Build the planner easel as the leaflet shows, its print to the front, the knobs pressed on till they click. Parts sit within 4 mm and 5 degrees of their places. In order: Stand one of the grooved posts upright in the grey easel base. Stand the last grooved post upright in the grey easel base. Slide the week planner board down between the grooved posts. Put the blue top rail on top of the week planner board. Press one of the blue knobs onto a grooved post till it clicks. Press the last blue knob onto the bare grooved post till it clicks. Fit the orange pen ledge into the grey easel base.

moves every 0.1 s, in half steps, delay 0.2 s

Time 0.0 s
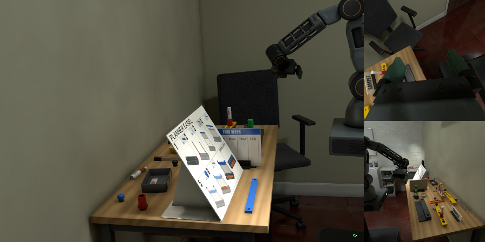C514 R623572719546556568582502443094e670502663

hold
B505500501
B517500503
B534500506
B547500509
B553501511
B552501511
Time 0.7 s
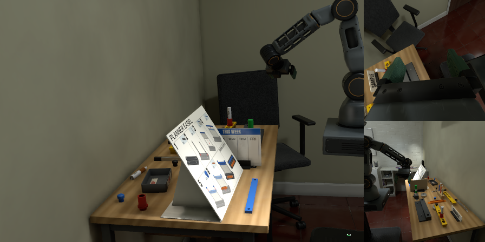C514 R614572722546556569583502444094e663502665

B545500508
B531500503
B514500502
hold
hold
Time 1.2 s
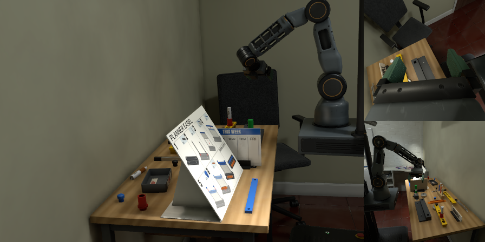C514 R591572728544556570584501446094e641502673

hold
hold
hold
R485504497501500506460
R466512492501500513460
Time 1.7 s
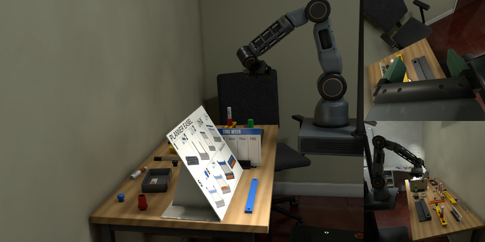C514 R592572728544556570584502446094e640502673

R440524483501500522460
R421534473500502532500
R402546461500506541460
R393554452498508545460
R388554448494510547465
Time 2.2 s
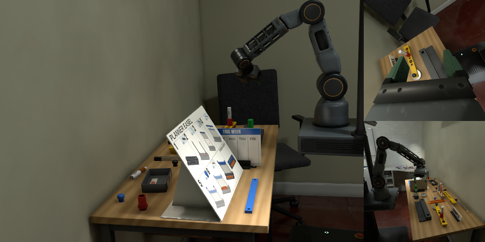C514 R578577724533563570582518445074e634504674

R384550448493510550500
R381544452492508551500
R378538454489506550500
R373530457487506551500
R371524458484504550500
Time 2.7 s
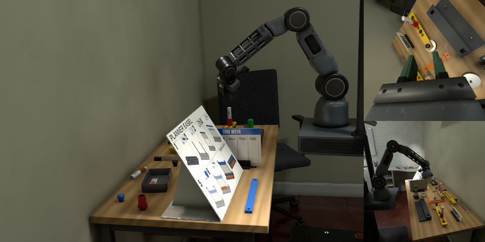C514 R549590711509576565563546437034e618510673

R370522456482504549500
R373522454480504550500
R376530450476506548500
R380536446472508548500
R389548441468512545500
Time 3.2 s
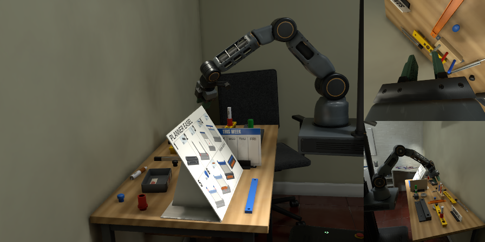C514 R516596699478582553537557427034e604519671

R400558437464516543500
R414574433459520537500
R429584430456522532500
R447592434455526525500
R463594438456528520500
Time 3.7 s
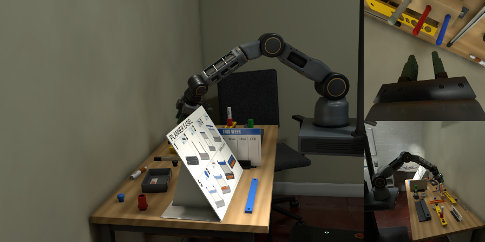C514 R490611683454583532507539408034e591533669

R479588450464524513500
R488576458471520509500
R495558471476516506500
R498558480481514504500
R494536490486508503500
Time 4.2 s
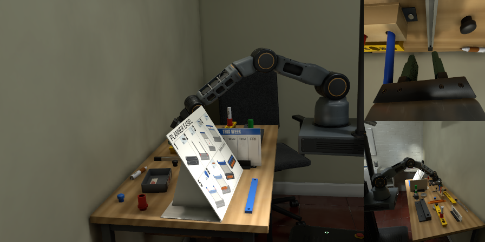C514 R483633669448584515482507402034e582550665

R500512491492504502500
R501504497497502502500
hold
hold
R500500500
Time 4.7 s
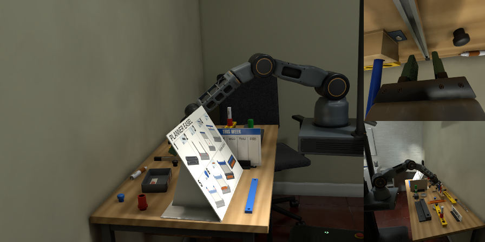C514 R482638667447584512477500403034e580553665

hold
hold
hold
hold
hold
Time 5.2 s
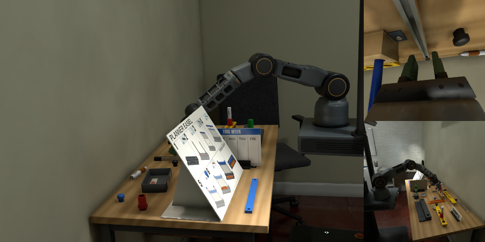C514 R482638667447584512477500403034e580553665

hold
hold
hold
hold
hold
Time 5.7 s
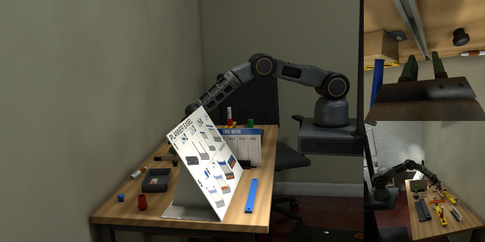C514 R482638667447584512477500403034e580553665

hold
hold
hold
R499510498
R498522497
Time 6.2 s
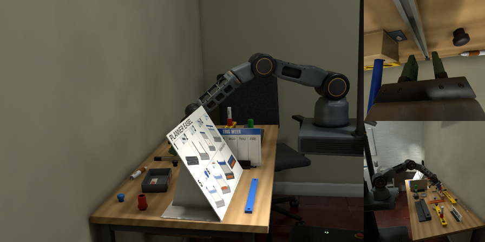C514 R482638667447584512477500403034e580553665

R499530498
R500528500
R500518500
hold
hold
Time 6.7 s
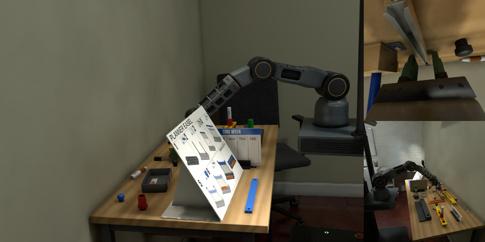C514 R482644667447584512477500403034e579556665

R500498500498500501466
R500500500
hold
hold
hold
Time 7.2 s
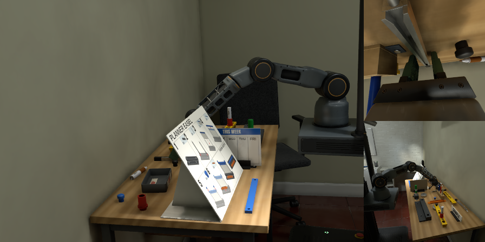C514 R482644667447584512477499403027e579557665

hold
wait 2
R500490500
R503478501
R507454501499502498500
R516434500496504497500
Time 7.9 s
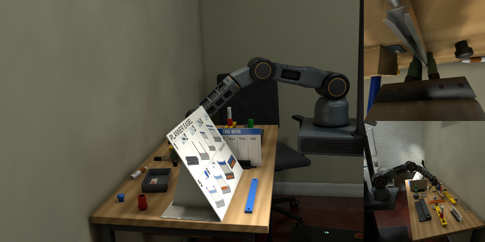C514 R482644667447584512477499403016e579556665

R531412499491506496500
R548400500487512493500
R563392506482518492500
R573396512475526491500
R583408522467534486500
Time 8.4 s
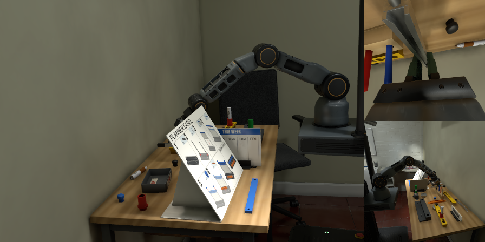C514 R488626666449586509472494404016e586540666

R591424532460540481500
R592448538454544475500
R594468541449548471500
R592490542449548467500
R591502543448546465500
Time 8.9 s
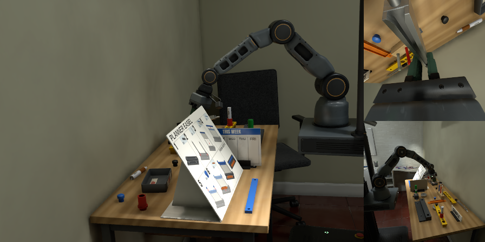C514 R510604673462592495443473422016e603520672

R589512544445544464500
R590516546445542464500
R592518549444542465500
R593518551442540466500
R592520554441540469500
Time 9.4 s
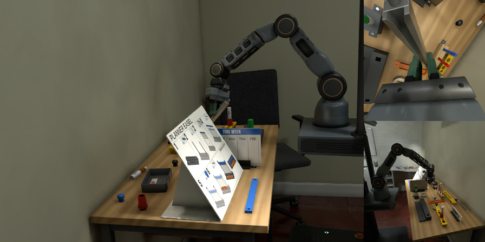C514 R533605684482591462411469467016e611515682

R590520555443538472500
R581522546451534477500
R568522540458530482500
R549520530467522486500
R534516520478514489500
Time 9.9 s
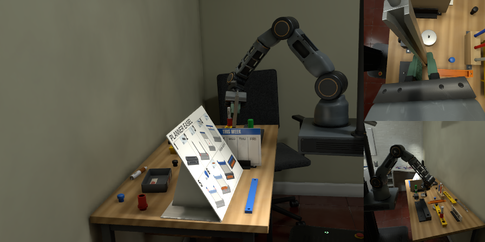C514 R556610697483567427401488511016e614519698

R519510510488508495500
R509506504495506498500
hold
hold
hold
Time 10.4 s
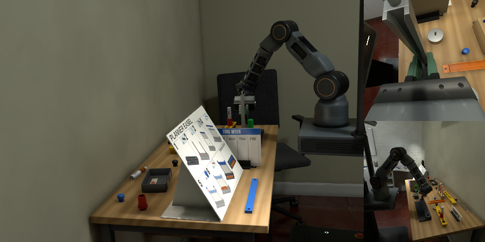C514 R564614702478554419403498525016e615522706

hold
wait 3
R502504499
R501508497
R500512496
R500516496500498500500
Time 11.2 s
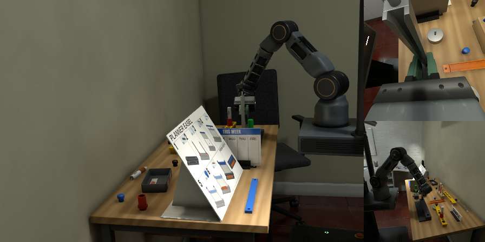C514 R565614702477554419403498526016e615522706

R501524497
R500532500
R500536500
R500534500
R500524500
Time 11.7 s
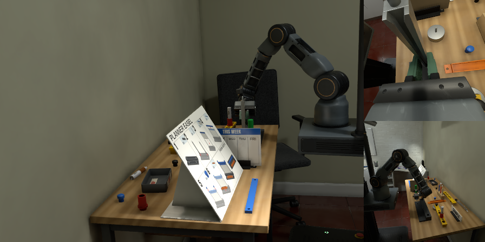C514 R564621701478554419403498525016e612525708

R500514500
hold
hold
R500502500500500500519
hold
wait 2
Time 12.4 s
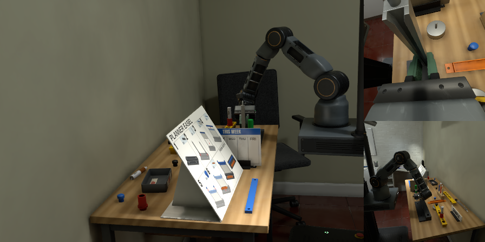C514 R564625701478553418403498525016e610529710

hold
hold
hold
hold
hold
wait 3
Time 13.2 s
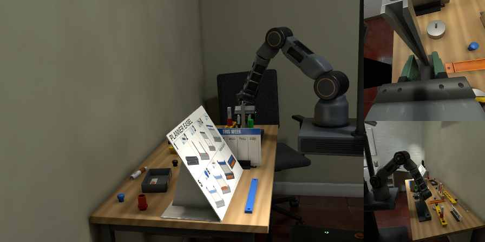C514 R564625701478554418403498525035e610529710

hold
R502496508
R504490516
R505478529502500499500
R503468542503502496528
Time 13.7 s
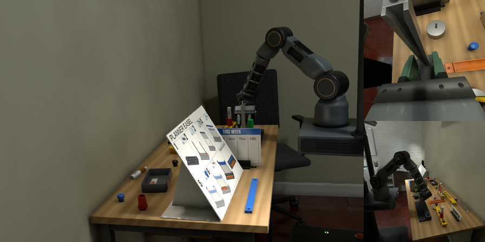C514 R564625702478554419403498525035e610529710

R496458555503502494500
R489452561504502491500
R481448561508504489500
R478450556507506487500
R481460540506506490500
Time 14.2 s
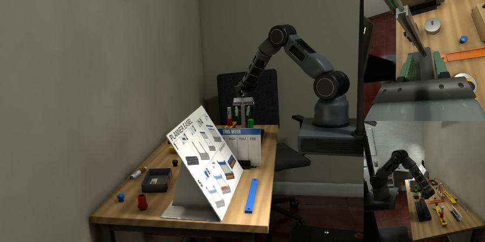C514 R564616713479557420404502526045e614527712

R485472527503506494500
R492484514
R495492507501502497500
R497498504499500498500
hold
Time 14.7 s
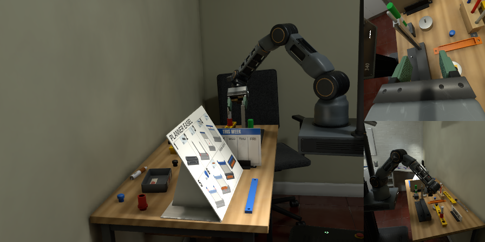C514 R560607723480561424405508531063e615525712

hold
hold
R502496499
R500484500e500482500
R500470500e500468500
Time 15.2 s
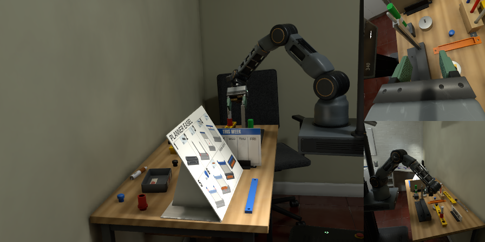C514 R560606723481561423405508531063e615526712

R500466500e500462500
R500476500e500474500
R500490500
hold
hold
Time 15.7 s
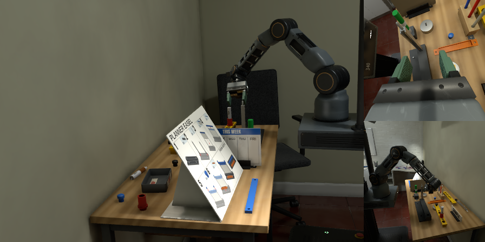C514 R560600723480561423405508531063e615519712

R500498500
hold
B502500498
B508500486
B517500468
R499502503 B526499449
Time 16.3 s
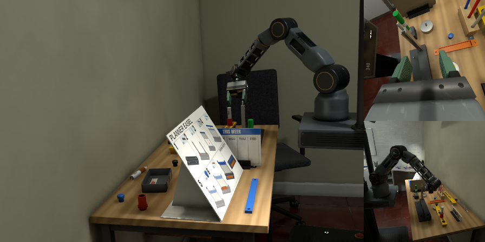C514 R560600723480561423405508531063e615519712

B532498437
R501500504 B535498433
B533498439
B528499449
R500500497 B519499465
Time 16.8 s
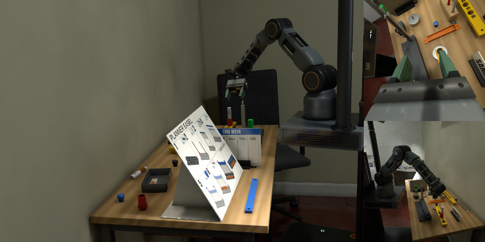C514 R560600747467561428412508547063e612519726

B510500484
R499498496 B505500505
B508500524
B516500542
R496502499 B523501556
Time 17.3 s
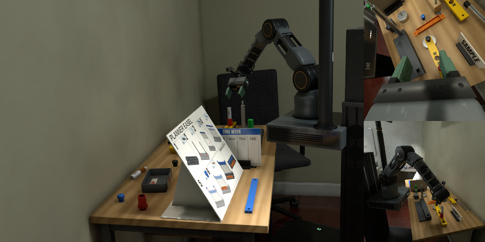C514 R561600762460561432418508556063e611519736

B527501566
B529502572
B529502571
B527502567
B524501557
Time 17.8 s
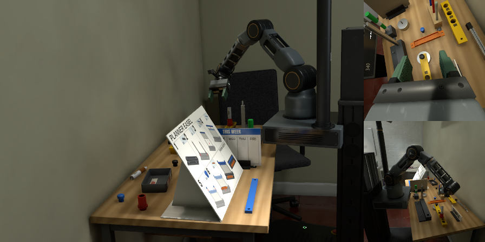C514 R536600748474561425408508539063e590519733

B519501545
B512500529
R501500502
R503498503
hold
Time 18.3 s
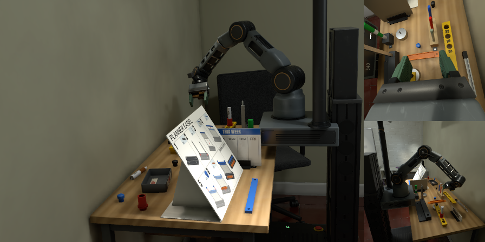C514 R514600732489561422402509520063e571519726

hold
hold
R498502501
R492508508
R481520517
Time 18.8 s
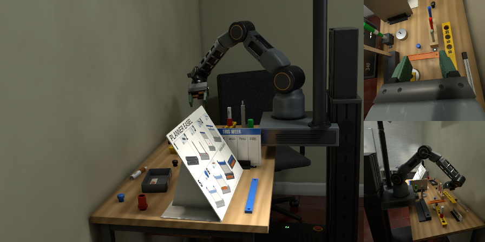C514 R515600732489561422403508521063e571519727

R465538530502500499500
R451556543503498501500
R440572552503498503500
R434582559506500504500
R434584559509502505500
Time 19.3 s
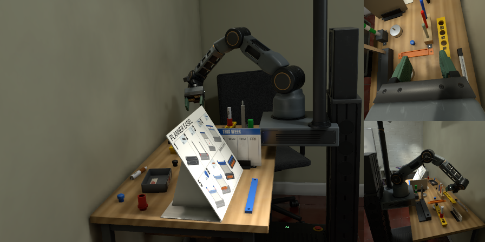C514 R506609739489562422402508520063e563533734

R439584555509504507500
R448574546511504506500
R457562538511504506500
R468544527509504507500
R477530518507502506500
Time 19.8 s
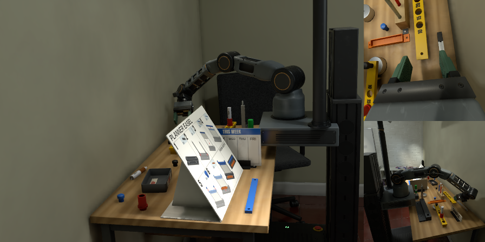C514 R491629753486567427402503521063e555561740

R488514512506502504500
R493508505
hold
hold
hold
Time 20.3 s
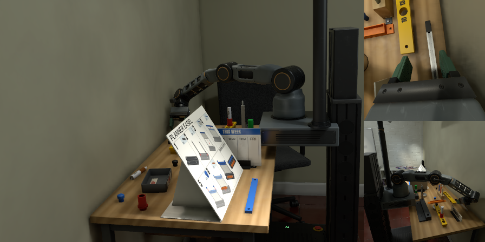C514 R487635756482570431403498523063e555567740

hold
hold
R501508502
R501518502
R500526500
R502528499
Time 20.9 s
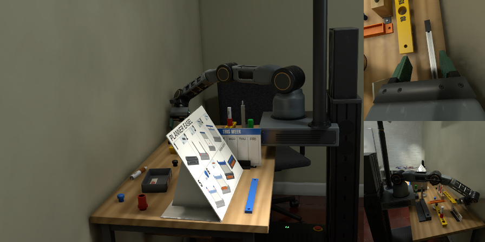C514 R487636757482570431403498523063e555568740

R500528500503500501500
R500526500
R500520500500500500500
R500514500
R500508500
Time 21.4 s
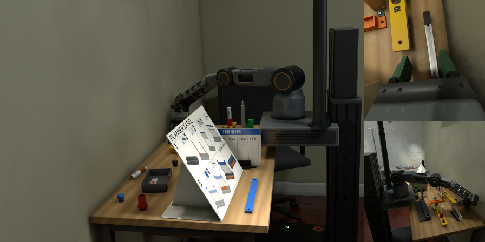C514 R487642757482570431403498523063e554573740

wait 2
R500500500500500500460
R500500500500500500460
R500500500500500500460
hold
R500500500500500500460
R500500500500500500460
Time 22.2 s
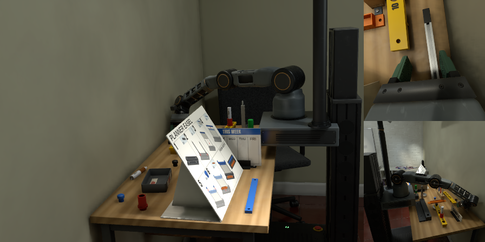C514 R487644757482570431403498523061e554575740

R500500500500500500460
R500500500500500500466
hold
hold
hold
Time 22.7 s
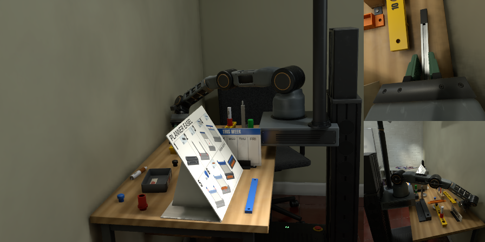C514 R487644757482570431403498523016e554576740

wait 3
R500490500
R500478500
R499462498501502502500
R499452494500504504500
R498444481502506510500
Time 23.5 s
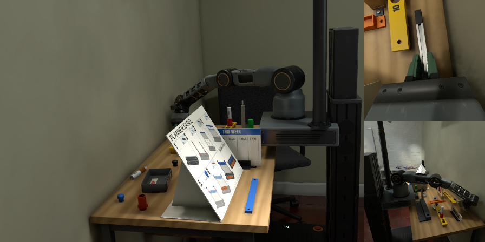C514 R487642757482570431403498523016e554573740

R498446466504508515500
R496450445509508520500
R494456431514506522500
R493462427518504523500
R495470433520504522500
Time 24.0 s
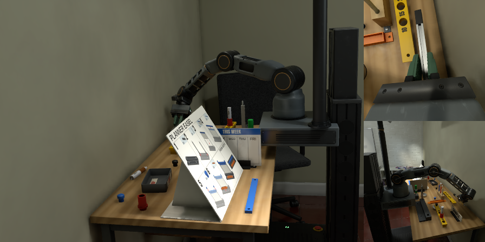C514 R486629750471570435405486528016e556550737

R499478446518502516500
R501484462513502510500
R500490480507500506500
R501494491503500503500
hold
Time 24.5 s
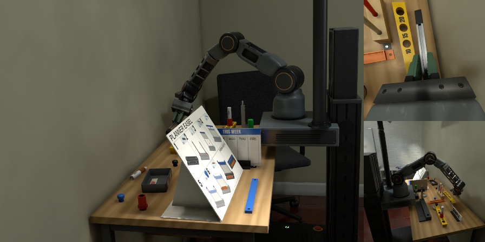C514 R485622734457573447410467528016e559530725

hold
hold
R500498500
R500490500e500490500
R500476500e500476500
R500460500e502460499
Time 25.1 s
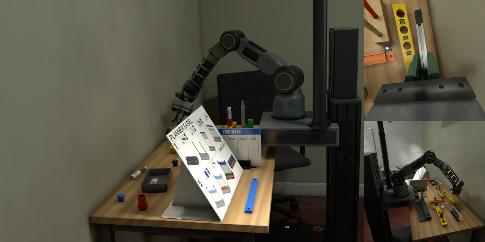C514 R485621733456574449410465527016e560529724

R500448500e504452498
R500446500e504450498
R500450500e502452499
R500454500e500454500
R500456500e500454500
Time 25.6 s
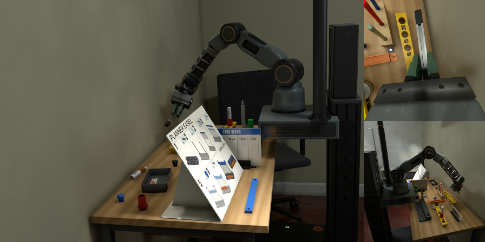C514 R485611733456574449410465527016e560519724

R500458500e500456500
R500466500e496462502
R500480500e496476502
R500494500
hold
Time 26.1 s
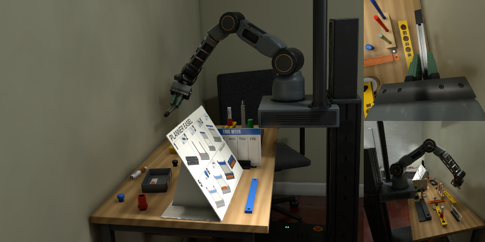C514 R485600733456574449410465527016e560507724

hold
hold
hold
B496500498
B486500492
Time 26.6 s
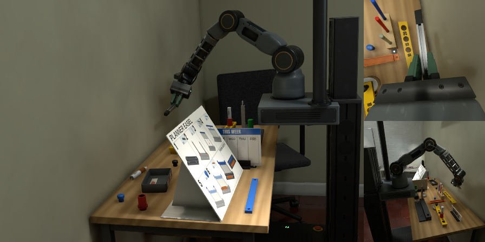C514 R485599733456574449410465527016e560506724

B473500482
B460501471
R503498503 B450502462
R504498503 B442503458
B436503456
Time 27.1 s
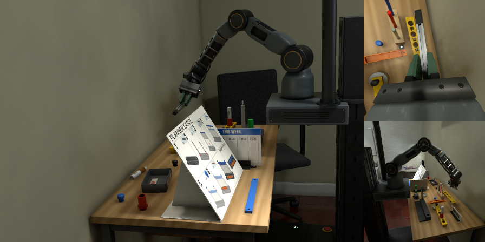C514 R499599736454574451411465531016e570506724

B433504456
B432504457
B436503460
B442503466
B449503469
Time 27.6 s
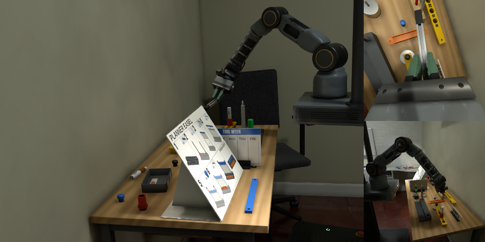C514 R541599745446573458417465544016e608506722

B459502475
B471502485
R496502498 B483501493
hold
hold
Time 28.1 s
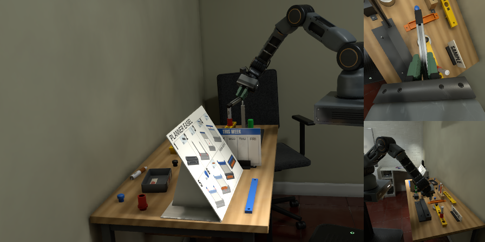C514 R568599746443573464422465552016e635506717

R497500500
hold
hold
hold
R498500501507504502500 B500500500
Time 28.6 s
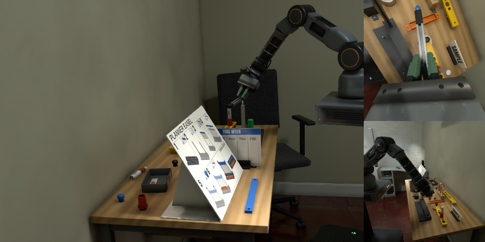C514 R567599745443574463422465552016e636506716

R498502504518508506500
R496506508535512505500
R500510516551514502500
R507512518562514493500
R514514520568512482500
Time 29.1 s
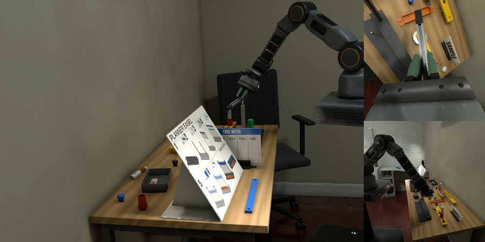C514 R567600747439578485427451548016e637501711

R518512519569508471500
R517510520567504465500
R513506515554502465500
R512502511543502467500
R512500508536504468500
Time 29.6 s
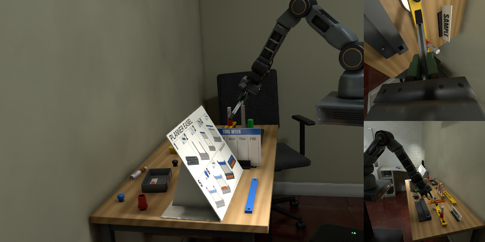C514 R570603751456584533419448525016e634497703

R512502508536506462500
R515502508538508452500
R519502505532510448500
R523504502524514451500
R520506499514514460500
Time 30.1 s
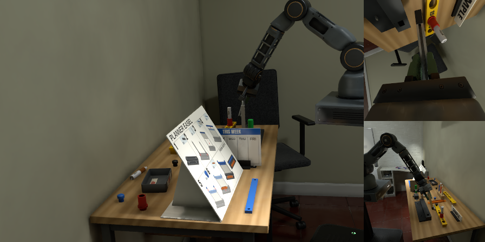C514 R574604754488578562405473516016e627500697

R514508498505512472500
R509504498502508483500
R506504501501504492500
R503500500500502497500
R500500500
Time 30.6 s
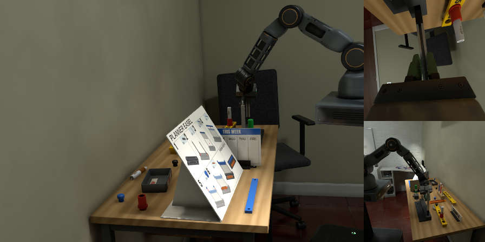C514 R578606753516572568403498524016e620506695

hold
hold
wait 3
R501504502
R500510503
R498514501
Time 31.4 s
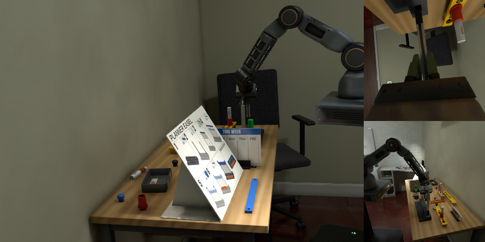C514 R578606753516572568403499525016e620507695

R498518501
R500524500
R500532500
R499536498
R499534498
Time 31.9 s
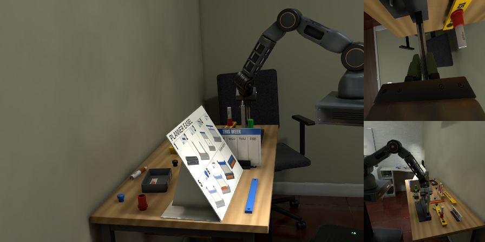C514 R578611754516572568403499525016e618510696

R500524500
R500514500
hold
hold
R500500500
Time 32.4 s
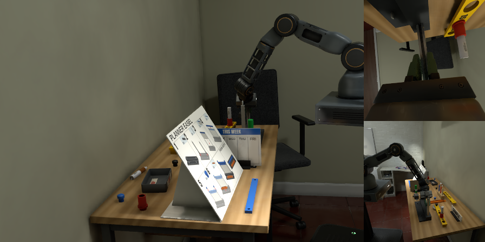C514 R578617754516572568403499525016e616515697

hold
R500500500500500500518
hold
hold
hold
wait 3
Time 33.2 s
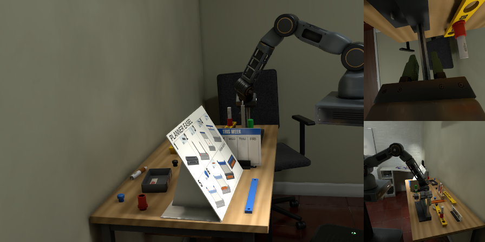C514 R578617754516572568403499525034e615515697

hold
hold
hold
hold
hold
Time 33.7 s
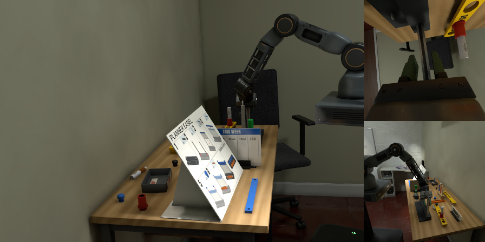C514 R578617754516572568403499525034e615515697

hold
hold
hold
hold
hold
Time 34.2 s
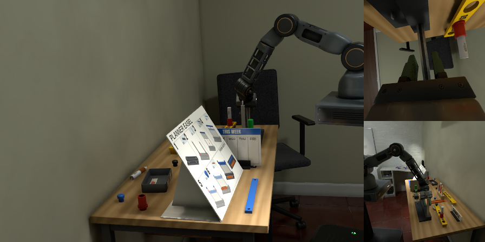C514 R578617754516572568403499525034e615515697

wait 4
R499494493
R496484485
R488470476501502504500
R477460467502506509494
R461454460505512522500
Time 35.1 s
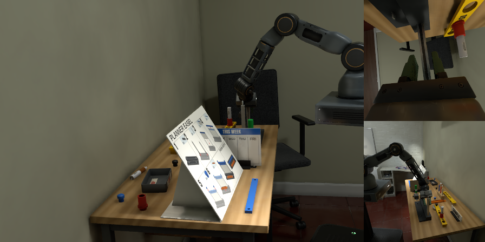C514 R577616752516572568403499525034e616514696

R443448454508516538500
R428446448508522553500
R422448440508526563500
R424452431504526567500
R432456421500522565500
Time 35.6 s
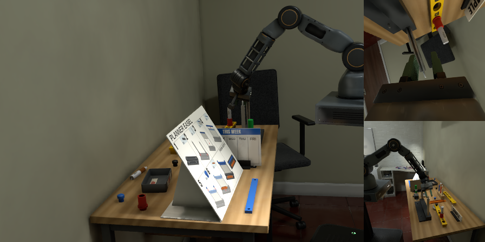C514 R566604741506572570410473535028e617507688

R444460411494520562500
R452468402490516560500
R463474396485514557500
R470482392481512555500
R477490391477512550500
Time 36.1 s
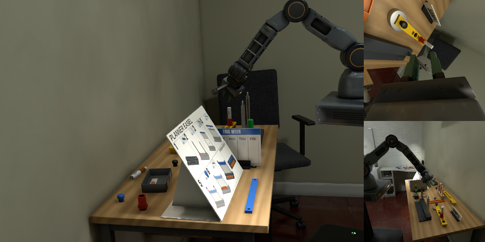C514 R549593720479569570447432551028e619500676

R483496389472512547500
R485500388469510544500
R487506388466510541500
R489510390462512539500
R490514391460512536500
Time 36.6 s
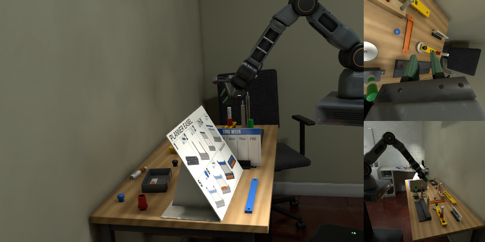C514 R543590691455568558485430570028e623495664

R490516391457512533500
R492520390455512527500
R492522390454512526500
R493522394454512523500
R494522406457512517500
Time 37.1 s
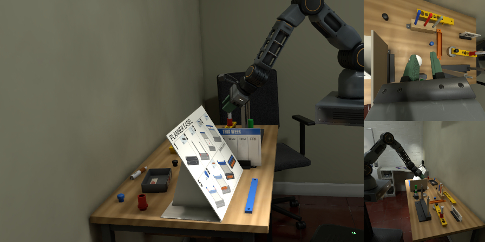C514 R541594662439569538511460591028e624495654

R496520420463510512500
R498516442472508507500
R499512459481504505500
R501506476490502503500
R501502486494502502500
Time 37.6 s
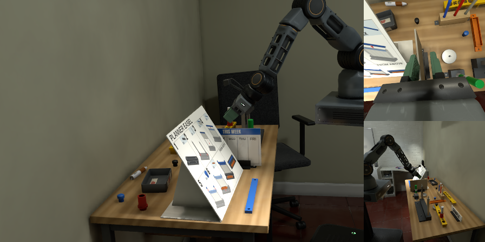C514 R540599639432570521524495597028e623499646

hold
hold
hold
hold
hold
R500510500
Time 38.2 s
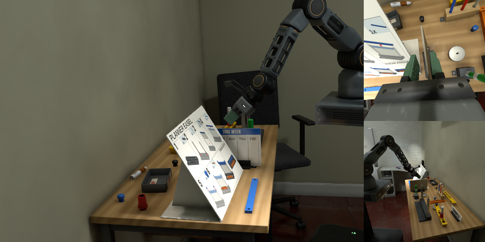C514 R540600635431570518525501597028e623499645

R500522500500498497500
R500536500
R498540501
R500536500
R500526500
hold
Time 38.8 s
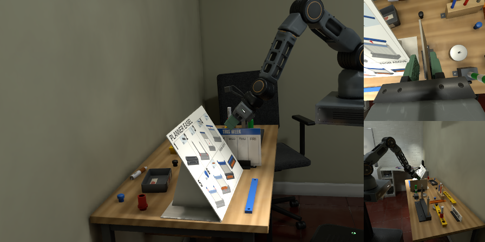C514 R540606635431571517525500597028e620503644

R501504502
hold
R500500500500500500472
R500500500
hold
hold
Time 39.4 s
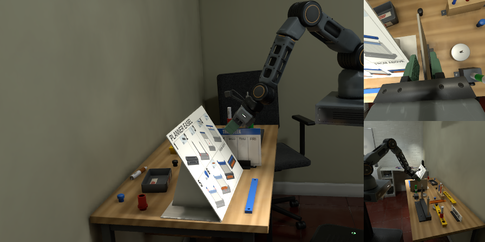C514 R539610635431571517524500597028e618505644

hold
hold
hold
hold
hold
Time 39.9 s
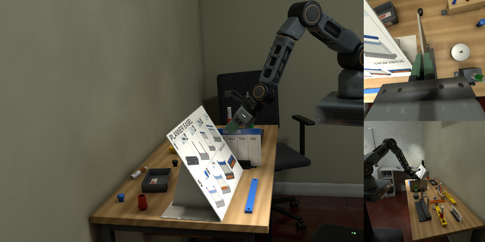C514 R539610635431571517524500597005e618505644

hold
R500492500
R500484500
R499466506499498498500
R503452513496494495500
R505434527492488491500
R508424540490480488500
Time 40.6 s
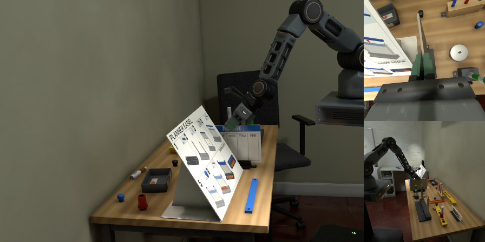C514 R539605636432571516523501597005e620503644

R511418554485472489500
R516414562481464490500
R519410573481458493500
R521406579482454500500
R521406584484452506500
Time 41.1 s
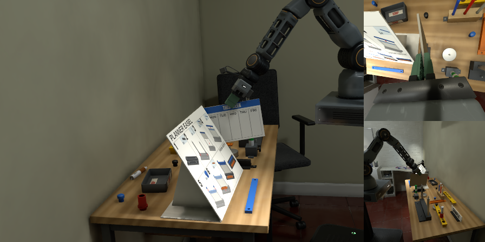C514 R543585648438578491500511599005e631488659

R522410589488452510500
R525418596492450512500
R529426598494450515500
R535436604498448517500
R538446611501448517500
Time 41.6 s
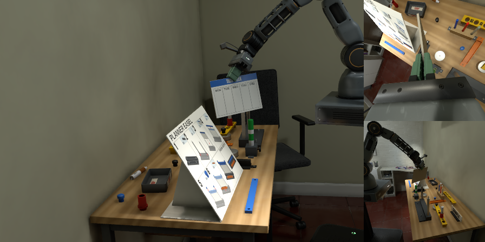C514 R549562671444571457457519588005e644480674

R542460616504448517500
R546472618506446516500
R548488617506446513500
R546500615506450513500
R543510605506456511500
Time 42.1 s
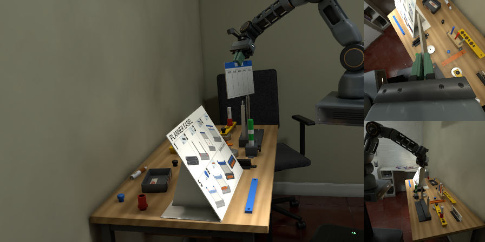C514 R561550700460566436419508559005e645483687

R537514589506462508500
R525514565504472505500
R516514547503480503500
R509510526503488500500
R504506515503494500500
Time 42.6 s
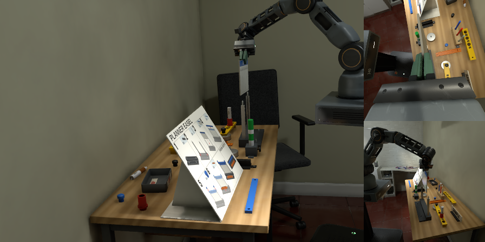C514 R570552723478567429404499529005e640493702

hold
hold
R500500500
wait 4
R500506500
R500514500
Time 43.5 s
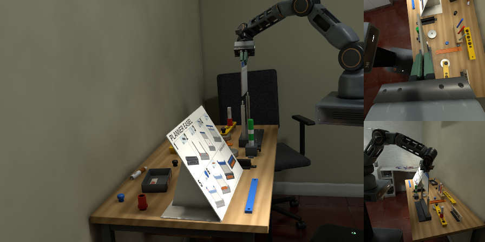C514 R571554726481568429403498525005e638495705

R502524499
R502528499
R501526502
R501522502
R501516502
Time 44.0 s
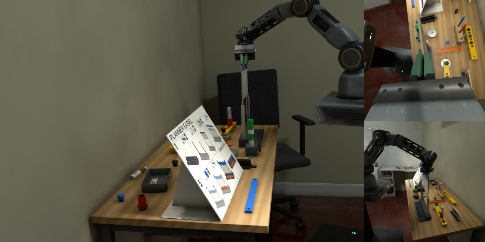C514 R571559725481568429403498525005e638496706

R501512502
R501510504
R501510504
R500512503502500499500
R499516498
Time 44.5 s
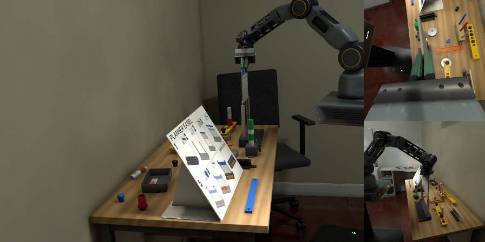C514 R571563726481568429403498525005e637498707

R499522493504500499500
R499524490507500499500
R498520491507500499500
R498514494504500499500
R499508496
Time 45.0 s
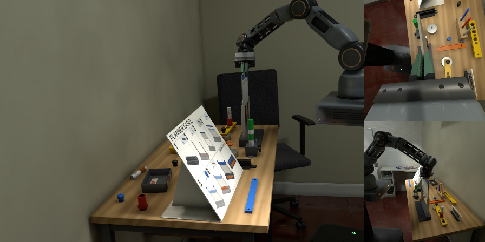C514 R571568725481571432403498525005e636498707

R500502497502500499500
hold
hold
R500512500
R500528500
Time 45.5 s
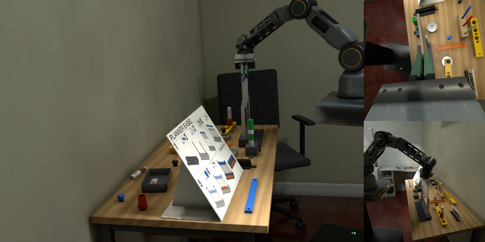C514 R571569724482572433403499525005e636498706

R500550500
R501568502
R501576502
R500578500
R500578500
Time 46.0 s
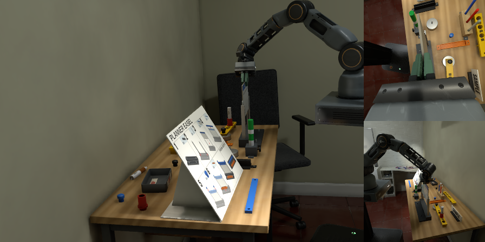C514 R571581724482572433403499525005e633502708

R500574500
R500558500
R500542500
R500524500
R500512500
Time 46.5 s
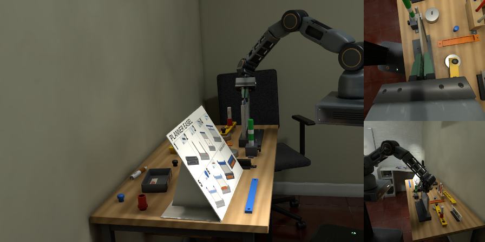C514 R570599724482572433403499525005e628511712

hold
hold
hold
R500500500500500500521
hold
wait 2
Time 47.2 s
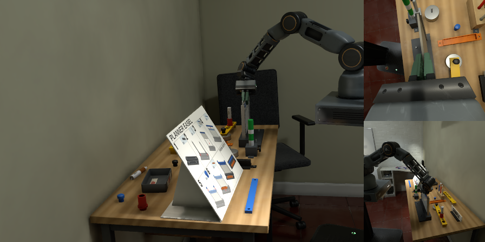C514 R570601724482572433403498525005e628513713

hold
hold
hold
hold
hold
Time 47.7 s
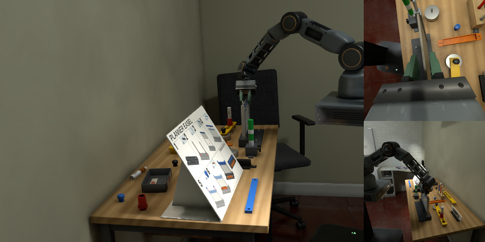C514 R570601724482572433403498525026e628513713

hold
R501492502
R501480502
R498464494
R493452480498500501500
R486448449496498501500
R477452420493496501500
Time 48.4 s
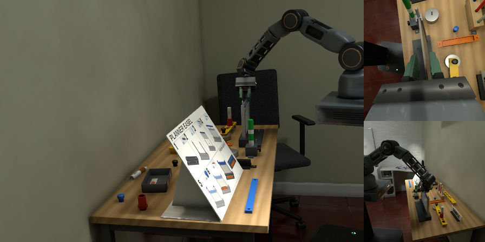C514 R570596724481572433403498525026e629511712

R473462395491496502500
R471474381491498502514
R470488374493498501500
R470500374494496499500
R470512374496496498500
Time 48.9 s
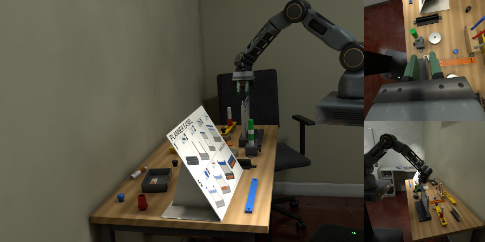C514 R563586696482567428403499523032e627500698

R472522375497498497500
R474532376497498497500
R476538377497496497500
R477544379499496496500
R475548380499498496500
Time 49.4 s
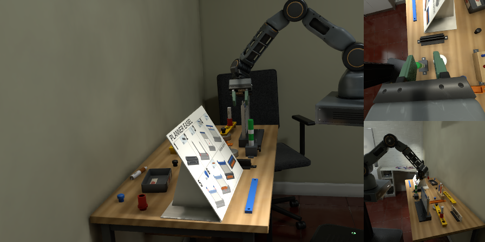C514 R557591666486565425402501520040e622500686

R478552380499500496500
R480554382500500497500
R482554382502498499500
R485554382502498499500
R488554380
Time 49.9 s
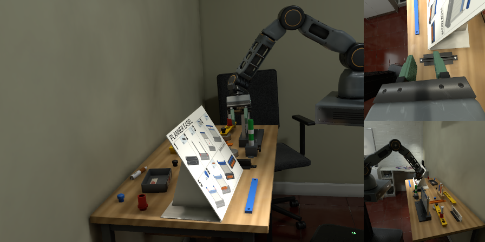C514 R551604635490565425402505518040e613508671

R490554378500502500500
R491552380
R491552380500502503500
R493550379501504504500
R497548378501504504500
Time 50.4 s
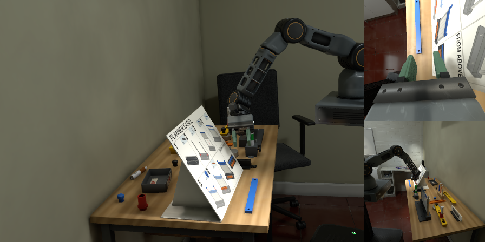C514 R548617603491565425402506517040e607520654

R498546379499506506500
R499544386498506507500
R501540398498506507500
R501534413499506506500
R502524436499506506500
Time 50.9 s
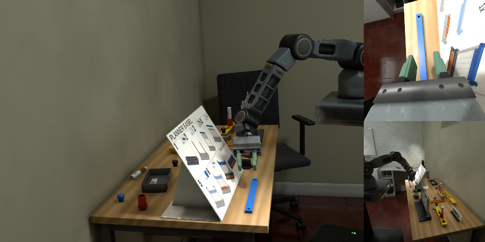C514 R548629572485565425402502521040e608535636

R500518456
R498510476500504503500
R498506486
hold
hold
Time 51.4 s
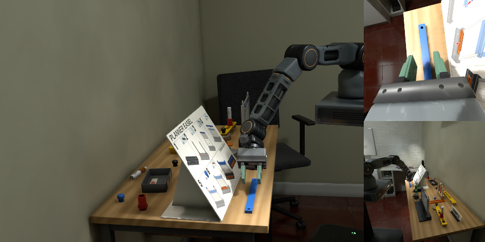C514 R548634559480564426403499525040e610544627

hold
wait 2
R500510500
R500520500
R500534500
R500538500
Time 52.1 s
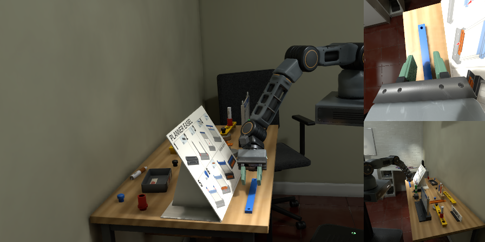C514 R548635559480564426403499525040e611545627

R500536500
R500524500
R500512500
hold
hold
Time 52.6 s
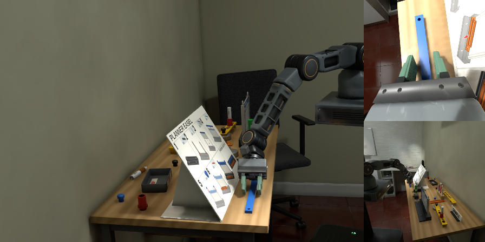C514 R548643558480564426403499525040e610553627

R501500502500500500460
hold
hold
hold
hold
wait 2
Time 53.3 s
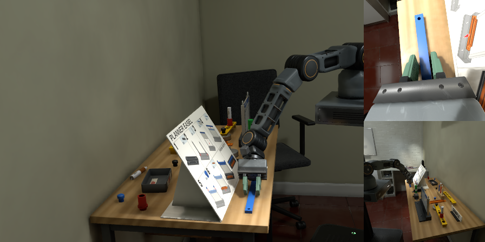C514 R548644558480564426403499525026e610553627

hold
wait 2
R500490500
R498478501
R497456513502506499500
R497440531505514493500
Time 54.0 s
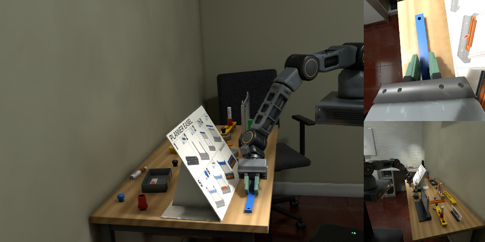C514 R548642558480564426403499525021e610553627

R496426558507528486500
R499420584510538481500
R506416601512546480500
R514416611512550480500
R523420611512554483500
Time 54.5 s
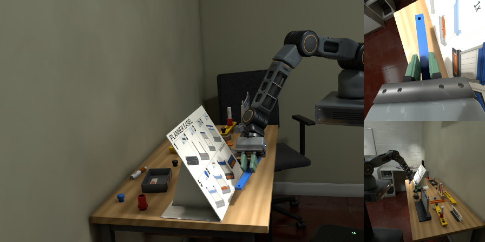C514 R547625572471570435411506546021e611531630

R528422615513554484500
R533424618514556486500
R535426620514556488500
R536432621512560493500
R534438622512562495500
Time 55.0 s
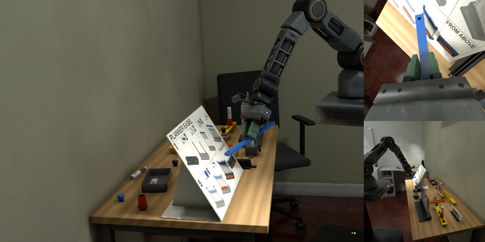C514 R554605602456581460444511582021e622502641

R531444628514564498500
R524450631514564501500
R516456635514568504500
R510460637515570506500
R506466638516572507500
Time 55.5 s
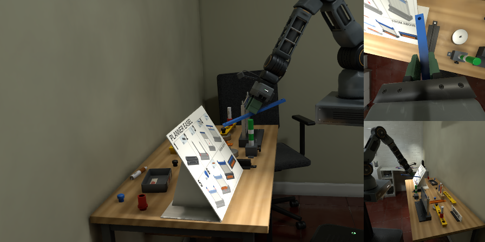C514 R562590634446584496495502600021e638485652

R502470639516572510500
R500476643515574511500
R503480644515574511500
R506486641516576510500
R507490637516576510500
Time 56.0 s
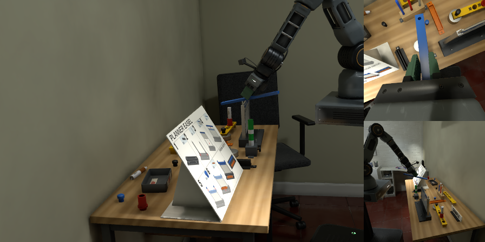C514 R563582670451578539556493582021e643481659

R512496636513576510500
R516502635513576510500
R519508630513574510500
R522514620510570509500
R522518604509564508500
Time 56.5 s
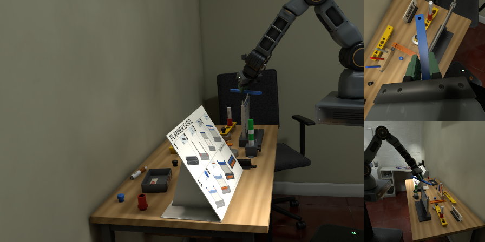C514 R566581705484569571596493529021e634486667

R519520586508554506500
R514520561505540506500
R512516542504528505500
R508510525503518503500
R503506513501510502500
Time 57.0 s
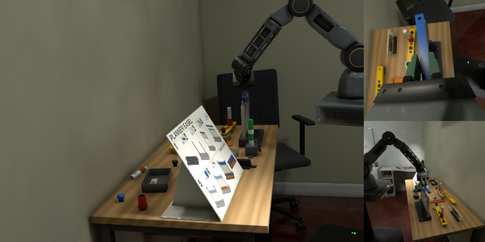C514 R571586728515565575598499481021e624495677

R499502506
hold
hold
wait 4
R501504502
R503508500498500501500
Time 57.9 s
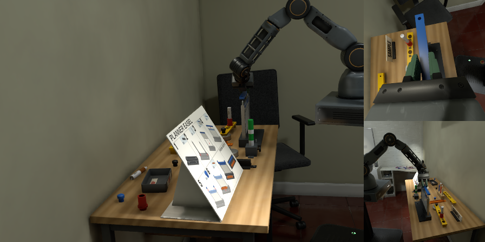C514 R572587730519564574597500475021e622498679

R503514500
R502516499
R500518500
R500518500
R500520500
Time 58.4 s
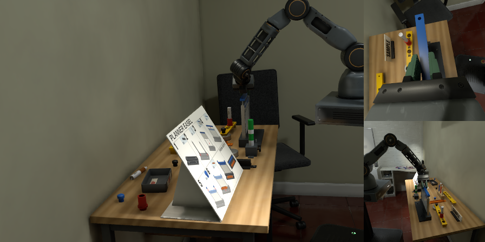C514 R572590730519565574597501475021e621499680

R500522500
R500518500
R500512500
hold
hold
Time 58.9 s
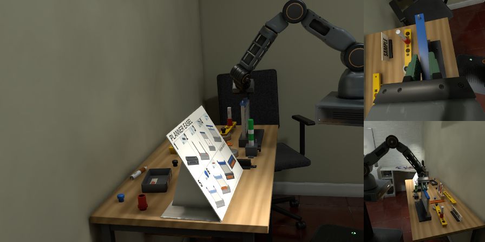C514 R572595730519565574597500475021e619501680

R500500500498500501519
hold
hold
R500502500500500500500
hold
hold
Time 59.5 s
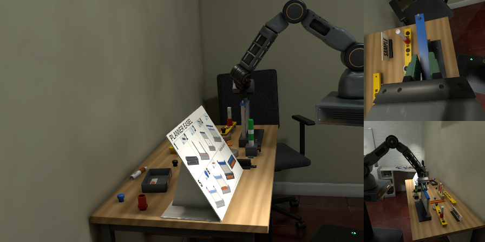C514 R572595730518565574597501475021e619502680

hold
hold
hold
hold
hold
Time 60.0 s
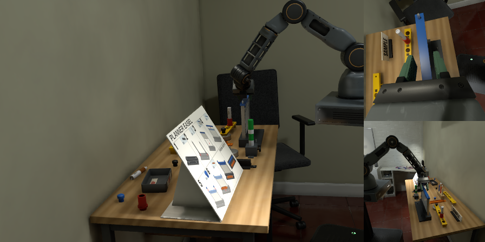C514 R572595730518565574597501475040e618502680

hold
R500492500
R497482497500498500500
R488470495502494499500
R472466492505490496500
R446474488509482495500
R421490483511472494503
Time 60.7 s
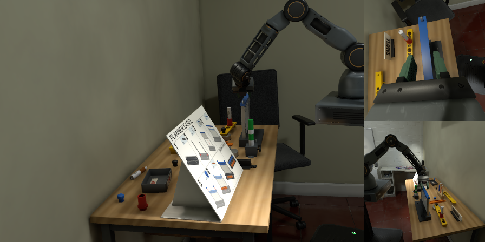C514 R570591729517564575597501478040e620500680

R403518477507466496500
R398544471504466499500
R404570463500468500500
R413586455496470501500
R426594452491474502500
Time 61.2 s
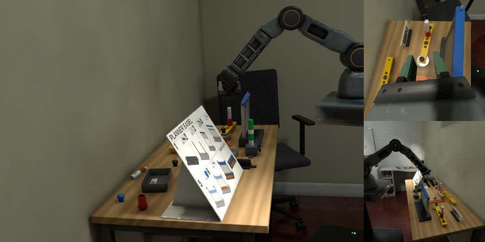C514 R548594724499559581600498502040e613508676

R434598449491476502500
R441598448493476504500
R448596447494476502500
R457584455496478501500
R465572461496482501500
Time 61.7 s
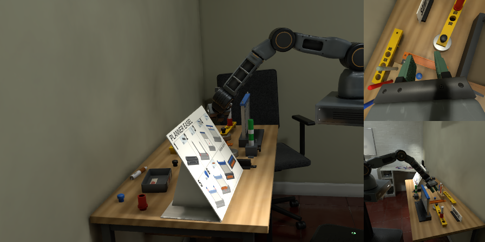C514 R530618711481563575597500525043e603529671

R477554472498486501500
R486538480500490500500
R491520489500494500500
R496510495
R499504498
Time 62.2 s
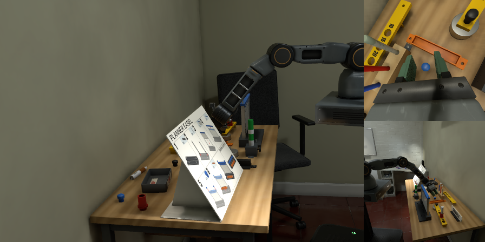C514 R523633703472564571593500537043e600544667

hold
hold
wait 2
R500510500
R500520500
R500534500
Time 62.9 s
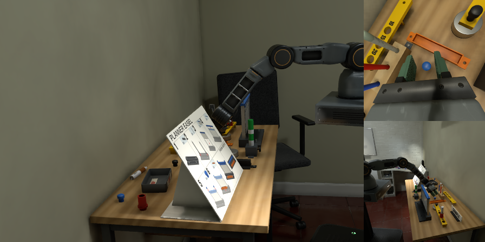C514 R523634702471564571593500537043e600545667

R499540498500500503500
R500536500
R500524500
R500512500
hold
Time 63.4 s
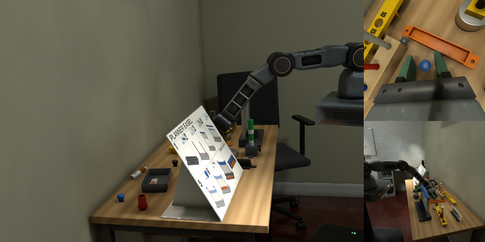C514 R522642702471564571593501537043e600553667

hold
R500498500500498500460
R500498500500500500460
R500500500500500500460
R500500500
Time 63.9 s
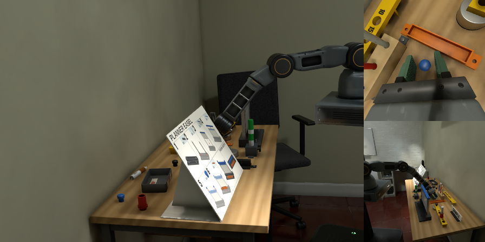C514 R522643702470564571593501538043e600554667

R500500500500500500464
hold
hold
hold
hold
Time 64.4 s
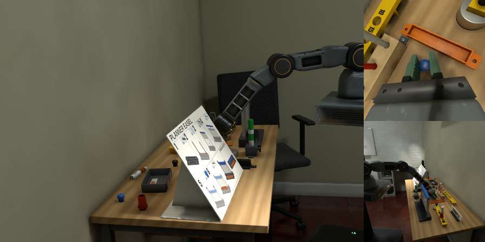C514 R522643702470564571593501537023e600554667

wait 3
R500490500
R500478503
R503458510
R508442522500500497500
R518422540
R526410556502502499500
R535406570
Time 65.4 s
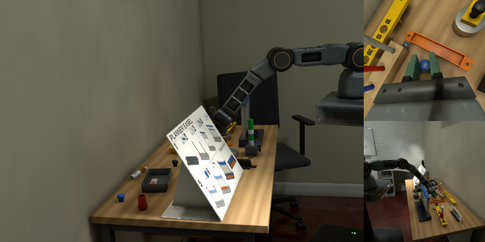C514 R523635704471564571593501538023e600546668

R540406576501502502500
R550406578
R558406576503502503500
R569414570
R576420567503504500500
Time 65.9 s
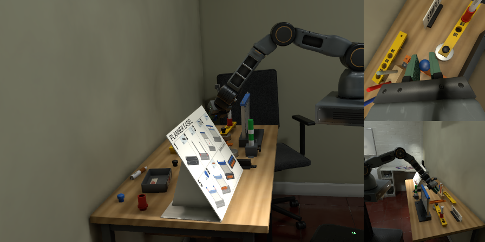C514 R533611722471563572593501537023e607521677

R588426565503506500500
R597432563503508500500
R601444556503508500500
R602456553502510499500
R595474548499508498500
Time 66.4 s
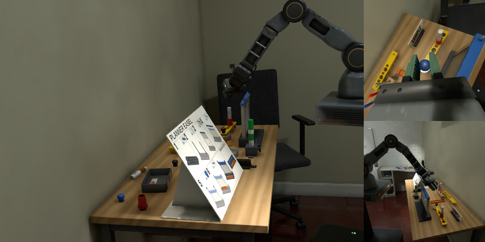C514 R557589741473561574594502533023e626496685

R581488541496508498500
R561500530
R541504521496504498500
R523508512
R509504508
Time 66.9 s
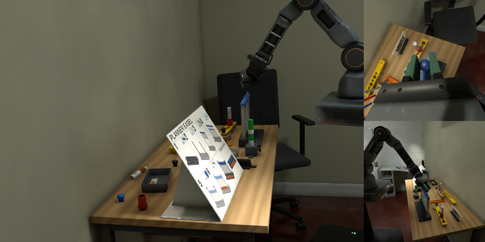C514 R577585751477562575596501528023e635489689

hold
hold
hold
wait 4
R499502508
R497506518
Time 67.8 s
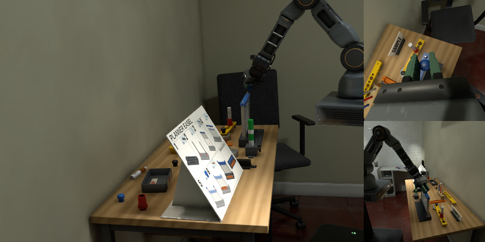C514 R580586753479563574596501527023e636489690

R492508528499500498500
R490510529
R494512521
R498516510
R500516503
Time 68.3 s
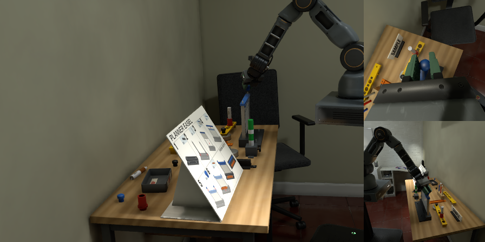C514 R578588758479564574596500527023e634491693

R500516500
R500514500502500499500
R500510500
hold
hold
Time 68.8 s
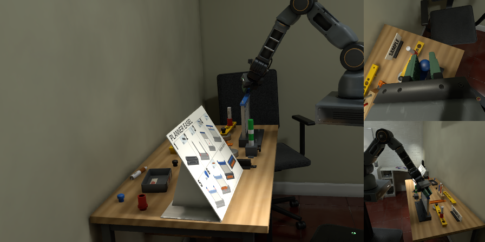C514 R578591759479564574596500527023e633493694

hold
R500506500
R500510500
R500514500
R500518500
hold
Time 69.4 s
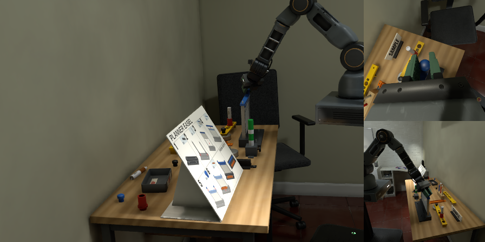C514 R578592759479563575596500527023e632494695

hold
R503512500
R503506500
R501498502
R500494500
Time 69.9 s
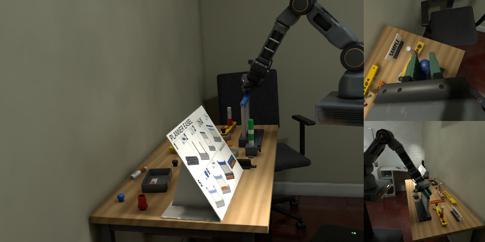C514 R578592759479563575596500527023e632494695

R500492500
hold
hold
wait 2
R500504500
R500510500500500500520
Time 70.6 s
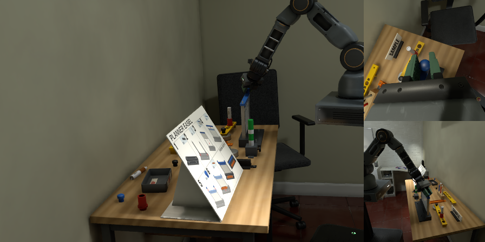C514 R578591759479564574596500527023e633493694

hold
hold
hold
hold
hold
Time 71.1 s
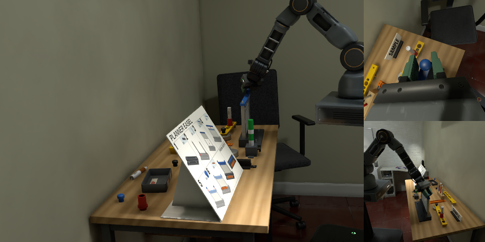C514 R578592759479563574596500527036e632494695

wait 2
R502494499
R502484499
R498468494500496500500
R493454488500492500500
R479438478497482500500
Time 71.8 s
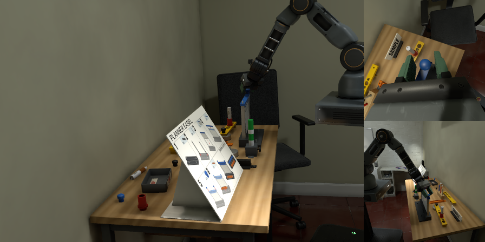C514 R578591759479564574596500527043e633493694

R466428471497472500500
R455426467498464501500
R452430464501460502500
R460444471501466502500
R472462479501476502500
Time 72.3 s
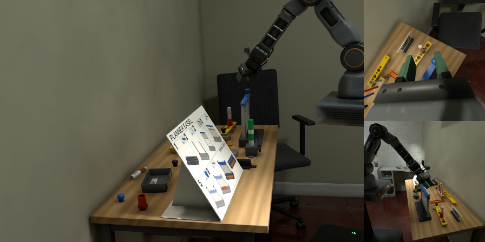C514 R572575753466564568589500545043e641485688

R483478488500486503500
R492490494
R497496500500498500500
hold
R500500500
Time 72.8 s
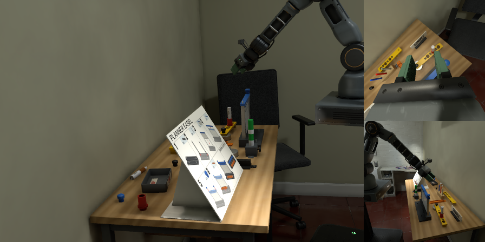C514 R565566747452563561579501561043e646482685

hold
B499500501
B494500509
B484500523
B472499541
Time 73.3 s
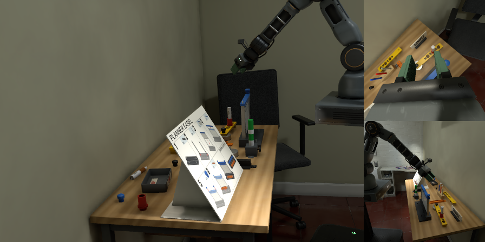C514 R565565747452563561579501561043e646482684

R502498496 B462498556
R502498496 B455497566
R501500497 B451497570
B450497572
R500498500 B451497569
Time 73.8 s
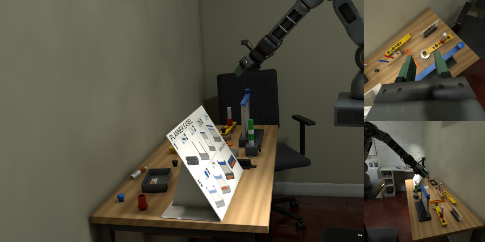C514 R566566720443563553569501573043e656482670

B456497563
B463498551
B474499536
R497502505 B486499519
B497499509
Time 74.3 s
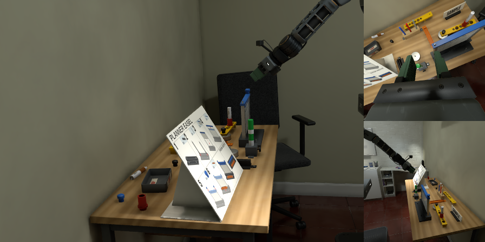C514 R578565676432563537549501587043e678482650

R497502505 B505499510
R499502502 B511500521
R499502498 B517500537
B523500549
B527501558
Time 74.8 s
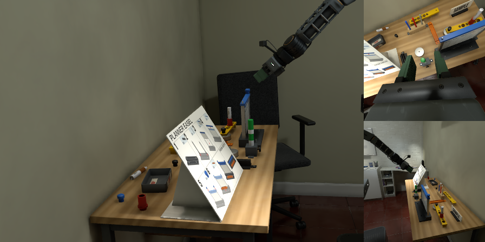C514 R577565671430563534545501589043e677482649

R500500498 B531502567
B535502575
B538502578
R498500500 B540503583
B540503586
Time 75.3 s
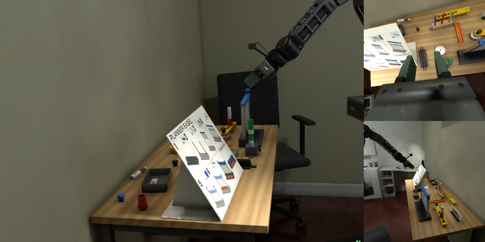C514 R560565638425563519525501597043e663482638

B540503586
B539503582
R500500500 B538503579
B536503573
B532503565
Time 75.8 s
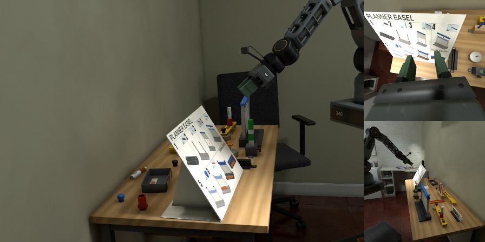C514 R549565589423563497496501600043e647482618

B527502555
R501498503 B522502544
B517501532
R498500504 B512501522
B506501510
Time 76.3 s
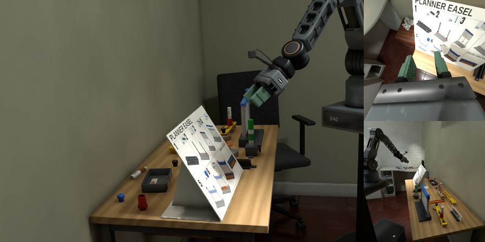C514 R550566550425563480474501597043e639482601

R498500503 B505501498
R501498503 B512501484
B524500469
R495504497 B535499453
R495502502 B545498440
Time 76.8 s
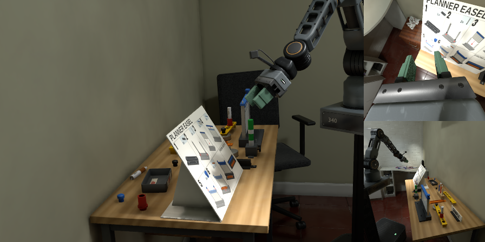C514 R548565544426563477471501596043e636482597

B552497433
B559497425
B562496421
R499500502 B564495418
B564495418
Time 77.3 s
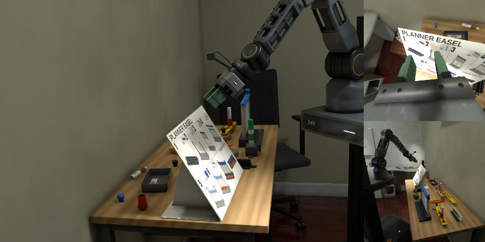C514 R513565559423563493491501600043e610482593

B561495423
B558496429
B551496437
B542497449
B532498461
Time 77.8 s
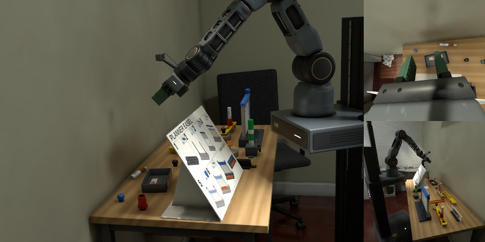C514 R472566592424563515519501598043e575482597

R504498498 B522499476
B511499490
R502498496
hold
hold
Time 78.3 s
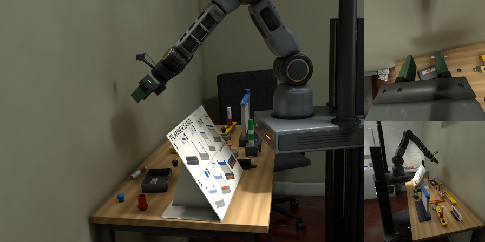C514 R456566610426563524532501595043e559482602

hold
hold
hold
R495514488502492496500 B500500500
R485534475503482492500
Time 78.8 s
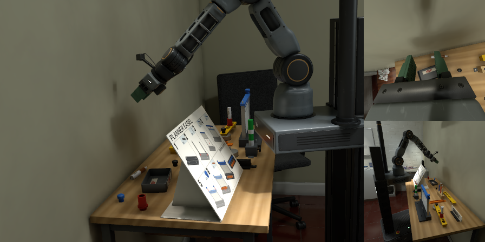C514 R457565609426563524531501595043e559482602

R473562457503468486500
R464586441504456479500
R461604432504448477500
R462612426504442479500
R471600433502446484500
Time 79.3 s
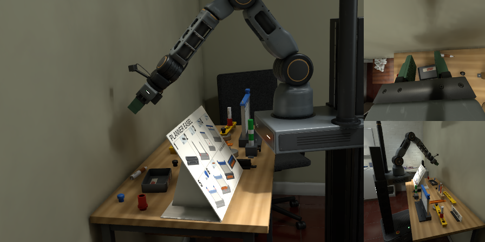C514 R452577601429570511511496599043e550487601

R478582442501454490500
R482572446501458494500
R482586440501452494500
R481598434499446494500
R479602434496444496500
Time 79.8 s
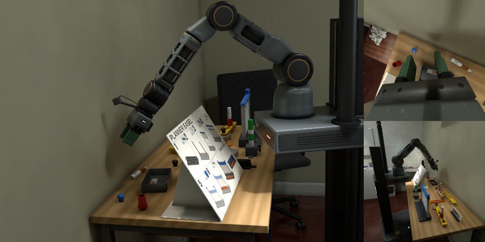C514 R444601584440578484467494594043e534503598

R478596442494448501500
R479584456492458503500
R479570468492468503500
R482548482492478503500
R485530491494486503500
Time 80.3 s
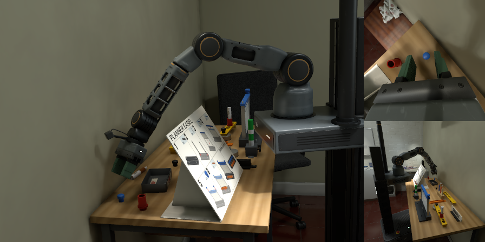C514 R439626569455579458429497570043e521528596

R490514497496494502500
R494508499
R498504500498500500500
hold
hold
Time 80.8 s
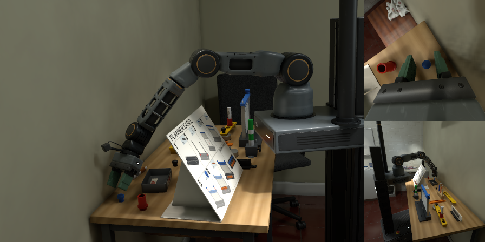C514 R436634566459576450421498562043e519540597

hold
hold
R500510500
R500520500
R500534500
R500540502
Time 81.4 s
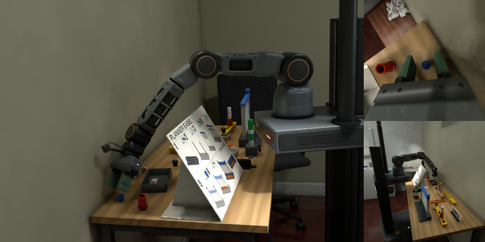C514 R436635566459576450421499562043e518541597

R500538502
R500526500
R500512500
R500504500
hold
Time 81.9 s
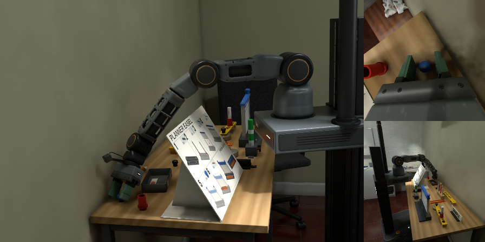C514 R435644566459576449421499562043e518548597

R502500500500500500460
R500500500500500500460
R500500500500500500460
hold
hold
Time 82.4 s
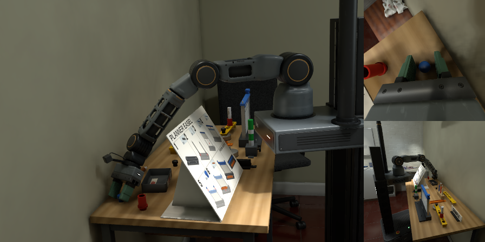C514 R435644566459576450421499562043e518549597

R500498500500500500464
hold
R500500500
hold
hold
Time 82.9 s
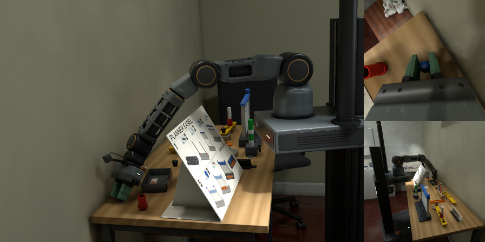C514 R435644566459576450421499562023e518549597

hold
R500490500
R502480502
R509466511500498496500
R519454524497498494500
R537448548495498490500
R555450567493498489500
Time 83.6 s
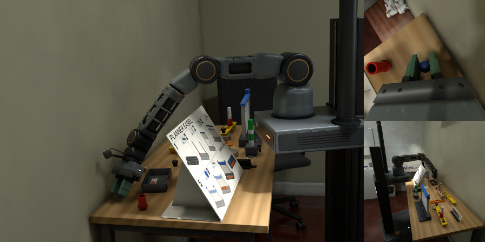C514 R437637569461577449421501561023e518542599

R567454586493498489500
R570456595493500489500
R571458603491504491500
R569460605491508493500
R569462607493512495500
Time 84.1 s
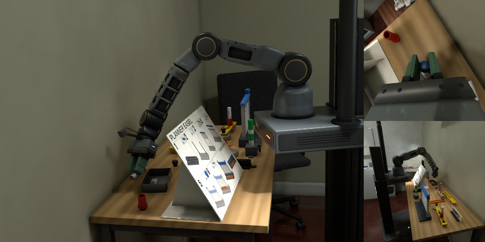C514 R452627588467576445421510561023e522526609

R569462605493514495500
R571464603494516497500
R575464601496518496500
R579464598496520496500
R582464596496520496500
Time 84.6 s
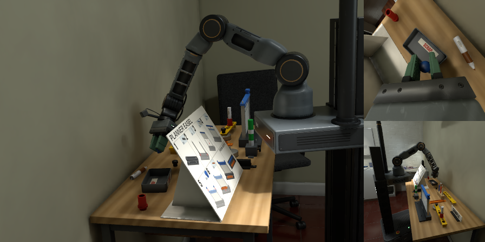C514 R470617615463574444430517569023e531511626

R588464591496522498500
R589462587496524498500
R595458583496526498500
R595458579496528500500
R598456576498530502500
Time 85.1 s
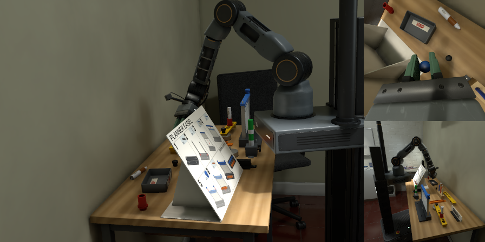C514 R493607639453573450445521581023e548499638

R598456574500530502500
R598458576502532502500
R597460580504534502500
R595464583506534503500
R595470587510536503500
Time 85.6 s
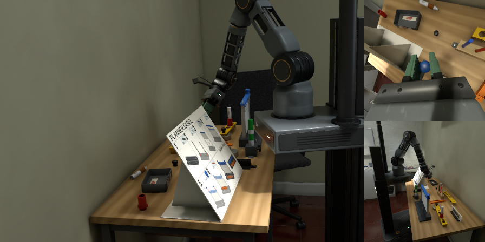C514 R518596659440571464469520593023e569488643

R596476589512536499500
R598480590514536497500
R598486590516536494500
R595492587516534494500
R584494576514530495500
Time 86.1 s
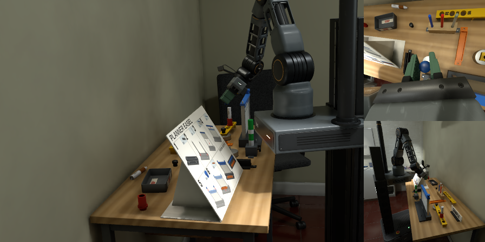C514 R543589681432573492499510599023e586482641

R573496561511524493500
R557498546509518493500
R542500534506512495500
R526500521504508498500
R515500512502506498500
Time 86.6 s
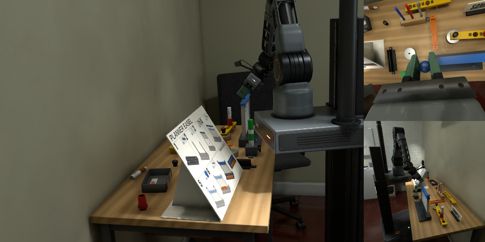C514 R562588697436576514521500598023e595481641

R507500505
hold
hold
hold
hold
hold
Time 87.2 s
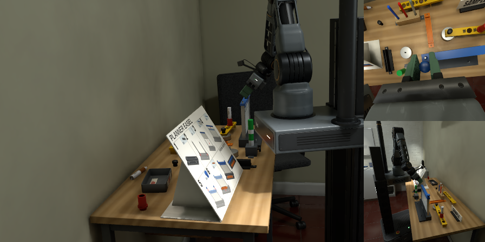C514 R565588699438576517524499597023e596482642

hold
R492500503
R484500504
R479504506502502502500
R479508506
R486510503
R494512501
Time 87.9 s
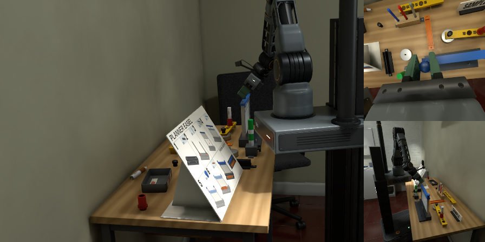C514 R562589700437576518525498597023e595482643

R500514500
R500516500
R500512500
R500508500
R500504500
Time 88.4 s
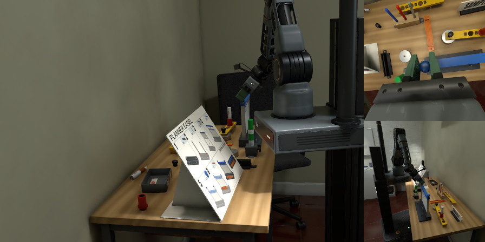C514 R561592701437576518525498597023e594484646

hold
hold
hold
R500504500
R500508500
R500512500
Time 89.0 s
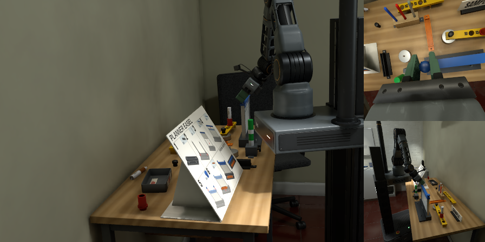C514 R561593701437576518525498597023e594484646

R500514500
hold
hold
R498508500
R498504500
R498498500
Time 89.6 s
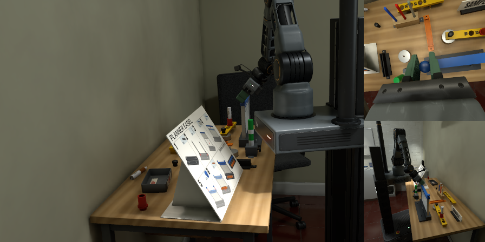C514 R561593701437575518525498597023e594485647

R498492498
hold
R500494500
hold
hold
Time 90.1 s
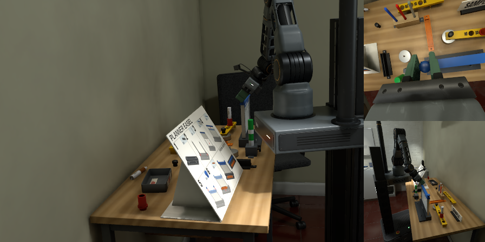C514 R561592701437576518525498597023e594484646

hold
R500504500
R500510500500500500520
hold
hold
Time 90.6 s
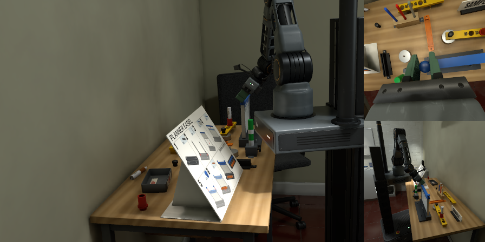C514 R561593701437576518525498597023e594484646

R500502498
hold
hold
hold
hold
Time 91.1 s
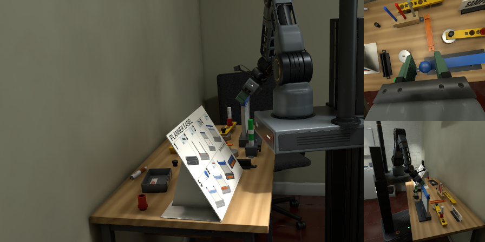C514 R561593701437576518525498597043e594485647

R502492500
R502482500
R494468503
R481462506
R455472517500498498500
R432490525
R411518533500498496500
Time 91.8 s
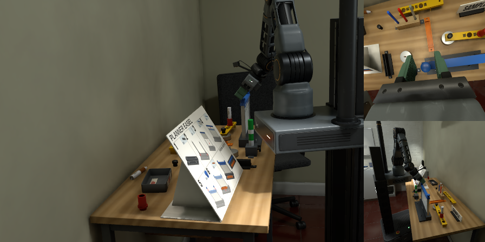C514 R559588701437576518525498597043e594482642

R401542534499498494500
R401564534499498492500
R409580534499498490500
R419592533499498490500
R428600528499500490500
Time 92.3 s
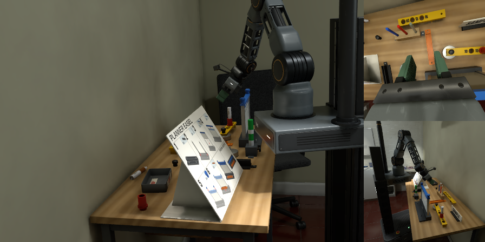C514 R537593709440579516523498597043e582489651

R442606522499502490500
R454608519499502490500
R471600515497502492500
R483586512497502494500
R495564509498504496500
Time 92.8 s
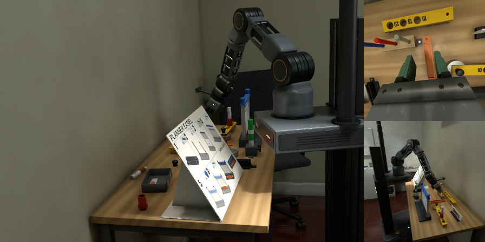C514 R520619716448584514523498597043e567509664

R499546506
R500526502
R500514502
hold
R500502500
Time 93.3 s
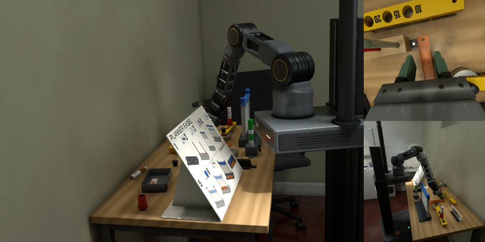C514 R517634718450586514525499597043e563522670

hold
hold
hold
R500510500
R500520500500500498500
R500532500
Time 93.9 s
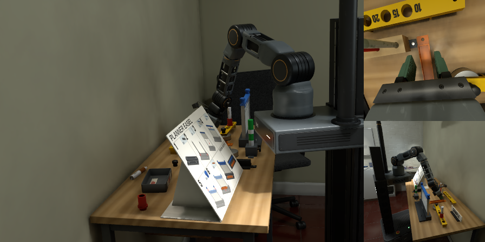C514 R517635718450586514525499597043e563522670

R500538500
R502536498
R500524500
R500512500
hold
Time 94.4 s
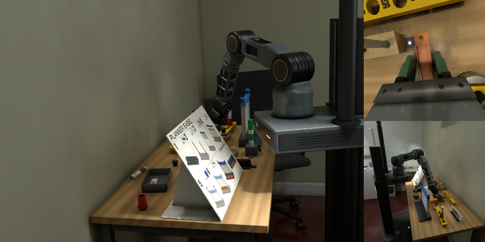C514 R517643718451586514525499597043e562528672

R500500500
R500500500500500500460
R500500500500500500460
R500500500500500500460
hold
R500500500500500500463
hold
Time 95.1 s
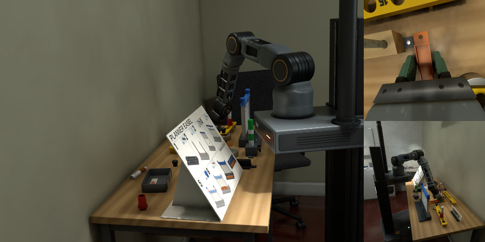C514 R517645718451586514524499597038e562530672

hold
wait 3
R500490500
R500478500
R496454500502506502500
R494432501502514502500
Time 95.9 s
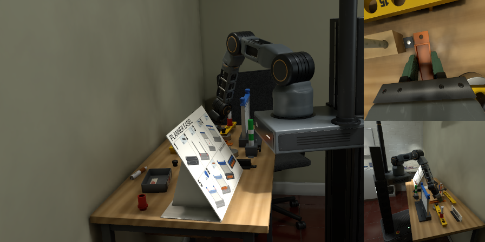C514 R517643718451586514525499597031e562529672

R486406497502524502500
R477392490502534504500
R465386477502540504500
R458392462504544502500
R450400447506544499500
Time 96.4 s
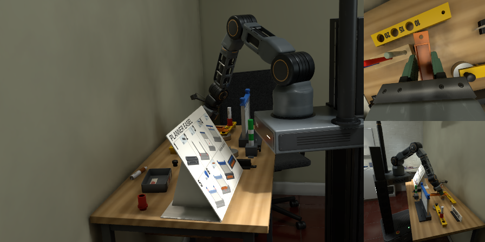C514 R514622717453584525544498590031e562513664

R445408435506540499500
R440418426504538502500
R440426422504538504500
R439430418503538508500
R439432416501538514500
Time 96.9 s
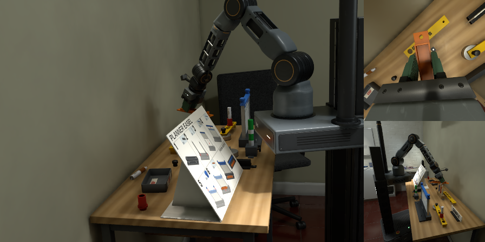C514 R500597701465583544573496568031e558494643

R441434414496536519500
R443440415490532519500
R450448423486526520500
R457458434484520520500
R467470451488514515500
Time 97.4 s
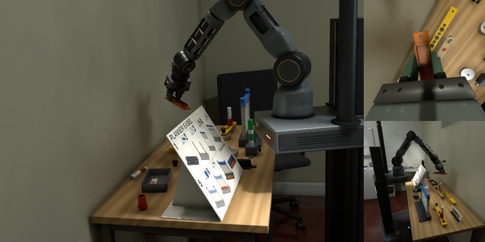C514 R485580678469580551591509541031e557486625

R476478466489510511500
R484488482
R491494491496502504500
R498498496
hold
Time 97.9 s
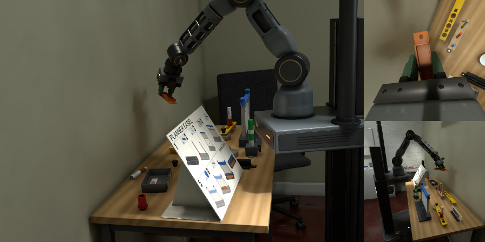C514 R478574668465581547593522530031e558484620

hold
hold
hold
B494500494
B483500482
B470501468
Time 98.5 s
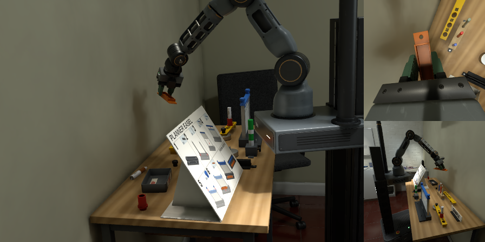C514 R478574668464581547593523530031e558483620

R506498503 B459502455
B450503446
B442503440
B436504434
R502498501 B433504430
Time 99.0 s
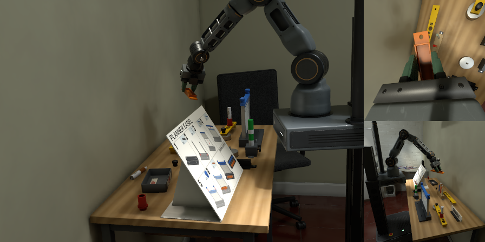C514 R508574686472581551596523516031e577484626

B432505428
B433504432
B436504435
B443503441
B452503449
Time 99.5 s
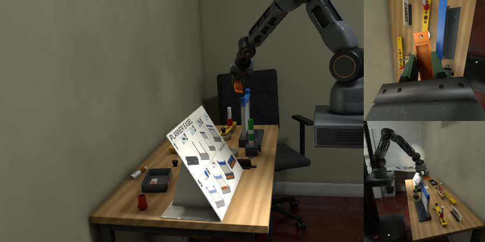C514 R566574707485581557597523492031e617484631

R494502499 B461502460
B473501473
R496500498 B485501487
R494500499
hold
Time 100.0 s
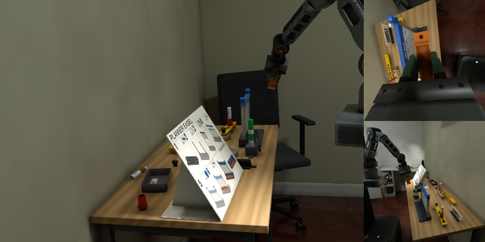C514 R603573711494581558595524478031e645484628

hold
hold
hold
R489510506500498500500 B500500500
R480526513498496501500
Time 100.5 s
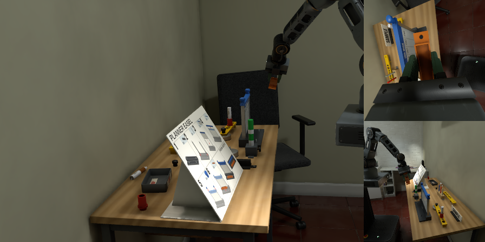C514 R603574711494581558595523477031e646484628

R464552522497494500500
R454574532496494498500
R454596535494494499500
R462612536493494498500
R480620536492496496500
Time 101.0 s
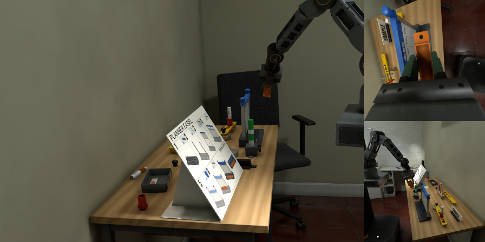C514 R595586717493582556596522481031e640490635

R492624536492500496500
R499622538494504495500
R500618540496506495500
R495602539498506497500
R490582536502506499500
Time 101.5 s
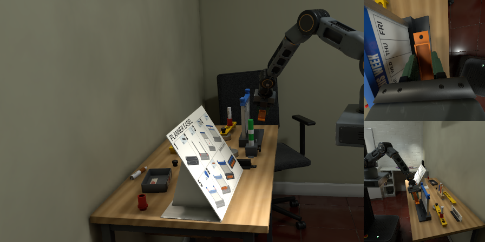C514 R590617726496586550596517479031e629513651

R486558531
R484538522503502500500
R488518514
R494506505
R497500502
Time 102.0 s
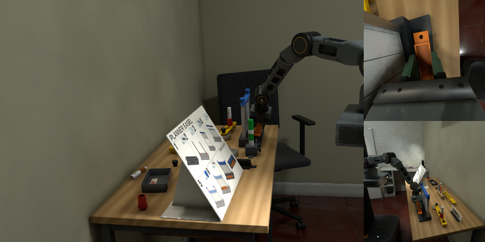C514 R587634734498586551596516476031e625534658

hold
hold
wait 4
R500506500
R500510500501500502500
R500516500
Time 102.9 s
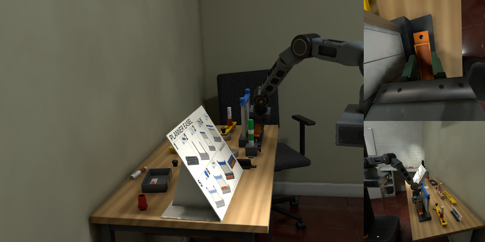C514 R587634735498586551596516476031e625536658

R500518500502500499500
R500518500
R499516498
R500514500
R500510500
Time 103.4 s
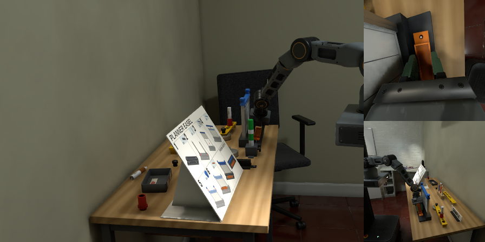C514 R587638735499585552596516476031e624539658

R500506500
hold
hold
R500502500498500501510
hold
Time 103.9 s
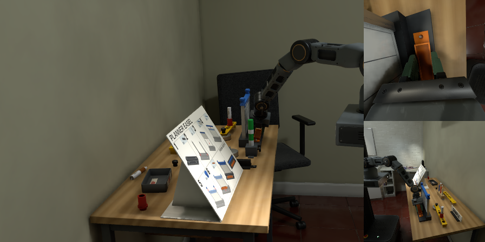C514 R587640735499585552596516476031e624541658

hold
hold
hold
hold
hold
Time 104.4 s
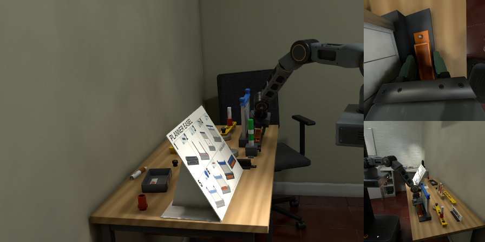C514 R587640735498585552596516476041e624542658

hold
R499492496
R501482492
R505468486
R512458483502502499500
R531450484500506497500
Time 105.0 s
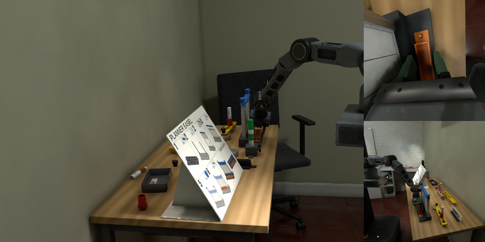C514 R587639734498586552596516476041e624539658

R554448489499510496540
R582450498498514494540
R594456501496516495540
R592464502495514496540
R580472499494514499540
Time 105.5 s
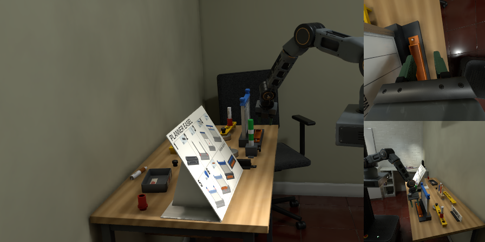C514 R597627731504585552594514470041e629524656

R559480498496510501539
R539486498496506501500
R522492499497504500500
R510498500
hold
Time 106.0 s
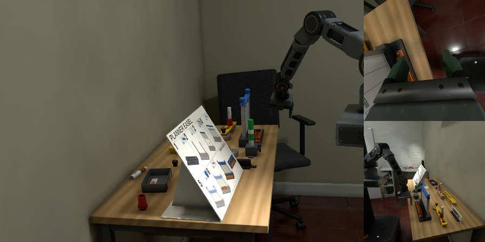C514 R616620731509587548591512460082e638514657

R501500502
hold
hold
hold
hold
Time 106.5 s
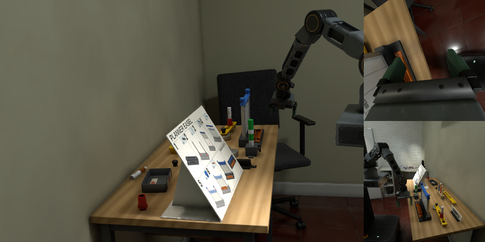C514 R617620731510588547591512459094e638514657

hold
hold
hold
hold
hold
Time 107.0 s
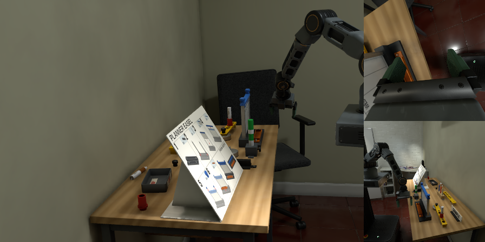C514 R617620731510588547591512459094e638514657

done
